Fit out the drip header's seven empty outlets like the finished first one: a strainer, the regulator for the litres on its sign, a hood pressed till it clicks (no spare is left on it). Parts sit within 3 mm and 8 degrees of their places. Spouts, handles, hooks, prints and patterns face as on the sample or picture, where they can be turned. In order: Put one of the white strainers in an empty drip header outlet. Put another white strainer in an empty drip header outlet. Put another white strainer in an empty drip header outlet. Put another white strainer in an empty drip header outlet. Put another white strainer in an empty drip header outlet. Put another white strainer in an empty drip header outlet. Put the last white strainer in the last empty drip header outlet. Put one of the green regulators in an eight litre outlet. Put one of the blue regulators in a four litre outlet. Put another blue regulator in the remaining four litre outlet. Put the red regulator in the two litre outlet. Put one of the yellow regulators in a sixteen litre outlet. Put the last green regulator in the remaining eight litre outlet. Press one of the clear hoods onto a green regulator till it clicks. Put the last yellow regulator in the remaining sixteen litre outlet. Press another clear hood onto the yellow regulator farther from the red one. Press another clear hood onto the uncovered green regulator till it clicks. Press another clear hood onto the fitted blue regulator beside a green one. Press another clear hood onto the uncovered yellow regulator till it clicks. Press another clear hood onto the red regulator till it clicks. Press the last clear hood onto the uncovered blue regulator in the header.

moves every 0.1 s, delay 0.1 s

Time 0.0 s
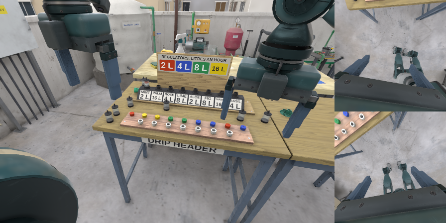C535 R545552315500600501588500452110e596510262 L461536321499600499588500453110e395499292 E529535

hold
R500497500 L500497500
R500490500e500491500 L500490500e500491500
R500483500e500482500 L500483500e500482500
R500481500e500479500 L500481500e500479500
R500483500e500482500 L500484500e499482501
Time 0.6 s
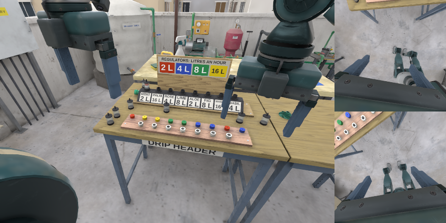C535 R545552315500600501588500452110e596511262 L461536321499600499588500453110e395500292 E529535

R500491500e501490500 L500491500e499490501
hold
hold
R500499500
hold
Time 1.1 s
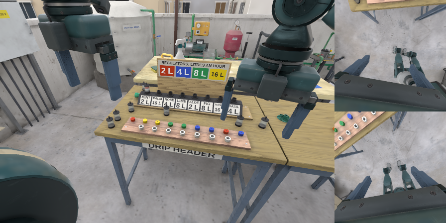C535 R545553315500600501588500452110e596510262 L461537321499600499588500453110e394500292 E529535

hold
B503501501
B510503504
B519505509
B529508513
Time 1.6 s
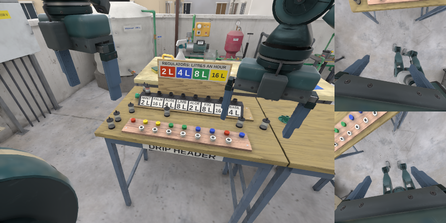C535 R545552315500600501588501452110e596510261 L461537321499600500588500453110e395500292 E529535

B537511517
B545513520
B552515523
B557517525
B560518527
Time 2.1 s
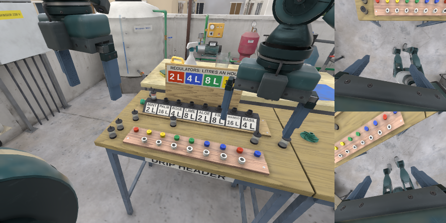C535 R545552315500600501588501452110e596510258 L461537321499600500588500453110e394500290 E529535

B563519528
B564520529
B563519528
B561518528
B558518527
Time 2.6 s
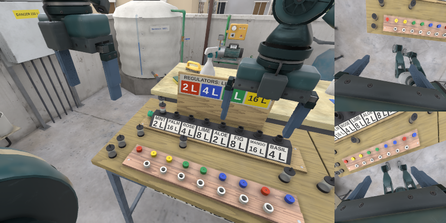C535 R545553315500600501588500452110e596510257 L461537321500600499588500453110e394500290 E529535

B554516524
B548514521
B541512518
B533510515
B524507511
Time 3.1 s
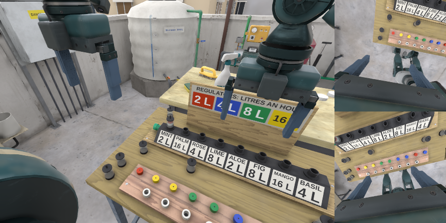C535 R545553315500600501588500452110e596510259 L461537321499600499588500453110e394500291 E529535

B515504507
hold
hold
hold
hold
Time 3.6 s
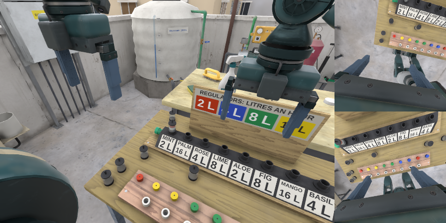C535 R545552315500600501588500452110e596510262 L461537321499600499588500453110e395500293 E529535

hold
hold
hold
E498502
E481513
E452533
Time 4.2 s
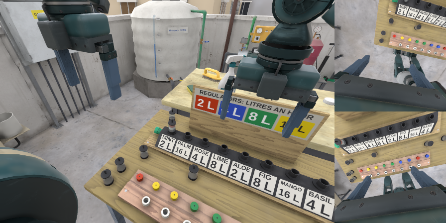C535 R544552315500600501588501453110e596510262 L461537321499600499588500453110e394500292 E528536

E421554
E405565
E410562
E436544
hold
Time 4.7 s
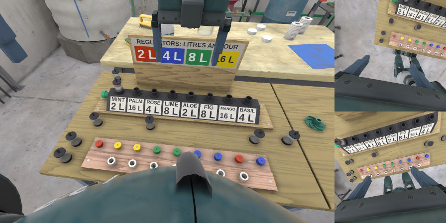C551 R505547329500600501600501493110e574505302 L427531301500600499600500493110e378494247 E505552

hold
hold
hold
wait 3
E500489
E500467
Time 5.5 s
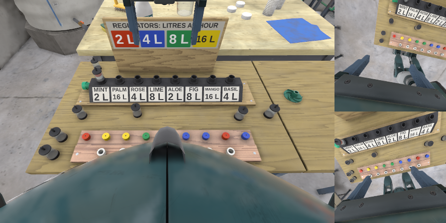C554 R498546330499600501600501501110e569504308 L422530295500600499600500501110e377493238 E500555

E500445
E500441
E500457
hold
hold
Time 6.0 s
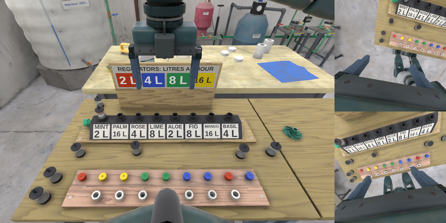C541 R498550327499600501600500500110e569508305 L422534292500600499600500501110e377497235 E500542

hold
hold
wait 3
L499501500
L497503500500499500500
L494505501500497500500
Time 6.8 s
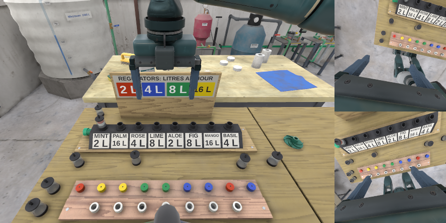C539 R498551327499600501600501500110e569509305 L421535292500600499600500501110e377498235 E500540

L491507501500495499500e496506495
L489511501500494499500e494509493
L487514501501493499500e493513494
L485517501500492499500e492515494
L485521501500492498500e491518494
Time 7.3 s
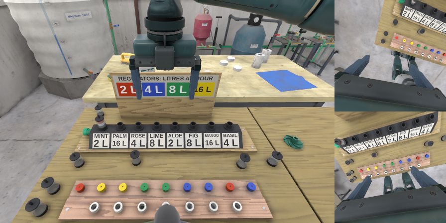C539 R498551327499600501600501500110e569509305 L416541293502600500599498512110e374503233 E500540

L486524501500492498500e491520495
L486527501499492498500e491523496
L488530501499492498500e491525498
L492533502499493497500e491527499
L496535502498494497500e492528503
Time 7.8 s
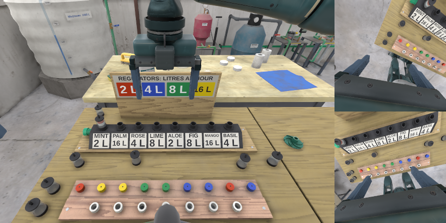C540 R498551327499600501600501500110e569509305 L408556293506600499596494527110e369515230 E500540

L501536502498495498500e493529506
L506537502498496498500e494529508
L510538502498498498500e495531511
L514536503e496529514
L519535503499501499500e499527518
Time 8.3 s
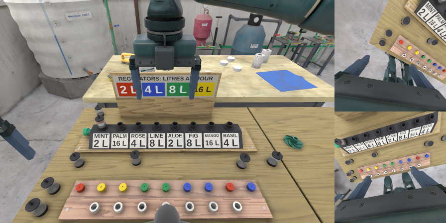C539 R498551327499600501600501500110e569509305 L411577294511599496594491534110e365531233 E500540

L523533502498503499500e499526520
L525531501499504500500e501524522
L526528501500505501500e503519524
L527524501501506501500e505515525
L527521499501507501500e506514524
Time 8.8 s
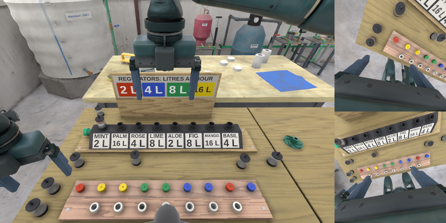C539 R498551327500600501600500500110e569508305 L425594295510599494596492528110e365545245 E500540

L525520498501507502500e507510525
L524518497502507502500e507508523
L522514497502507502500e507505522
L519512496502507502500e509504521
L516511497502507503500e508503520
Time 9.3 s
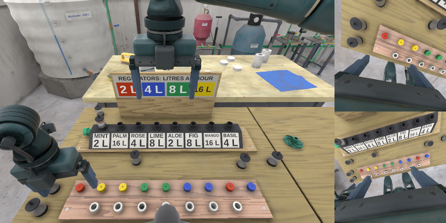C539 R498551327500600501600500500110e569508305 L438603294505600496599495514110e369550258 E500540

L514509497502506502500e507501517
L511507497502505502500e506499514
L509505497502505502500e505499512
L507504498502504501500e505499509
L505503498501503501500e502500506
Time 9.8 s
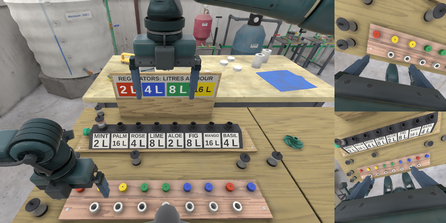C539 R498551327500600501600500500110e569509305 L445608293501600500600499503110e373551268 E500540

L502502499e502499504
hold
hold
R500509495500500500460 L500502500500500500460
R500519490500500500460 L500504500500500500460
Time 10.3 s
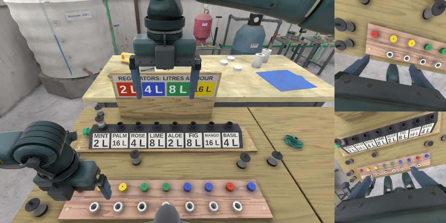C539 R498551326499600501600501500109e569509305 L445608292500600500600500501110e374551269 E500540

R500530485500500500460 L500506500500500500460
R500539481500500500460 L500507500500500500460
R500545477500500500460 L500508499500500500460
R501548476500500500462e505517505 L500509500500500500460
R500548475499499500500e502516505 L501509500
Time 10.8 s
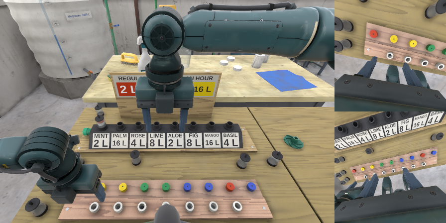C540 R498571316500600501600500500064e572516307 L445612292500600500600500501067e374552269 E500540

R500549475e499517505 L501509500
R500548475e497519505 L500509500
R500548475e495523506 L499509500
R500548476e492525506 L500509500
R500548476e489524505 L500509500
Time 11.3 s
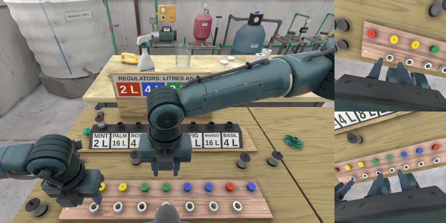C539 R498599303500600500600500501040e571527310 L445617292500600500600500501040e374554269 E500540

R500545478 L500509500
R500539482 L500507500
R500530488 L500505500
R500521493 L500504500
R500512497 L500503500
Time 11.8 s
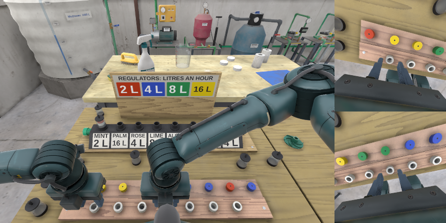C540 R498620294500600500600500501040e566539312 L445621292500600500600500501040e374556269 E500540

R500505499 L500502500
hold
hold
hold
R500506502 L499508499
R500512504 L499515498499500501500
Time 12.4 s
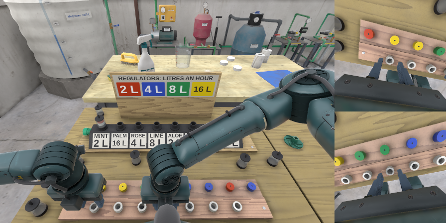C539 R498623293500600500600500501040e565542312 L445623292500600500600500501040e374557269 E500540

R500512502 L499515499
R500508501500500500475 L500511500500500500474
R500505500 L500506500
L500503500
R500501500
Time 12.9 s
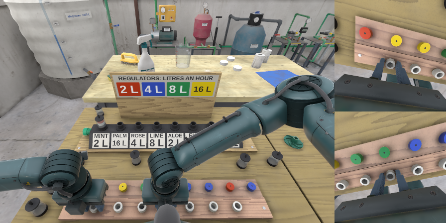C539 R498627294500600500600500501026e565544312 L445628292499600499600501501026e375559269 E500540

hold
hold
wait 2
R500490500 L500490500
R500479502 L500479501
R502473511e507480499 L501472511e499495501
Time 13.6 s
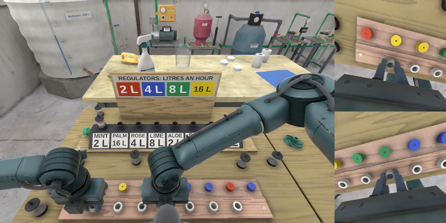C540 R498624294500600500600500501024e565543312 L445625292499600499600501501023e375558269 E500540

R503473522 L502471522e504487512
R504478535 L503475535
R505482545 L503479545
R506486549 L503483549
R506489549501500500500e504495499 L503486550
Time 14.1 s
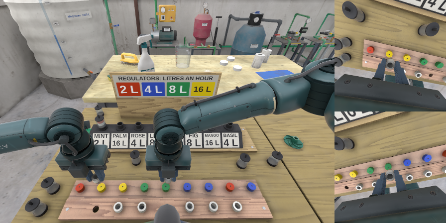C540 R500612311500600500600500501024e571536311 L446612309499600499600501501023e378553276 E500540

R506490550e502494499 L503487551
R505491550e498497500 L503488550
R505491549 L503488549
R505491550 L503487551
R506492549 L503489550
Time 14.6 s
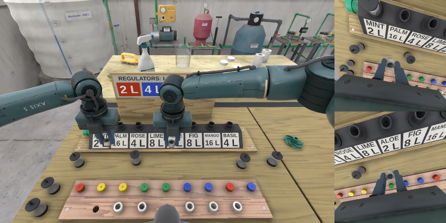C539 R503606339500600500600500501024e571534311 L448605337499600498600501501023e388551289 E500540

R506492549 L503490550
R505494545e479501503 L503495546
R504496539 L503500540
R503499530 L501507528
R503504519 L500511516
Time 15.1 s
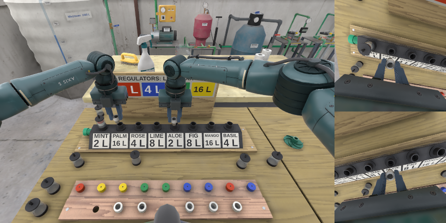C540 R506603363500600500600500501024e561536312 L449602362499600498600501501023e404548301 E500540

R501504509 L500510507
R500503503 L500505502501500500500
hold
hold
hold
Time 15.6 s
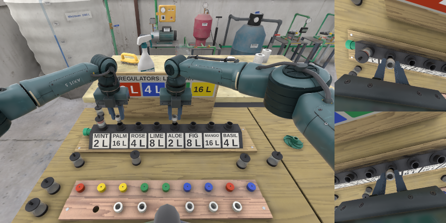C539 R506604367500600501600500501024e557539313 L449605364499600499600501501023e407550303 E500540

R501504499 L500505500
R503508499 L500509500
R502511499 L500512500
R500512500 L500513500
R500511500 L500512500
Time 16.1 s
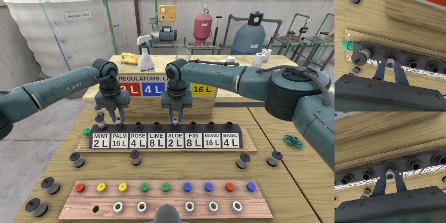C540 R507608366500600501600500501024e558540313 L449610364499600499600501501023e407551303 E500540

R500509500 L500509500
R500505500 L500505500
hold
hold
R500502500500500500516 L500500500500500500516
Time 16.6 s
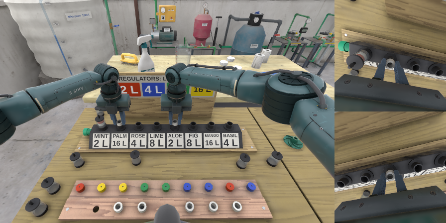C539 R507611367500600501600500501024e558542313 L449613364499600499600501501023e407553303 E500540

R500501500
R500499500 L499499501
R500496500 L500497500
R500491500 L500491500
R500486498 L500486497
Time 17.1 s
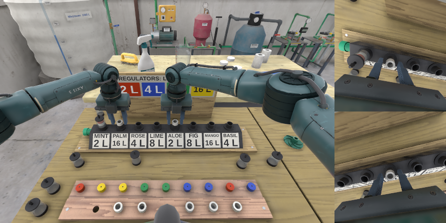C539 R507610366500600501600500501040e558542313 L449612364499600499600501501039e407553303 E500540

R502483487 L503487484
R503484473e526483497 L506492469
R505492461e530483496 L508497457
R505503453 L508503452
R506509451 L508507451
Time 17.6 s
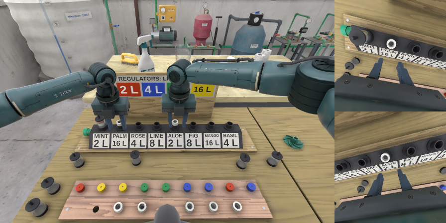C539 R509604350500600501600500501040e571534311 L452608347499600500600501501039e397552296 E500540

R506511452 L509508451
R506513451 L509509450
R505513451e516500495 L509509450
R505513451e512499496 L509509450
R505512451e512501496 L509509451
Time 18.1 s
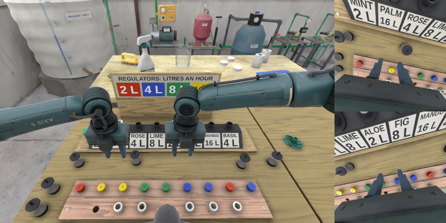C539 R512610326500600502600500501040e581535309 L457612322499600500600501501039e390554290 E500540

R506513450e509503497 L509510451
R506513452499500500500 L508511452
R505513457 L507513457
R504513463 L506516465
R502512474 L504516478
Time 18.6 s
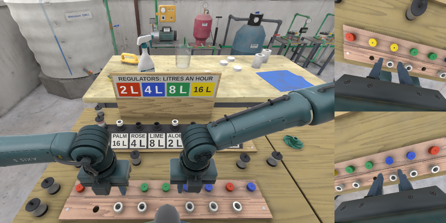C539 R515618301500600501600500501040e585537307 L461618297500600500600500501039e387559286 E500540

R501512483 L503516487
R501508492 L501510495
R501504498 L500504499
L500501501
hold
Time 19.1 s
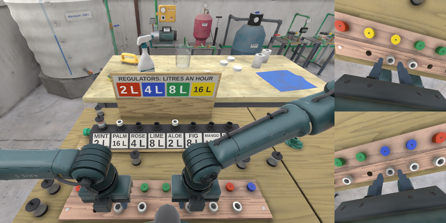C539 R515622294500600501600500501040e584541308 L462623292500600500600500501039e388563285 E500540

L500500500
hold
R500501500 L500501500
R500506500 L500507500
R500512500 L501513501
R500512501 L500512501
R500510500500500500475e497503501 L500509500499501500475
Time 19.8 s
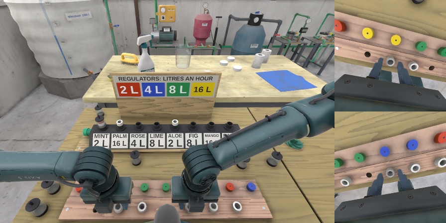C539 R515625294500600501600500501040e584543308 L463626292500600500600500501039e388565285 E500540

R500506500 L500506500
L500503500500500500500
hold
R500500500
hold
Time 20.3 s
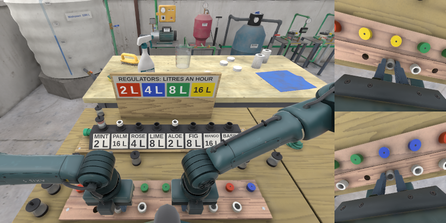C539 R515628294500600501600500501024e583544308 L463629292499600499600501501024e388566284 E500540

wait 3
R500490500 L500490500
R501479502 L501478502
R506476514 L504472511
R511479528 L508471523
R516483539 L513475536
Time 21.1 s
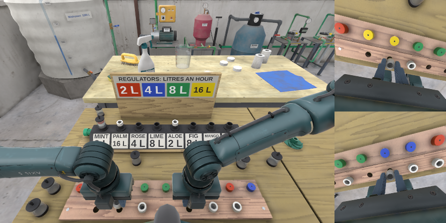C539 R517621297500600501600500501024e586539307 L463621294500600499600500501023e389563286 E500540

R518485546 L516480545
R519487548e513490492 L517484549
R519488548e511490493 L517487550
R520488549 L517488551501500500500e526490520
R520488549 L518487551
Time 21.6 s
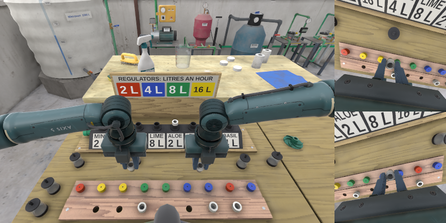C539 R526612321500600500600500501024e595533302 L471610318499600498600501501023e400557297 E500540

R519489548 L518487550
R519489548 L517488550
R519489548 L517490550
R519490547 L517491549
R518492543e487500507 L516495546
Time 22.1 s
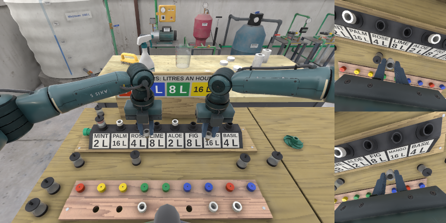C539 R537605348499600500600501501024e594533303 L481604346499600498600501501023e418551307 E500540

R516494538e486500507 L513501540
R511498530 L509507529
R507504519 L505511516
R503504509 L501510507
R501502502 L499506502
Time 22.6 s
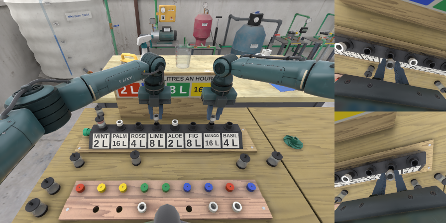C540 R544603366500600500600500501024e587535306 L487605364499600499600501501023e435549311 E500540

R500501500 L500502500
hold
hold
hold
R500504499 L500504500
R501508499 L500509500
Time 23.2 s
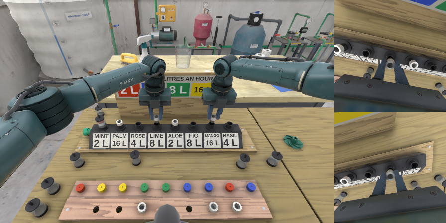C540 R545604367500600501600500501024e587535306 L487606365499600499600501501023e436550311 E500540

R501511499 L500512500
R500512500 L500512500
R500512500 L500511500
R500510500 L500509500
L500505500
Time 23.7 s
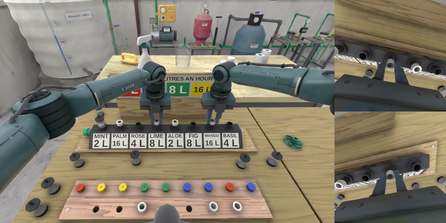C539 R545610367500600500600500501024e587538307 L487612365499600499600501501023e436553311 E500540

hold
hold
R500501500500500500516 L500501500500499500516
hold
R500500500 L500499500
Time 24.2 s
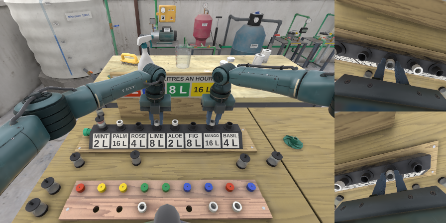C539 R545611367500600501600500501032e587539307 L487613365499600499600501502034e436553311 E500540

R500497499 L500497499
R500491500 L500491499
R499485498 L500485498
R497482487e510485494 L498482487
R496484473 L497484473
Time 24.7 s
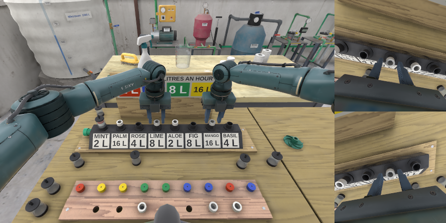C540 R545607366500600501600500501040e587537306 L487610364499600499600501502040e436552311 E500540

R494493461 L495493461
R493503454 L495502454
R492509451 L495510450
R491511451e516497489 L495512451
R491512450 L495513450
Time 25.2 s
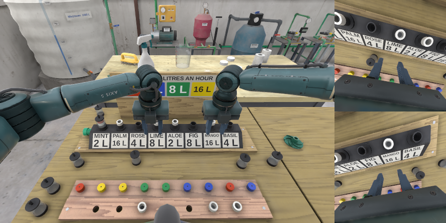C539 R541605345500600501600500501040e599532300 L485607343499600500600501502040e419553307 E500540

R492512451 L495513450
R492513452 L495513451
R492514451 L495514451
R491513452e502503499 L495514452499501500500
R492513453e499504501 L494513453
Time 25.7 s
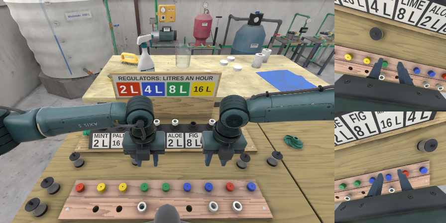C540 R537612318500600501600500501040e605534296 L483614316499600500600501502040e409558302 E500540

R492513456e497507503 L495513456
R494513462 L496514462
R496512473 L498513473
R497511484 L499511484
R498508493 L499508493
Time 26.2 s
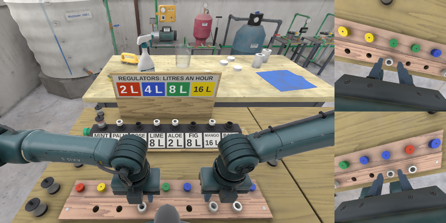C539 R533620296500600501600500501040e603539298 L480621293499600500600501501040e406565298 E500540

R500504498 L500504498
hold
hold
hold
R500507500 L499507500
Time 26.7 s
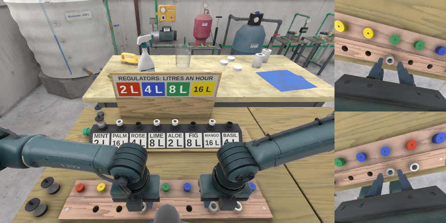C539 R533621294500600501600500501040e602539298 L480623292499600499600501501040e406566298 E500540

R501514500 L499513500
R501514500 L500513500
R500510500500500500475 L500510500500499500475
R500505500 L500506500
R500502500 L500503500
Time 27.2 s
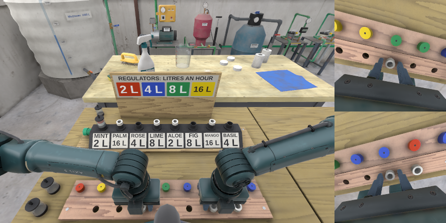C540 R533627295500600501600500501040e602543298 L480628292499600499600501502034e405568297 E500540

R500501500
hold
hold
hold
hold
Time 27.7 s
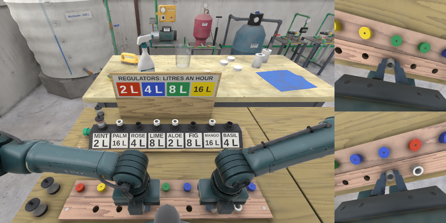C539 R533628295500600501600500501024e602543298 L480629292499600499600501502024e406568297 E500540

hold
R500489500 L500490500
R500479502e503485499 L500479502
R499477514e501482499 L498472511e500491502
R497479527e499484500 L496471522e496484504
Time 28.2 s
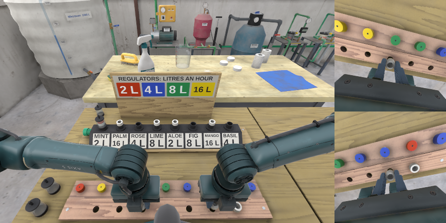C539 R533622296500600501600500501024e602541298 L480623293499600499600501502023e405567298 E500540

R496482539e496487502 L494475536
R496485546e494489504 L493479546
R495487548 L493484548
R495488548 L492487550
R495489548 L492488551
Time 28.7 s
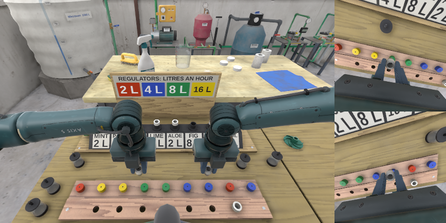C539 R531613318500600501600500501024e600534299 L476611315499600499600501502023e403557299 E500540

R496489548 L492487551
R496489548e482497510 L492487550
R495488549e479498511 L492488551
R495488549e477499511 L493489551
R495490548e473501512 L492491550
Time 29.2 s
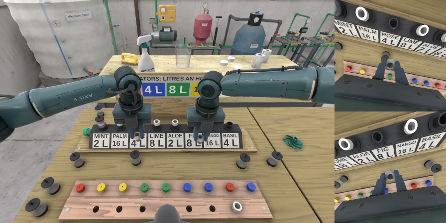C539 R528606345500600500600500501024e590533305 L472605343499600498600501502023e408552303 E500540

R496492544e474502510 L493495546
R497494538 L494500540
R498498529 L496506528
R498503520 L497511516
R499504510 L499510507501500501500
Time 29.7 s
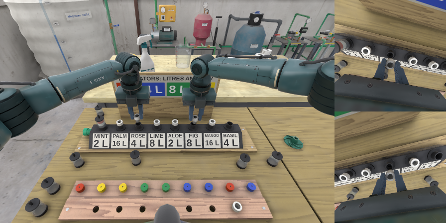C540 R526603365500600500600500501024e576535310 L468604363499600499600501502023e419549308 E500540

R500502503 L500505502
hold
hold
R500501500
hold
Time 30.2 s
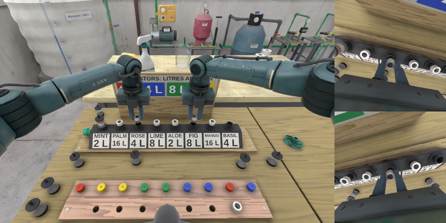C539 R526604367500600501600500501024e574536311 L468606365499600499600501502023e420550308 E500540

hold
hold
R500504499 L500504500
R500508499 L500509500
R500511500 L500512499
R500512500 L500512500
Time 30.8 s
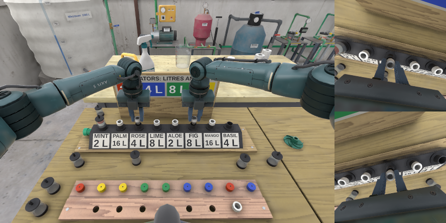C539 R526606366500600501600500501024e574537311 L468609365499600499600501502023e420551308 E500540

R500512500 L500511500
R500510500 L500509500
L500505500
hold
hold
R500501500500500500516 L500501500500500500516
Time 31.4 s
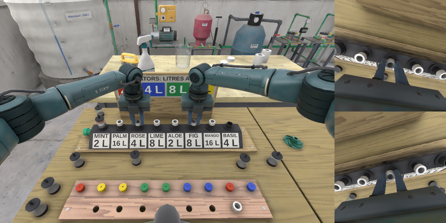C539 R526611367500600501600500501024e574540311 L468613365499600499600501502023e420553308 E500540

R500500500 L500500500
hold
R500497500 L499497500
R500491500 L499491500
R501485498 L500486498
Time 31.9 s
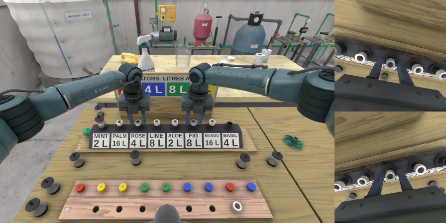C540 R526610366500600501600500501040e574540311 L468612364499600499600501502040e420553308 E500540

R505482487e514485496 L503486487
R509484473e527483491 L506490475
R513493461e535487487 L507496465
R515503454e539493483 L508502460
R517509451e537498482 L508506459
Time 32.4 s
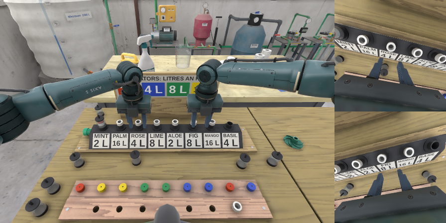C539 R531604353500600501600500501040e585533307 L471607352499600500600501502040e414551306 E500540

R517511451e534499481 L508506459
R517512451e530499481 L508506458
R516513451 L508507458
R516513451 L508508459
R516513450 L508509459
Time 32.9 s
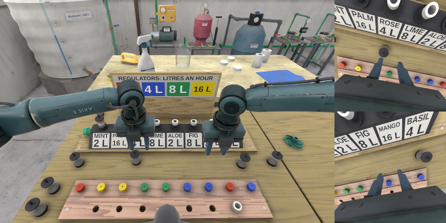C539 R540610326500600502600500501040e603532297 L475610330499600500600501502040e407554302 E500540

R516513451 L508511460
R516513453e521506479 L508515463
R514513457499500500500e518504481 L506520469
R512513462 L505522476
R509513473 L503520487
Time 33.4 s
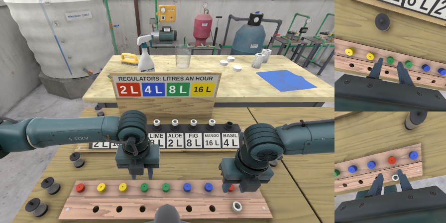C539 R548618301500600501600500501040e616536285 L479619310499600500600501502040e405560300 E500540

R506511484 L501516495
R503507493 L500510499
R500504498 L500504500
hold
hold
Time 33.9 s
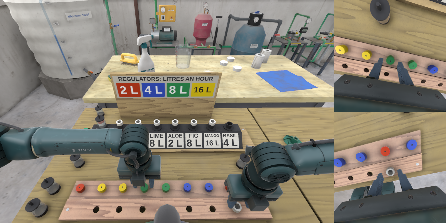C539 R550622295500600501600500501040e619539281 L480625307499600500600501502040e406564299 E500540

L500500500
hold
R500501500 L500501500
R501507500 L500507500
R501512500 L500512500
R500512500 L500512500
R500510500500500500475 L500510500500501499475
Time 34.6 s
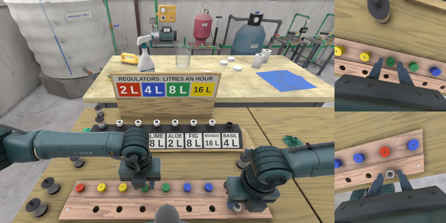C540 R551626295500600501600500501040e618541282 L480628307499600500600501502040e406566298 E500540

R500506500 L500506500
R500502500 L500502500500500500500
hold
hold
hold
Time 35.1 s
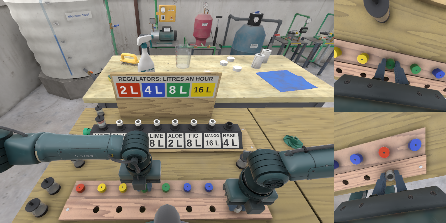C539 R551628295500600501600500501024e618542283 L480631307499600500600501501023e406567298 E500540

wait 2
R500490500 L500492500
R500479502 L500482501
R502470508 L501473503
R504467517e503481494 L501468507
R506470530e501483497 L502465517
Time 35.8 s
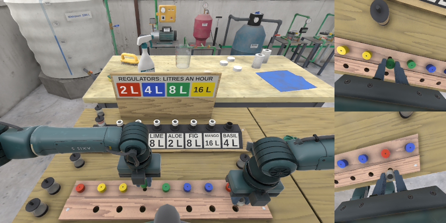C539 R551618297500600501600500501024e620539280 L480622308499600500600501501023e406564299 E500540

R508476542e497487502 L503467526
R509484549e494490507 L505474535
R509489551e490493512 L506481540
R510492551e488496514 L506487543
R510493552501500500500e487496515 L506490544
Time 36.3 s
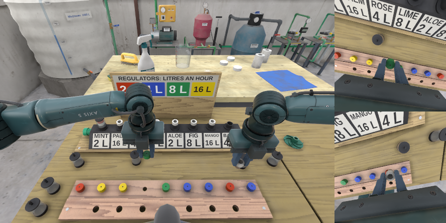C540 R556607321500600500600500501024e617531282 L482607325499600499600501501023e410555303 E500540

R510493552 L506492545
R510493552 L506492545
R510494552 L506494544
R509494551 L506495544
R508495546 L505497540
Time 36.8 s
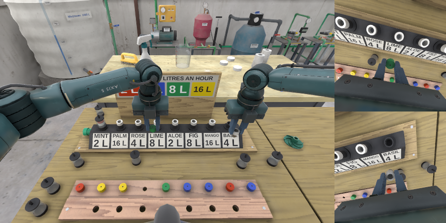C540 R561603350499600500600501501024e608531292 L486603350499600499600501501023e422550309 E500540

R508498541e477502518 L504498536
R507502530 L503502526
R504505519 L502505517
R502505509 L501505508
R501503503 L501503502
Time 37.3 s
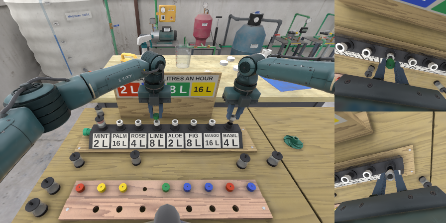C540 R564603367499600500600501501024e598534301 L487603365499600499600501501023e435548311 E500540

hold
hold
R500504500 L500504500
R500509500501500500500 L500507500
R500512500 L500509500
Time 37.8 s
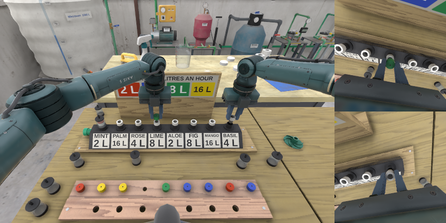C539 R564605367499600501600501501024e597534301 L487605365499600499600501501023e436549311 E500540

R500512499 L500510500
R500511499 L500509500
R500510500 L500507501
L500504501
R500502500 L500502500
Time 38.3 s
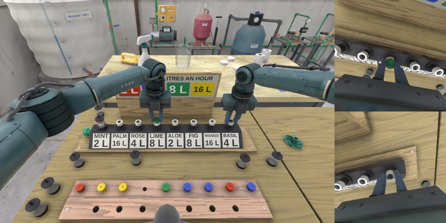C539 R564611367499600502600501501024e597537301 L487609365499600499600501501023e436551311 E500540

hold
hold
R500501500500500500516 L500501500500500500517
R500500500
R500499500 L500499500
R500496500 L500497500
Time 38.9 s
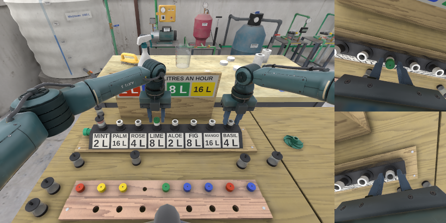C540 R564611367500600502600500501040e597538301 L487610365499600499600501501040e436551311 E500540

R500491500 L500491500
R500486498 L501486498
R501487485 L506483486
R502492470e521489485 L512485472
R503498458499500500500e527490478 L518496461
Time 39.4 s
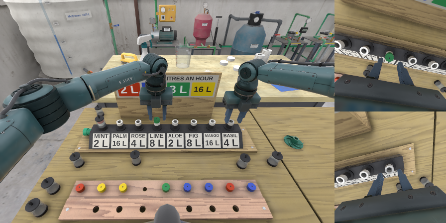C540 R564606362500600502600500501040e600535299 L489603361499600500600501501040e435549311 E500540

R503503453e528494475 L521507455
R504507452 L522514453
R503508452 L523516453
R503508451 L522516453
R503509452 L522516453499500500500
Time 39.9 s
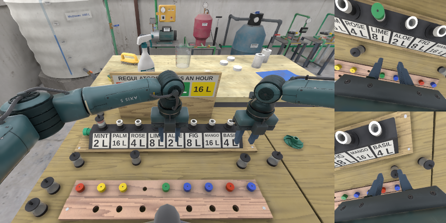C539 R566608337500600502600500501040e615532286 L501608336499600500600501501040e431553310 E500540

R503512452e518503474 L522518453
R502516454 L522519455
R502520462 L519521460
R502524471 L515522467e514518495
R501522483 L511521478
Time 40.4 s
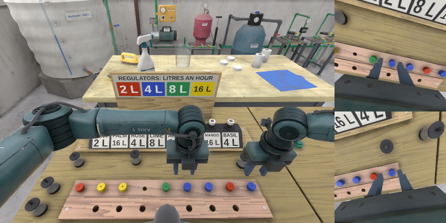C539 R568616313500600502600500501040e625535272 L513618312499600500600501501040e437560309 E500540

R500518492 L506517488
R500511497 L502511496
R500504500 L500505500
R500501501
hold
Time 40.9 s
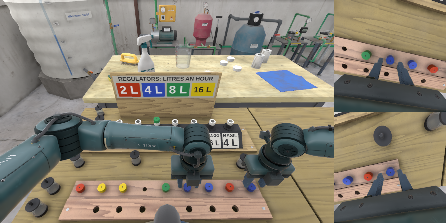C539 R568624310500600501600500501040e625539271 L515625308499600499600501501040e440566307 E500540

R500500500
hold
R500501500 L500501500
R501507500 L500506500
R501512500 L500512500
R500512500 L500512500
R500510500500500500475 L500509500500500500475
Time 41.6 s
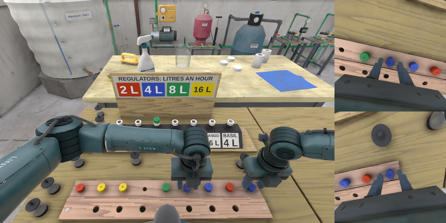C540 R568627310500600501600500501040e625540272 L515628308499600499600501501040e440567307 E500540

R500506500 L500506500
L500503500
hold
hold
R500492500 L500492500
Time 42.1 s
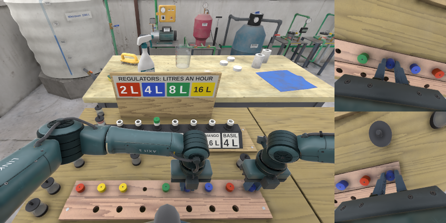C539 R568629310500600501600500501023e624541273 L515630308499600499600501501023e440568307 E500540

R500482500 L499482501
R500473503 L495472506
R500468508 L489467513
R499466517 L481468524
R498468526 L473474533
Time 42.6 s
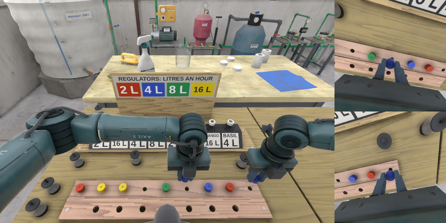C539 R568617312500600501600500501023e626538270 L512618312500600499600500501023e438562309 E500540

R497474535e489486518 L469480538
R497481539e486488522 L468486540
R498486542e484491523 L468488540
R497490544 L467489540
R497492544 L467489541
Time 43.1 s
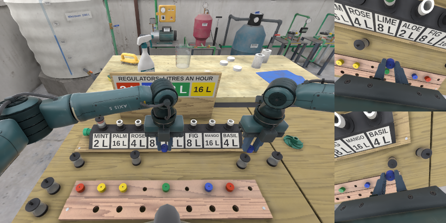C539 R567604333500600501600500501023e619531280 L494608333499600499600501501023e425554309 E500540

R497493543 L468490541
R498493544 L468490540
R497494544e474500525 L467490540
R497496540e474498522 L470493537
R498498536 L474495533
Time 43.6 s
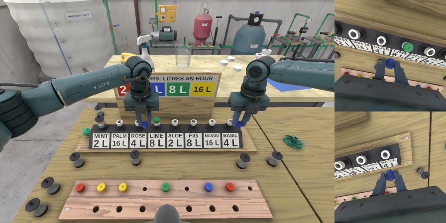C540 R565600359500600500600500501023e604531296 L474602357499600498600501501023e419549308 E500540

R499501527 L481500524
R500504516 L488504515
R500504507 L494504507
R500502503 L499503502
hold
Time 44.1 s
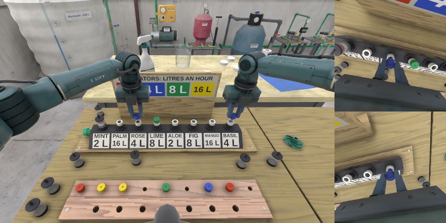C540 R564601367500600501600500501023e597533301 L468603365499600499600501501023e419548308 E500540

hold
L500500500
hold
R500501499
R500504499 L500503500
R500507499 L501506500
R500509499 L501509500
R500510499 L500510500
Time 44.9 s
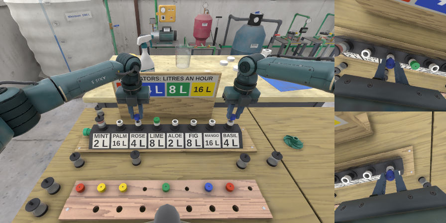C539 R564603367500600501600500501023e597534301 L468605365499600499600501501023e420549308 E500540

R500509500 L500509500
R499507500 L500507500
R499504500 L500504500
hold
hold
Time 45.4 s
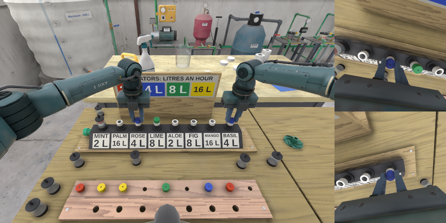C540 R564607367500600501600500501023e597536301 L468609365499600499600501501023e420551308 E500540

R500500500500500500517 L500500500500499500517
R500499500 L500499500
R500498500 L500498500
R500497500 L500497500
R500492500 L500492500
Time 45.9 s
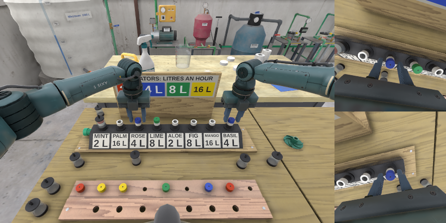C540 R564607367500600501600500501040e597535301 L468609365499600499600501502040e420551308 E500540

R500486498 L499486498
R497484486 L495483489
R494486473e517488487 L491485479
R491496461e521490483 L487494469
R489507455e521494482 L485504463
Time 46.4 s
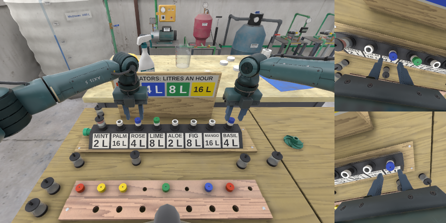C540 R563601361500600501600500501040e602531298 L466602360499600499600501502040e414548306 E500540

R489514452 L484511461
R488516453 L484513462
R488517452 L484514461
R489517453 L484514462
R489518454e509504491 L485514462500501500500
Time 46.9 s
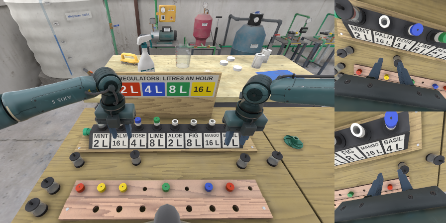C539 R556607335500600502600500501040e612531289 L458607339499600500600501502040e397551296 E500540

R489519455 L485514462
R490521460 L484515462
R492522468 L484514463
R495520479 L486513466
R497516489 L488511470
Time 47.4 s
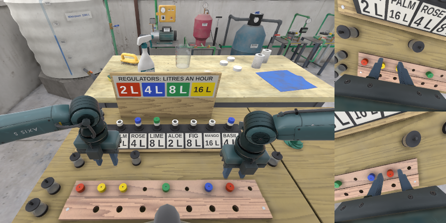C539 R551619313500600502600500501040e615536286 L449615318499600500600501501040e383554283 E500540

R499510496 L491508478
R500505499 L493506485
L497503492
hold
hold
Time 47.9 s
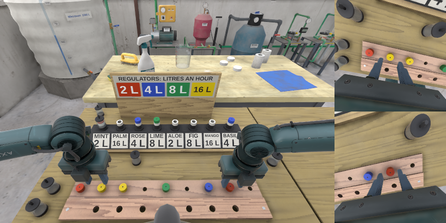C539 R550624310500600501600500501040e615539286 L445618307499600500600501501040e378555275 E500540

hold
R500506500
R501513500
R501513500e497502503
R500509500500500500475
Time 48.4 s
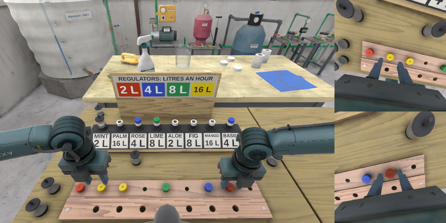C540 R551627309500600501600500501040e615540287 L445618307499600500600501501040e378555275 E500540

R499505501
R500503500
hold
hold
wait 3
R500492500
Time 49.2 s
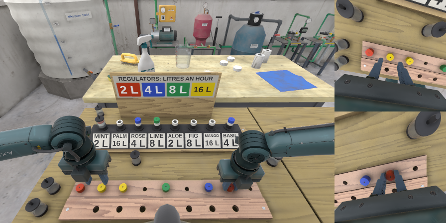C539 R550629310500600501600500501023e614540288 L445618307499600500600501501040e378555275 E500540

R500482500
R498470503
R493463509
R485463519
R478467530
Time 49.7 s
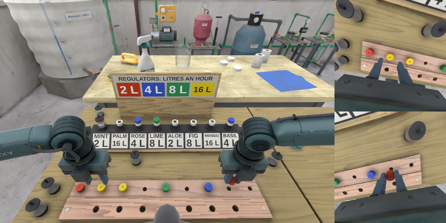C539 R549617311500600501600500501023e615535286 L445618307499600500600501501040e378555275 E500540

R473477536e471485525
R470484541
R468489542
R468492542
R468493543
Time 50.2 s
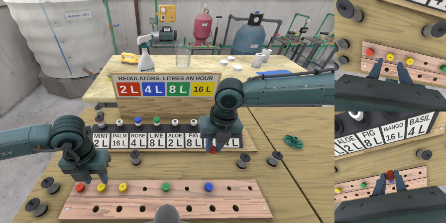C539 R534604331500600501600500501023e599529299 L445618307499600500600501501040e378555275 E500540

R467493544
R468494542e456502518
R468494542
R471496540
R475498535
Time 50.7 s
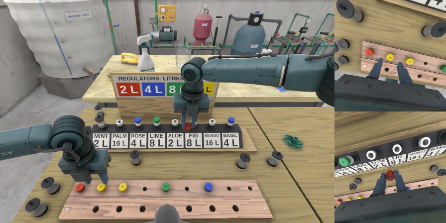C539 R516600354500600500600500501023e575531310 L445618307499600500600501501040e378555275 E500540

R482502525
R489505516
R495505508
R499503503
hold
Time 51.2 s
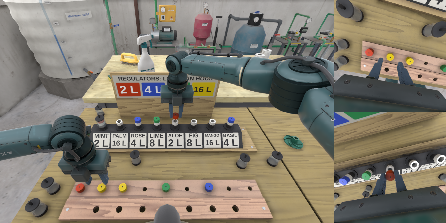C540 R507601366500600501600500501023e559536313 L445618307499600500600501501040e378555275 E500540

hold
hold
R501504500
R501507500
R500509500
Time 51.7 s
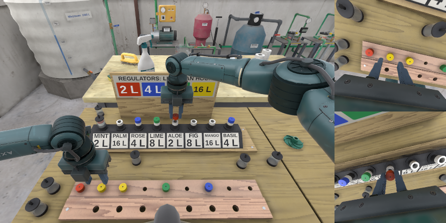C539 R507603366500600501600500501023e559536313 L445618307499600500600501501040e378555275 E500540

R500510500
R500509500
R500507500
hold
hold
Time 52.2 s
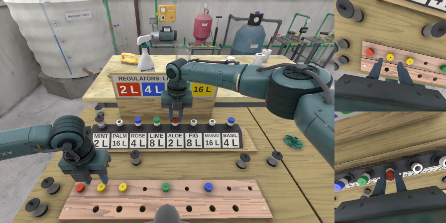C539 R507607366500600501600500501023e558539313 L445618307499600500600501501040e378555275 E500540

R500501500
hold
R500501500500500500517
R500500500
hold
R500499500
R500497500
R500491500e500493500 L500501500
R499486498e502488499 L500502500
R498484487 L500502500
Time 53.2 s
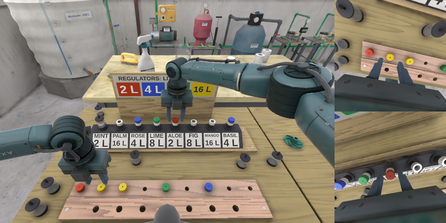C540 R507605366500600501600500501040e558538313 L445618307499600500600501501040e378555275 E500540

R496487473 L500503500
R494496461 L500504500
R493507454 L500504500
R492513453e515495497 L500504500
R492516452e509496498 L500504500
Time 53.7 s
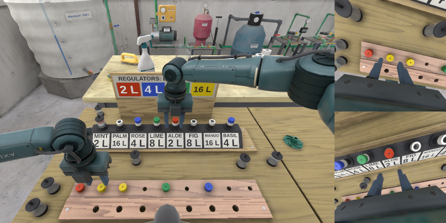C539 R505602351500600501600500501040e567532312 L445620307499600500600501501040e378555275 E500540

R492517452e505499499 L499504500
R492517453 L500504500
R492518454 L500504500
R493520455 L500504500
R493521460499500500500 L500504500
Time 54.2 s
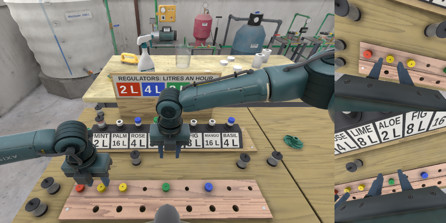C539 R500611324500600502600500501040e570532311 L445622307499600500600501501040e378556275 E500540

R494521467e491507502 L500504500
R496520478
R498516489 L500501500
R500510496 L500501500
R500504499 L500502500
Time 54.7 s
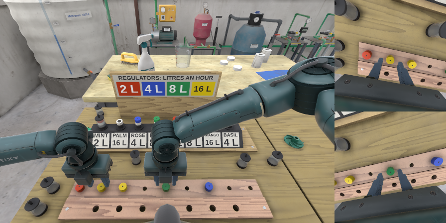C539 R498622309500600501600500501040e566536312 L445623307499600500600501501040e378557275 E500540

R500502500
L500501500
hold
hold
R500506500 L500506500
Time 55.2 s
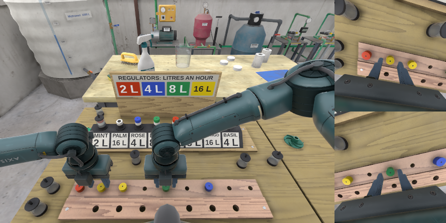C540 R498623309500600501600500501040e566537312 L445624307499600499600501501040e378557275 E500540

R500512500 L500513500
R500512500 L500514500
R500509501500500500475 L500510500499500500475
R500506500 L500505500
L500503500
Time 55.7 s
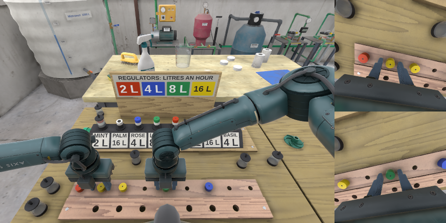C540 R498628309500600501600500501037e565540312 L445629307499600499600501501036e379559275 E500540

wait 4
R500500500
hold
hold
R500492500 L500492500
R501482502 L500482500
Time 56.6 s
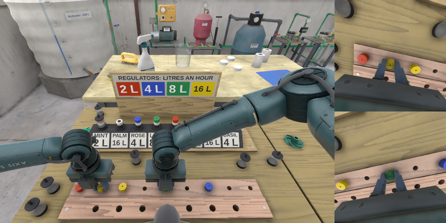C540 R498627309500600501600500501023e565540312 L445628307499600499600501501023e379559275 E500540

R504471507 L500471504
R507465515e513477497 L501463510
R513467528e519478495 L502462522
R519473540e519487495 L503466535
R523480546e519493495 L504474544500500500500
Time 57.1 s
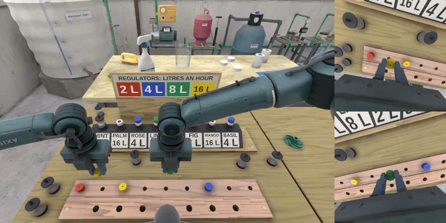C539 R502612319500600501600500501023e571531311 L445612314499600499600501501023e379553278 E500540

R524485547e515497496 L504482549
R524487548e510498497 L504488551
R524488548 L504490552
R524489548 L504492551
R524489548 L504492551
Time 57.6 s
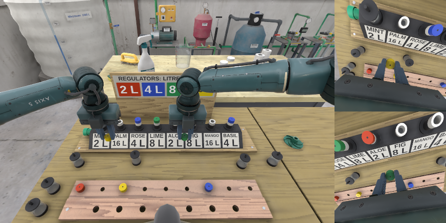C539 R515604345500600500600500501023e578530309 L447604341499600498600501501023e390550291 E500540

R521491544501500500500 L504495548
R518494538 L503497542
R513499528e491504503 L502502530
R509503519e491502503 L501505520
R505504510 L500505510
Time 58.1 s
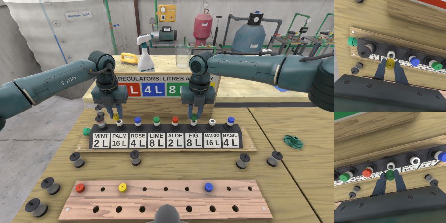C540 R525601365500600500600500501023e575533310 L449603363499600498600501501023e405549302 E500540

L500503503501500500500
R500501500 L500502500
hold
hold
hold
R500503499 L500503499
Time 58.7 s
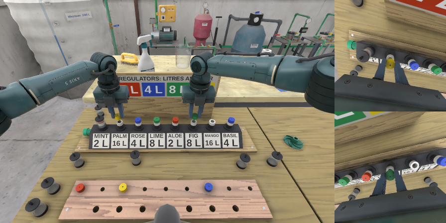C540 R526602367500600501600500501023e574533310 L449604365499600499600501501023e407549303 E500540

R499507499 L500507499
R499510499 L500509500
R500510499 L500510500
R500509500 L500509500
R500507500 L500507500
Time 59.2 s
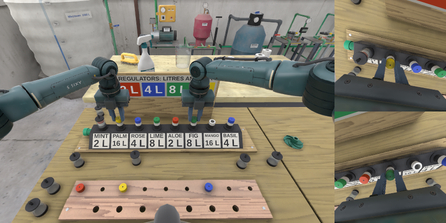C540 R526606366500600501600500501023e574535311 L449608364499600499600501501023e407551303 E500540

R500504500 L500504500
hold
hold
R500501500500500500517 L500501500500500500517
hold
R500500500 L500499500
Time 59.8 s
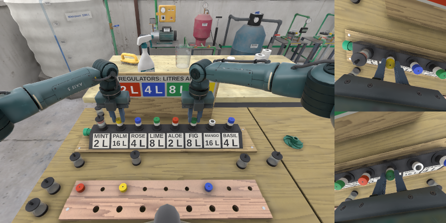C539 R526607366500600501600500501026e574536311 L449609364499600499600501501028e407552303 E500540

R500497500 L500497500
R500490500 L500491500
R499484499 L499486498500499500500
R493477493 L492486486500498500500
R483474485 L483489474500496500484
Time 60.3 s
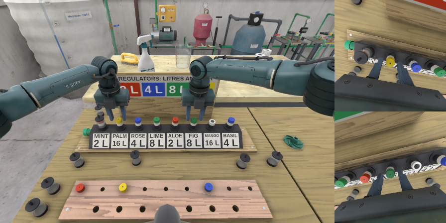C540 R526604366500600501600500501040e575535310 L449606364499600499600501502040e407550303 E500540

R471483475e495484499 L476495465500494500500
R463498468 L474502460500494500500
R461508465 L473505458499494500500
R461512465 L473505458499494500500
R461515464 L473506457499494500500
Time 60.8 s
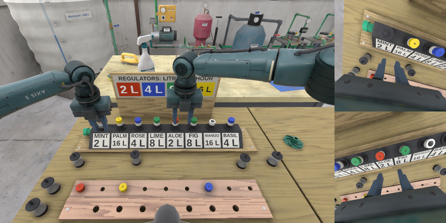C539 R510598352500600501600500501040e571529311 L437604345499600500599501512024e388550289 E500540

R461515464e478502503 L473506458500494500500
R461515464e473502503 L473506458500494500500
R462514465e472503502 L473505458499494500500
R462515465 L474505459499494500500
R461515465 L473505459500494500500
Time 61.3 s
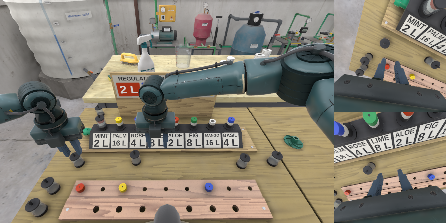C539 R488606332500600501600500501040e558531312 L422607321499600500597501523024e372548266 E500540

R461516465 L473506458500494500500
R463517466 L474507459499494500500
R468519470 L476507463499495500500
R472521475e471512494 L479508468499496500500
R482519484e479510495 L485509477500497500500e499490472
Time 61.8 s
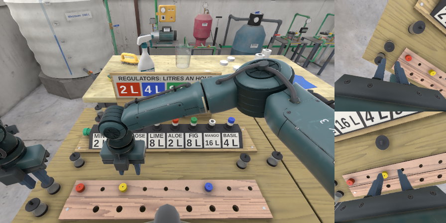C539 R468616313500600501600500501040e539537311 L408610299499600500594501534024e365542239 E500540

R491517492e488509497 L491509485500497500500e499497483
R496511497 L496507493
R499504500 L499503499
hold
hold
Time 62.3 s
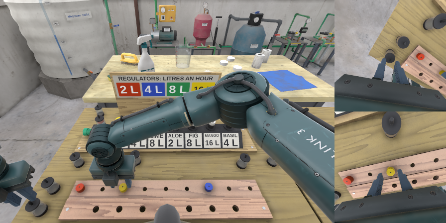C540 R462623309500600501600500501040e532541309 L403614291499600499593501538024e364539231 E500540

hold
R501507500 L499508500
R501513501499500500500 L499516500
R500513500 L499517500
R500510500500500500475 L500512500500500499476
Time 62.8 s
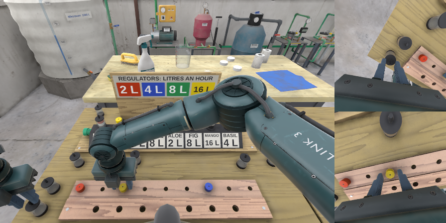C540 R463627309500600500600500501040e532543309 L403618291499600499593501537024e364539232 E500540

R500506500 L500507500
R500503500 L500503500500500500500
hold
L500500500
hold
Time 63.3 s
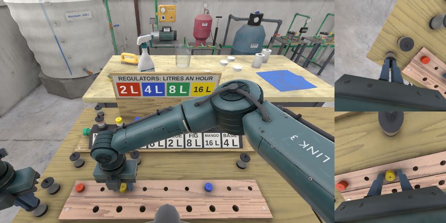C540 R463629309500600500600500501036e532545308 L403621291500600499593501537006e364540233 E500540

hold
hold
hold
hold
R500491500 L500492500
R501482501 L500483501
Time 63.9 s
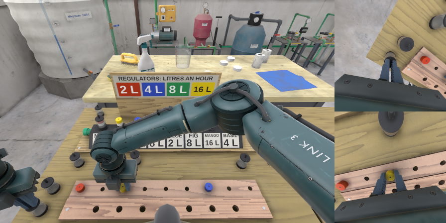C539 R463629309500600500600500501023e532545308 L403621291500600499593501537006e364540233 E500540

R505474503 L503473502500502500500
R510470507e513479504 L508465506500503500500e500498498
R520472514e521479505 L517464514500504500500
R528476520e529484506 L526468522499504500500
R534482524e534487505 L532476528499504501500
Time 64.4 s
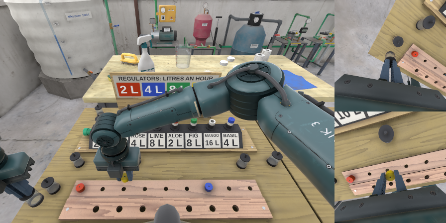C539 R468615312500600501600500501023e538536311 L407606295500600500594500534006e364539234 E500540

R536487525 L536484531500505500500
R536490525 L538490532500505500500
R536491525 L538493532500504500500e518506555
R537493525 L538494533500504500500e522505552
R537493526 L537493533501504500500e526506548
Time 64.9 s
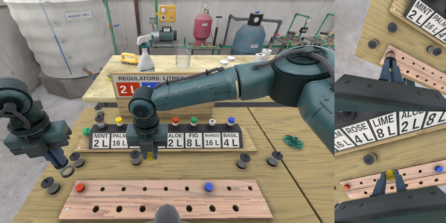C539 R487607326499600500600501501023e558531312 L426597312499600498597501526006e370545263 E500540

R536492526 L538494532501504500500e527503544
R536492525 L538495532501505500500
R537492525 L538494533500505500500
R537492526e523495494 L538493533500504499500
R537492526 L539493533501504499500
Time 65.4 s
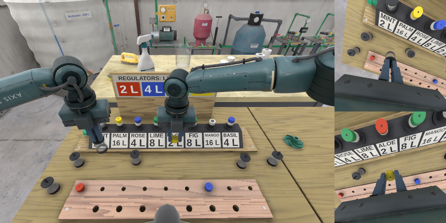C540 R507603340499600500600501501023e574529310 L447593330499600498598502517006e386546288 E500540

R536492525 L538494532501505500500
R536492526 L538494533501505500500
R536492526 L538494533501504500500
R537493526 L538494533500504500500
R537496525e510501496 L537495532500504500500
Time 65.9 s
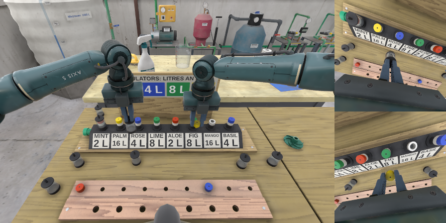C540 R528599354499600500600501501023e584529307 L468590348499600499600501509006e409545304 E500540

R533500523e506500497 L534497530501504500500
R528504520 L529500526501504500500
R518508514 L521502520501503499500
R510511507 L514505513
R504508502 L506505507
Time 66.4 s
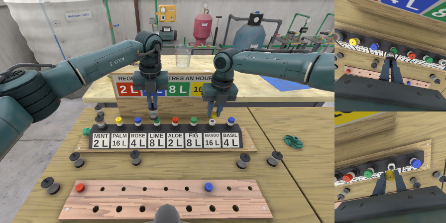C540 R544600366499600500600501501023e587531306 L485589363499600498600501502006e433542311 E500540

R501504500 L501503502
hold
hold
R499500500
hold
L500501500
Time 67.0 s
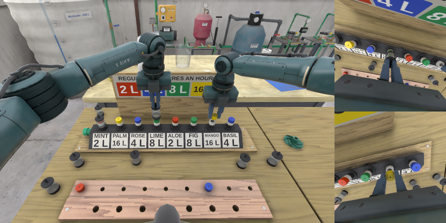C540 R545602366500600500600500501023e587533306 L487590365499600499600501502006e436542312 E500540

R499503500 L499504500
R499507500501500500500 L499508500
R499509500 L499513500500501500500
R500510500 L500517500
R500509500 L500521500
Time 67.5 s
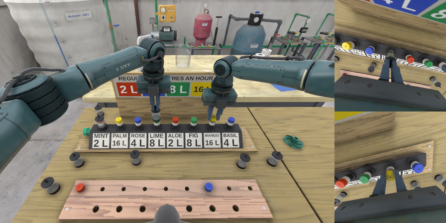C539 R545605366500600501600500501023e587534306 L487595365499600499600501501006e435544311 E500540

R500507500 L500522500
R500504500 L500519500
L500513500
R500501500 L500507500
hold
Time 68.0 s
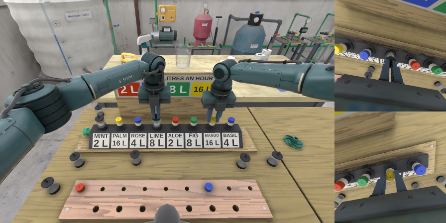C539 R545607367500600501600500501023e587535306 L487604365499600499600501501006e435549311 E500540

hold
R500500500500500500517 L500505500
L500508501
R500499500 L500512501
R500498501 L500515501
R500490502 L499518501
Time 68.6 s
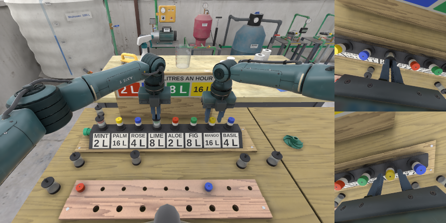C539 R545607367500600501600500501040e587535307 L487605365499600499600501501006e436549312 E500540

R500484502 L499520501
R500489502 L499521501
hold
hold
hold
hold
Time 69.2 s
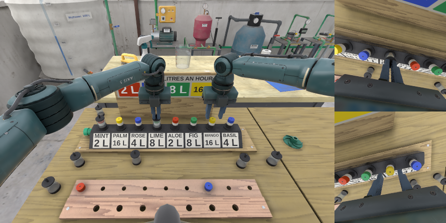C539 R545602367500600502600500501040e588533307 L487605366499600500600501501006e436549312 E500540

R500502504
R500503506
hold
R500503504
hold
hold
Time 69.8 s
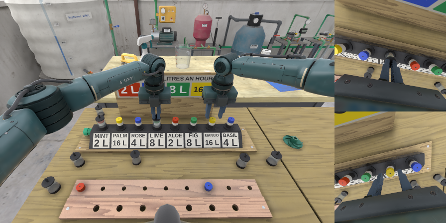C539 R545602368500600502600500501040e587534307 L487605366499600500600501501006e436549312 E500540

L499512500
L499505500
L499500500
L499498500
L500497500
hold
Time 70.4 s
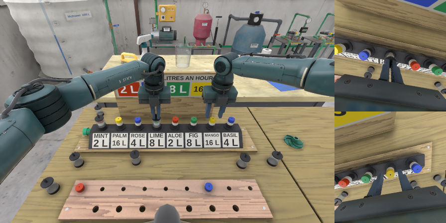C540 R545602367500600501600500501040e587533306 L487605365499600499600501501006e435549311 E500540

hold
L499498500500500500517
hold
L500499499
R499500499500500500484 L501498499
R495497498 L500490499
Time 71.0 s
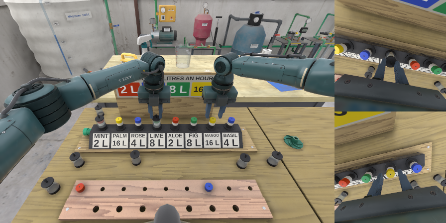C539 R545602367500600501600500501040e587533306 L487604365499600499600501501023e435549311 E500540

R488494495 L498481498
R478496491e492494503 L488479492500498500500
R471499488e489495504 L477482484500497500500
R466502486e486496505 L465491477500497500500
R463503485 L458501472500497500500
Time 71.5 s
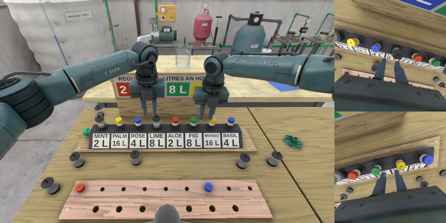C540 R534601363500600501600500501024e584532307 L480595360499600500600501504023e427545310 E500540

R463504485 L456507470499496500500
R463505485 L456510470499496500500
R464505486 L457511471499496500500
R463505485 L457511470499496501500
R463505484e475499505 L457511471500497501500
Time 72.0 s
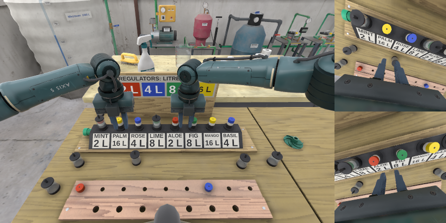C540 R514603355500600501600500501024e574532310 L456599343499600499599501511023e400548299 E500540

R463506484499500500500 L456511470500497500500
R463505485 L456511470499496500500
R463505485 L457510471499496500500
R464505486 L458510471499497500500
R463505485 L457510471500497500500
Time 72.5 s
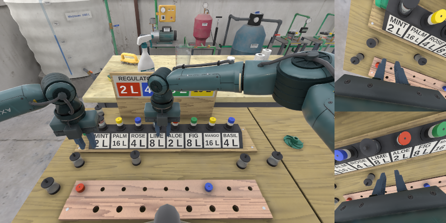C540 R493606346500600500600500501024e559533312 L432604327499600499598501518023e379549278 E500540

R463506485e468503499 L457511471500496500500
R464506485e469501497 L458511471499496500500
R467507487 L461511474499497500500
R471508489 L467512478500497500500
R480508492 L477512484
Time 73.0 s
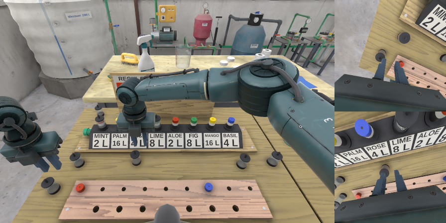C539 R474610338500600500600500501024e542536311 L410610311500600499597501524023e367546253 E500540

R488508495 L485510490500499500500
R495506498 L493507496
R498504500 L497504499500499501500
R500502500 L500502500
hold
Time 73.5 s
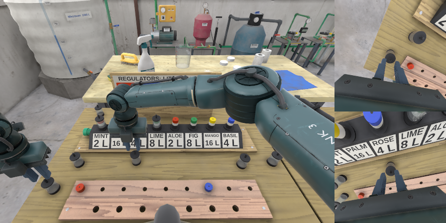C540 R469613336500600500600500501024e536539310 L404614307499600499596501526023e365544245 E500540

hold
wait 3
R500499499
R500498497
hold
hold
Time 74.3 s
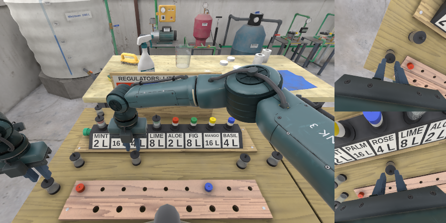C539 R469613335500600500600500501024e537539310 L404614307499600499596501526023e365544245 E500540

R500501500 L500501500
R500507499 L499508500
R501514498 L499515500
R501514498 L499515500
R500510499500500500476 L500511500500500500476
R500506500 L500507500
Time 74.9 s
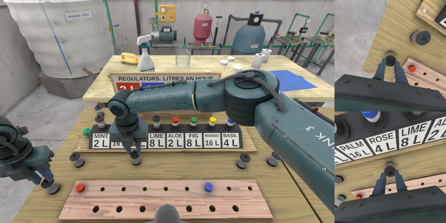C540 R469617335500600500600500501024e537541310 L404619307499600499596501526023e365545246 E500540

R500503500
hold
L500500500
hold
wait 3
R500493500 L500492500
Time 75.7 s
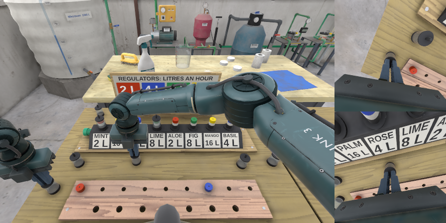C539 R469619335500600500600500501006e536542310 L404621307499600499596501526006e365545247 E500540

R501484501 L501483501
R505473503e508482501 L505473505500502500500
R512467506e514477502 L510467511500504500500
R523467513 L519467523500504500500
R532471517 L526472533500504500500
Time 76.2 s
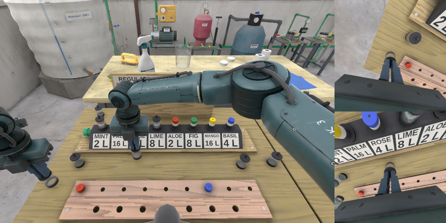C539 R472608336500600501600500501006e540535311 L406610310499600499597501523006e366544248 E500540

R537475521 L531477538500505500500
R540480521 L532483539500505500500
R540482522e531489499 L532486540500505500500e522502547
R542483523e529489498 L533486541500505500500e526498547
R542484523 L533486541500504500500e529497542
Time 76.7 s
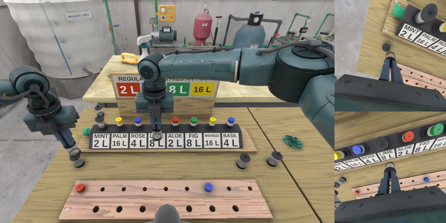C539 R492594347499600501600501501006e557528312 L422598330499600499599501515006e375547273 E500540

R541484522 L532487539501504500500
R541485523 L532487540501505500500
R541487523 L532488540501505500500
R539491521 L530490537501504500500
R534496518501500500500 L526493532501504500500
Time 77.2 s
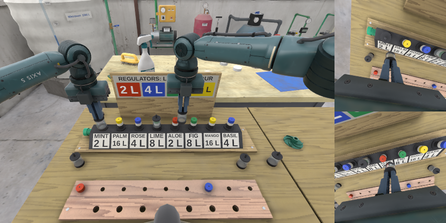C539 R515586360500600500600500501006e571525310 L440591353499600499600501506006e394545295 E500540

R523504512 L519499524
R512509507 L512503516500502500500
R504508503e500501500 L505504508
R501504501
L499501500
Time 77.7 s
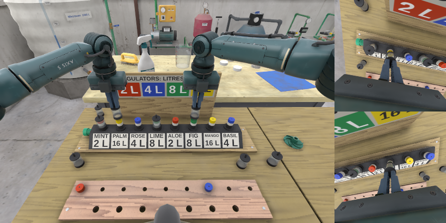C540 R526588366499600501600501501006e576527309 L449590364499600499600501501006e407543303 E500540

hold
R500501500
hold
hold
hold
R500503500 L500504500
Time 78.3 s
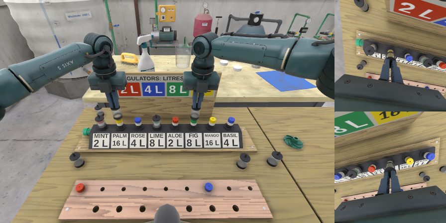C539 R526588366500600501600500501006e576527309 L449590364499600499600501501006e407544304 E500540

R499508499 L500508500
R499513499 L500513500
R500517500 L500516500
R500520500 L500521500
R500522500 L500523500
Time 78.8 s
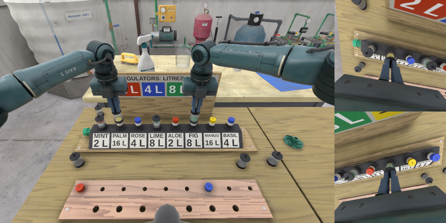C539 R526594366500600501600500501006e576530310 L449597364499600499600501501006e407546303 E500540

R500519500 L500519500
R500514500 L500513500
R500507500 L500507500
hold
hold
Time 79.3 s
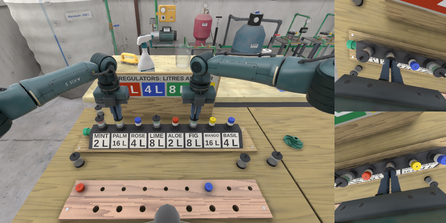C539 R526601366500600502600500501006e575534310 L449604365499600499600501501006e407550303 E500540

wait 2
R500508500 L500507500
R500513500 L500513501
R500518500e497505501 L500518501
R500522500 L500522502
R500522500 L500522501
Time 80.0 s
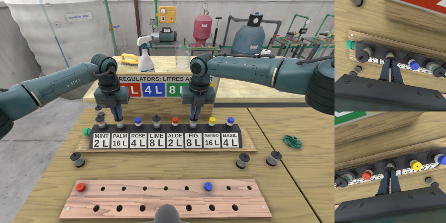C539 R526602367499600503600501500006e575534312 L449605366499600500600501501006e407551304 E500540

hold
hold
hold
R500511499 L500513500
R500503499 L500505500
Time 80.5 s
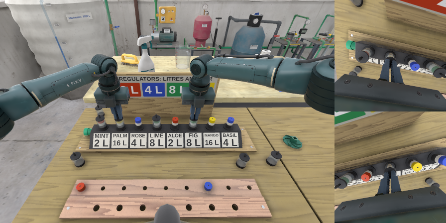C539 R526603368499600503600501500006e574534312 L449605366499600500600501501006e408551305 E500540

R500500498 L500500500
R500497498 L500498499
L500497500
hold
hold
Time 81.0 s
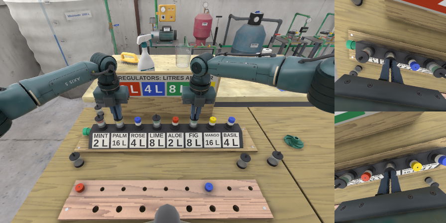C540 R526602366500600502600500501006e575534310 L449604364499600499600501501006e407550303 E500540

R500497499499500500518 L500498500501500500517
R500498499
R500498499 L500499499
R500498500 L500499500
R500489500 L500490500
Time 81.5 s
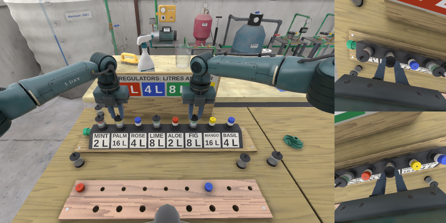C539 R526602366500600501600500501024e575534310 L449604365499600500600501501023e407550303 E500540

R501481498 L498481500500499500500
R509480488 L492480504501497500500
R519485478 L485485509502495500500
R528495468e540488483 L478496514502493500500
R533506462e544494479 L473506516503492500500
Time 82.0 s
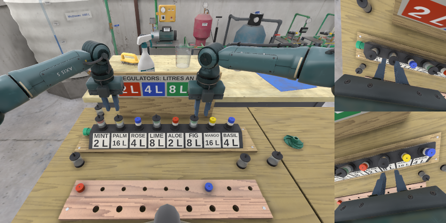C539 R531593359499600501600501501024e583529307 L444596367499600501600501507023e406546303 E500540

R535513460e545499475 L469512517503492501500
R533515460 L470513518503493501500
R533516460 L471514518504492501500
R534516460 L471515517504492501500
R533516461 L471515516503492501500
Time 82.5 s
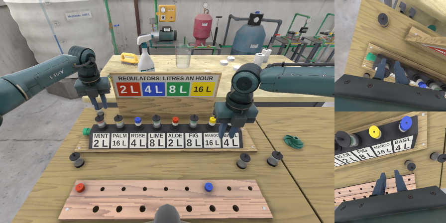C540 R550600337499600501600501501024e606528294 L428602377497600507598501522023e405547302 E500540

R533516461 L470515515503492501500
R529514465e527506466 L474514514503493501500
R526512468e522505468 L477512512503494501500
R520509476 L482509509502496501500
R514506484 L487506506502497501500
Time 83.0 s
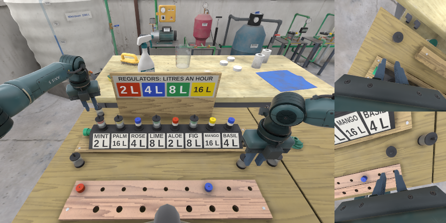C539 R566608318499600501600501501024e623533275 L413610384495599511594501535023e408550303 E500540

R507504492 L494503504
hold
hold
L500500500
B501500500
B509500500
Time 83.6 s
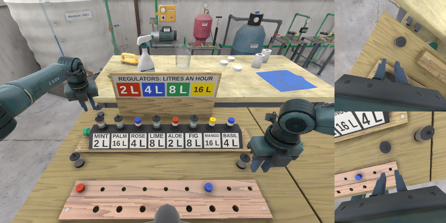C540 R569610315500600501600500501024e626535270 L411611385494599512593501536023e409551304 E500540

B524500500
B536500500
B539500500
B531500500
B514500500
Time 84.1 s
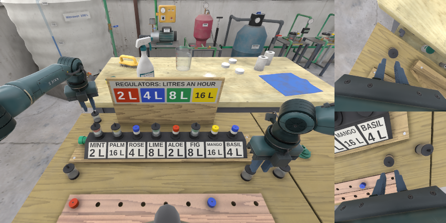C540 R569610315500600501600500501024e626534269 L411612385494599512593502536023e409551303 E500540

hold
hold
hold
hold
hold
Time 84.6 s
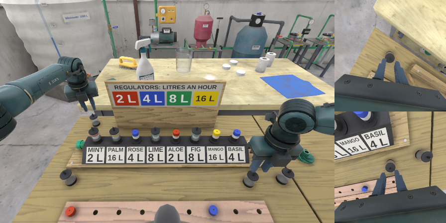C539 R569610315500600501600500501024e626534270 L411611385494599513593501536023e409551304 E500540

hold
R501504501 L500504501
R501509502 L500509502
R501508501 L500508502
R501504500 L500503501
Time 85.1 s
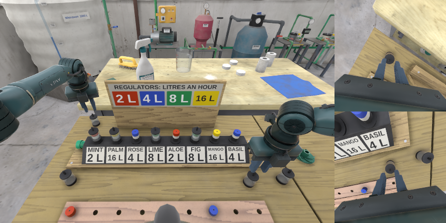C539 R569612315500600501600500501024e625535270 L411613385494599512593501536023e410551304 E500540

R500501500 L500501500
hold
hold
hold
R500508500 L500508498
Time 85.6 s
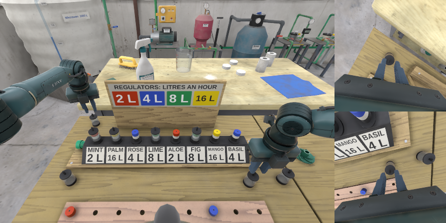C540 R569613315500600501600500501024e625535270 L411614386494599512593501536023e410552304 E500540

R500515499 L500515497
R500515499 L500516498
R500511500500500500476 L500511500500499500476
R500507500 L500506500
L500503500
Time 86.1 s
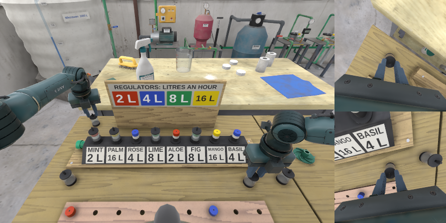C540 R569619315500600501600500501015e625538272 L411620385494599512593501537014e411555304 E500540

hold
hold
hold
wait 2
R500493500 L500493500
R499485501 L501484498500501499500
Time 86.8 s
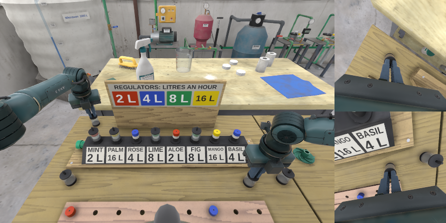C539 R569619315500600501600500501007e625538272 L411620385494599512593501537006e411555304 E500540

R496479506 L505472492500503499500
R492478511 L510465484500505500500
R489477517 L514458478500507500500
R486478520e488487518 L517456475499507500500
R485479522 L523458475499507500500
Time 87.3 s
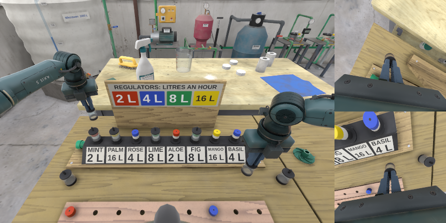C539 R565607321500600501600500501007e623534275 L416602378495599513596501529006e400549299 E500540

R485479523 L531463474499507500500
R484479524 L539473474499507500500
R484479524 L545483475499508499500
R484480524 L550491477499508499500
R484481524 L551496477499508500500
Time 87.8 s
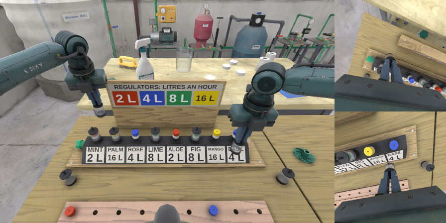C539 R557595334500600501600500501007e614528285 L436587364497599513599501515006e394543296 E500540

R483481524 L551498476500507500500
R483483524e479490517 L549500476500507499500
R484487524e479492516 L545502477499507499500
R486492521e481496514 L537504480499506500500
R490500514 L527508485500504500500
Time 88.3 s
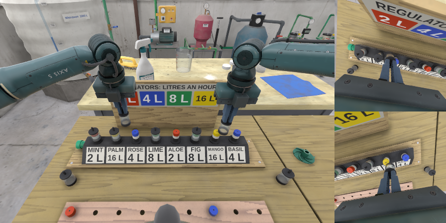C539 R547587347500600501600500501007e603524295 L462587352499599513600501502006e402543300 E500540

R495506507501500500500 L516509491500503500500
R498506503 L508507496
R499504501 L502504499
hold
hold
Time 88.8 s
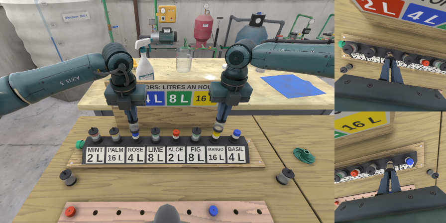C540 R545589350500600501600500501007e599525298 L469590348499599513600501498006e405545302 E500540

hold
R500503500 L499503501
R500508499 L498508501
R499513499 L499513500
R500517500 L500517500
R500521500 L500521501
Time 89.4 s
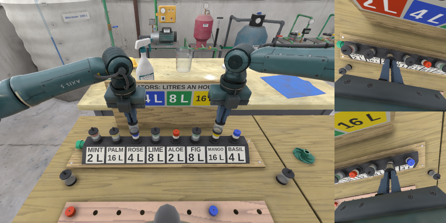C540 R545592349500600501600500501007e599526298 L468594348499599513600501498006e405546302 E500540

R500522500 L500522500
R500519500 L500519500
R500514500 L500514500
R500507500 L500507500
L500503500
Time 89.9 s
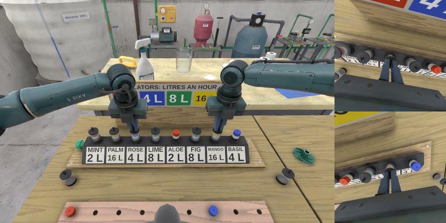C540 R545602350500600501600500501007e599531299 L468604348499599513600501498006e405551301 E500540

hold
hold
R500508500e498499501 L500508500
R500513500 L500513501
R501518500 L499517501
R500521500 L499520502
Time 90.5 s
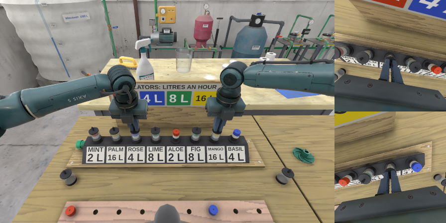C539 R545602351500600503600500501007e598530301 L468604349499599514600501498006e405551302 E500540

R500522500 L499521503498500500500
hold
hold
R500512499 L499510502
R500504499 L499503501
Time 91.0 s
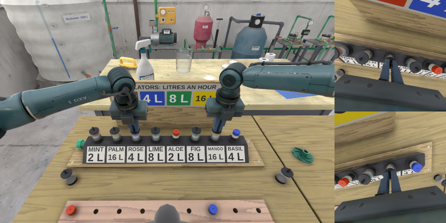C539 R545603352500600503600500501007e598531302 L468605350500599515600500498006e405552303 E500540

R500500499 L499499501
R500497499 L499497501
L499496501
R500496499
hold
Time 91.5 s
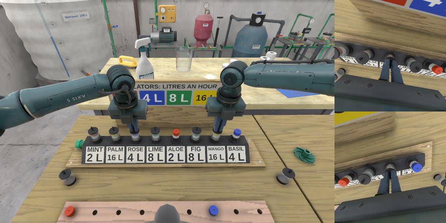C540 R545602349500600501600500501007e599530299 L468604348500599513600500498006e404551301 E500540

hold
R500497499499500500517 L499497501501500500517
hold
L500498500
R500497500 L501497500
R500490500 L500489500
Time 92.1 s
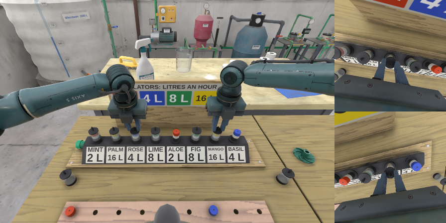C539 R545602350500600501600500501024e599530300 L468603348500599513600500498023e404551301 E500540

R502481499 L498481498
R513480493500502500500 L488480492499499500500
R525485486500504500500 L476485485497498500500
R535496479500505500500e530495474 L466496478497497500500
R540506476500506500500 L460507474497497500500
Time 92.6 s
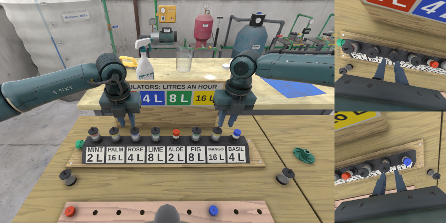C540 R551594346500600501600501498024e604527295 L463595345500599511600500499023e399547299 E500540

R543512475500506500500 L457513474497497500500
R544515475500506500500 L457515474497497500500
R543516475499506500500 L458516474496497501500
R543516475499507500500 L458516473496497501500
R543516475500507499500 L458516474497497500500
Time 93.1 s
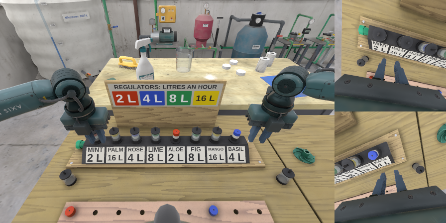C539 R574600333499600501599501486024e622531276 L440601330499600506600501505023e381549281 E500540

R541516475500506499500 L459516474497497500500
R538516477500505500500 L463517476497497500500
R532515481500505500500 L469516480497498500500
R523514487499504500500 L477514486498499500500
R514513492499502500500 L485513492499499500500
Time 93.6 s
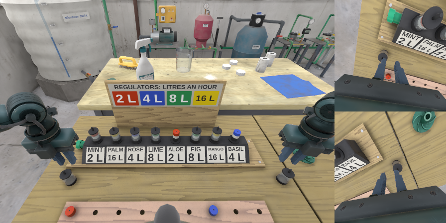C539 R596609320499600502597501475024e631538256 L419610317499600501599501510023e369548261 E500540

R507509497 L493509497499499500500
R503504499 L498504499
hold
hold
hold
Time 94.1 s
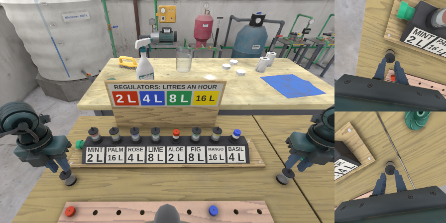C539 R600613318499600501596501473024e632539252 L415614314499600499599501512023e368548257 E500540

hold
R499500501
hold
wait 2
R500508499500501500500 L500508500
R500515499e498499505 L499515500
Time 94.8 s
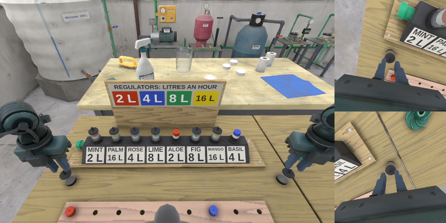C539 R600612318499600501596501473024e632539253 L415614314499600499599501512023e368548257 E500540

R500515500 L499515500
R500511500500500500476 L500511499500500500476
R500507499 L500506500
R500503500 L500503500
hold
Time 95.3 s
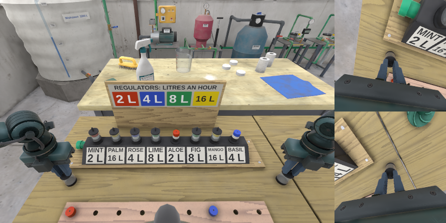C539 R600620318499600500596501472012e632540255 L415621314499600499599501512010e369550258 E500540

hold
hold
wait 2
R500493500 L500493500
R499485501 L502485500
R496482504500499500500 L513479504
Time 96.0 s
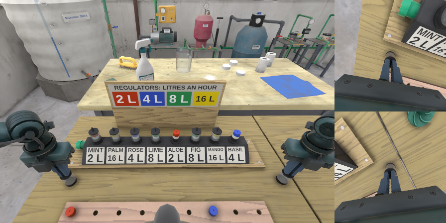C540 R600619318499600501596501472007e632540254 L415620314499600499599501512006e368549257 E500540

R492483507500497500500 L525476509500501500500
R488483511500496500500 L535477513
R486483513500496500500 L541479515500501500500
R485484514500497500500 L543480516500502500500e522501540
R484484515500497500500e493490519 L545481516e525498541
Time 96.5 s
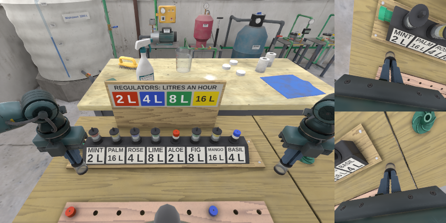C540 R595609322500600501597501477007e631538258 L429608320499600499599501510006e374550270 E500540

R484485515500496500500 L545481516500501500500
R484485515500496500500 L545481516500502500500
R484486515500496500500 L544481516
R484486515501496500500 L544482516500501500500
R483486515501497500500 L545482517
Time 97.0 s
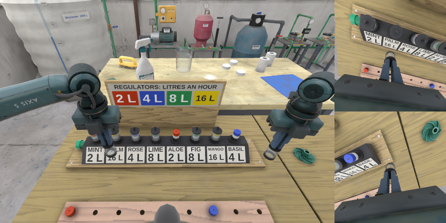C539 R586600330500600501599500484007e626532268 L454597329499600499600501507006e390548291 E500540

R484486515500497500500 L545481516500502499500
R484486515500496500500 L545481516
R483486516500496500500 L544482516501501500500
R483486516500496500500 L544482516501501500500
R483487515500496500500 L544482517501502500500
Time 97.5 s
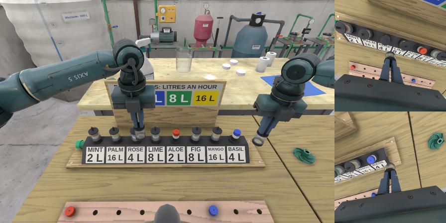C539 R576592339500600501600500491007e620528278 L479587338499600499600501505006e412544306 E500540

R483488515500496500500 L545487517
R483490516500497500500e485492516 L545494516500501499500
R483494516501497500500e484492516 L539506514500502499500
R485498514501497500500 L528518511
R491503509500498500500 L515523506
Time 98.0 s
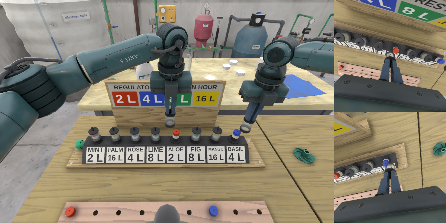C540 R567586347500600501600500498007e612525287 L502582347499600499600501502006e438539312 E500540

R495507504500498500500 L506519503
R498506501 L501512501
R500503500
L499501500
hold
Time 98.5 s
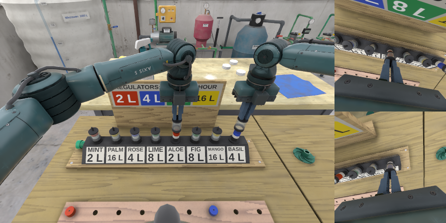C540 R564588350500600501600500501007e609525290 L507590349499600499600501502006e442543312 E500540

hold
hold
R499504499 L500504500
R499508499 L499508500
R500513499 L499513500
R500517499 L500517500
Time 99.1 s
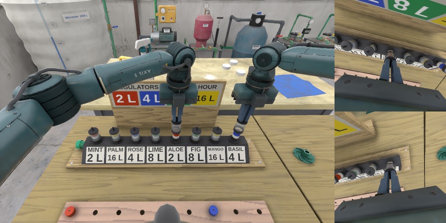C539 R564591350500600501600500501007e609526290 L506593349499600499600501502006e442544312 E500540

R500521500 L500521500
R500522500 L500522501
R500519500 L500519500
R500514500 L500513500
R500507500 L500507500
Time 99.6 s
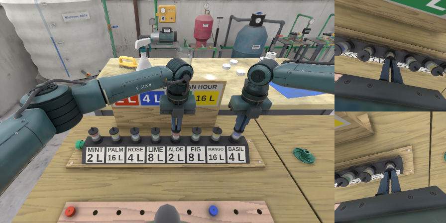C540 R564601350500600501600500501007e609531291 L506603348499600499600501502006e442549311 E500540

hold
hold
R500507500 L500508501
R500513501 L500513501
R500518501e498503502 L500518501500500501500
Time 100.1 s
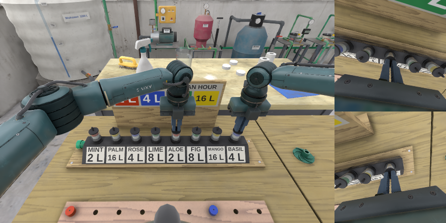C539 R564602350500600502600500501007e609532292 L506604349500600500600500502006e442550312 E500540

R500522500 L500521502
L500522502
hold
hold
R501512499 L500511502
R501504499 L500504501
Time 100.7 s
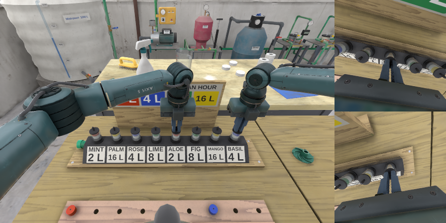C539 R564603352500600503600500501007e609531294 L507605350499600500600501502006e443551313 E500540

R500500498 L500500501
R500497498 L500498501
L500497501
hold
hold
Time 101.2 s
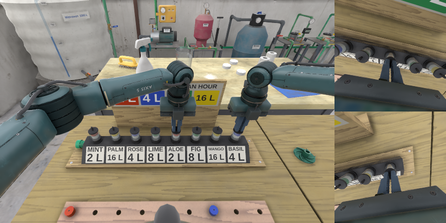C540 R564602350500600502600500501007e609531291 L506604348499600499600501501006e442550311 E500540

R500498499499500500533 L500498501500500500534
hold
R500497499
R500497500 L500497500
R500489500 L500489500
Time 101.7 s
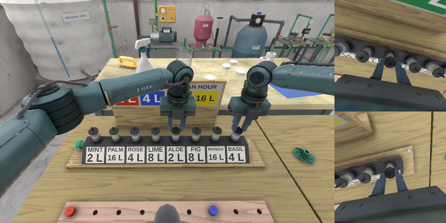C539 R564602350500600501600500501031e609531292 L506604349499600499600501501034e442550311 E500540

R500481497 L500481497
R501479483 L500479483
R501482468 L500481468
R500486456e521492474 L500487455
R500491449499500500500e522495471 L500492449500500500500
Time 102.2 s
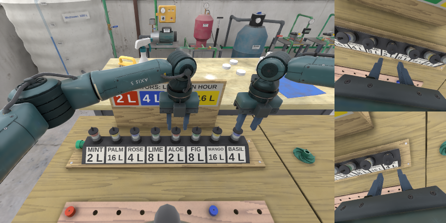C540 R564592340500600501600500501040e613528286 L507594339499600500600501502040e438546312 E500540

R500494450e520500472 L500495450
R501496456e516501475 L500496456
R501497466e511501481 L500498466
R500498477e507503488 L500499478500500499500
R500499488 L500500489
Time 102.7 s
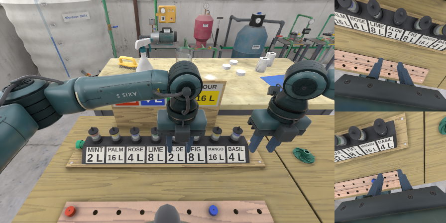C539 R564590317500600501600500501040e623527272 L507592316499600500600501502040e433546311 E500540

R500500496499500500500
hold
L500500500
hold
hold
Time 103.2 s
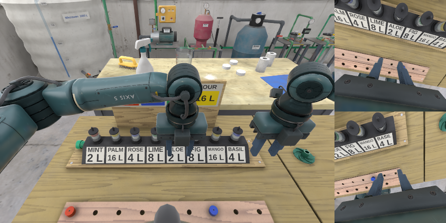C540 R564589315500600500600500501040e624527271 L507592314500600500600500502040e432547311 E500540

hold
hold
hold
hold
hold
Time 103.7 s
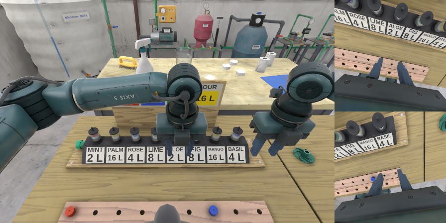C539 R564590315500600500600500501040e624527271 L507592314500600500600500502040e432547311 E500540

done
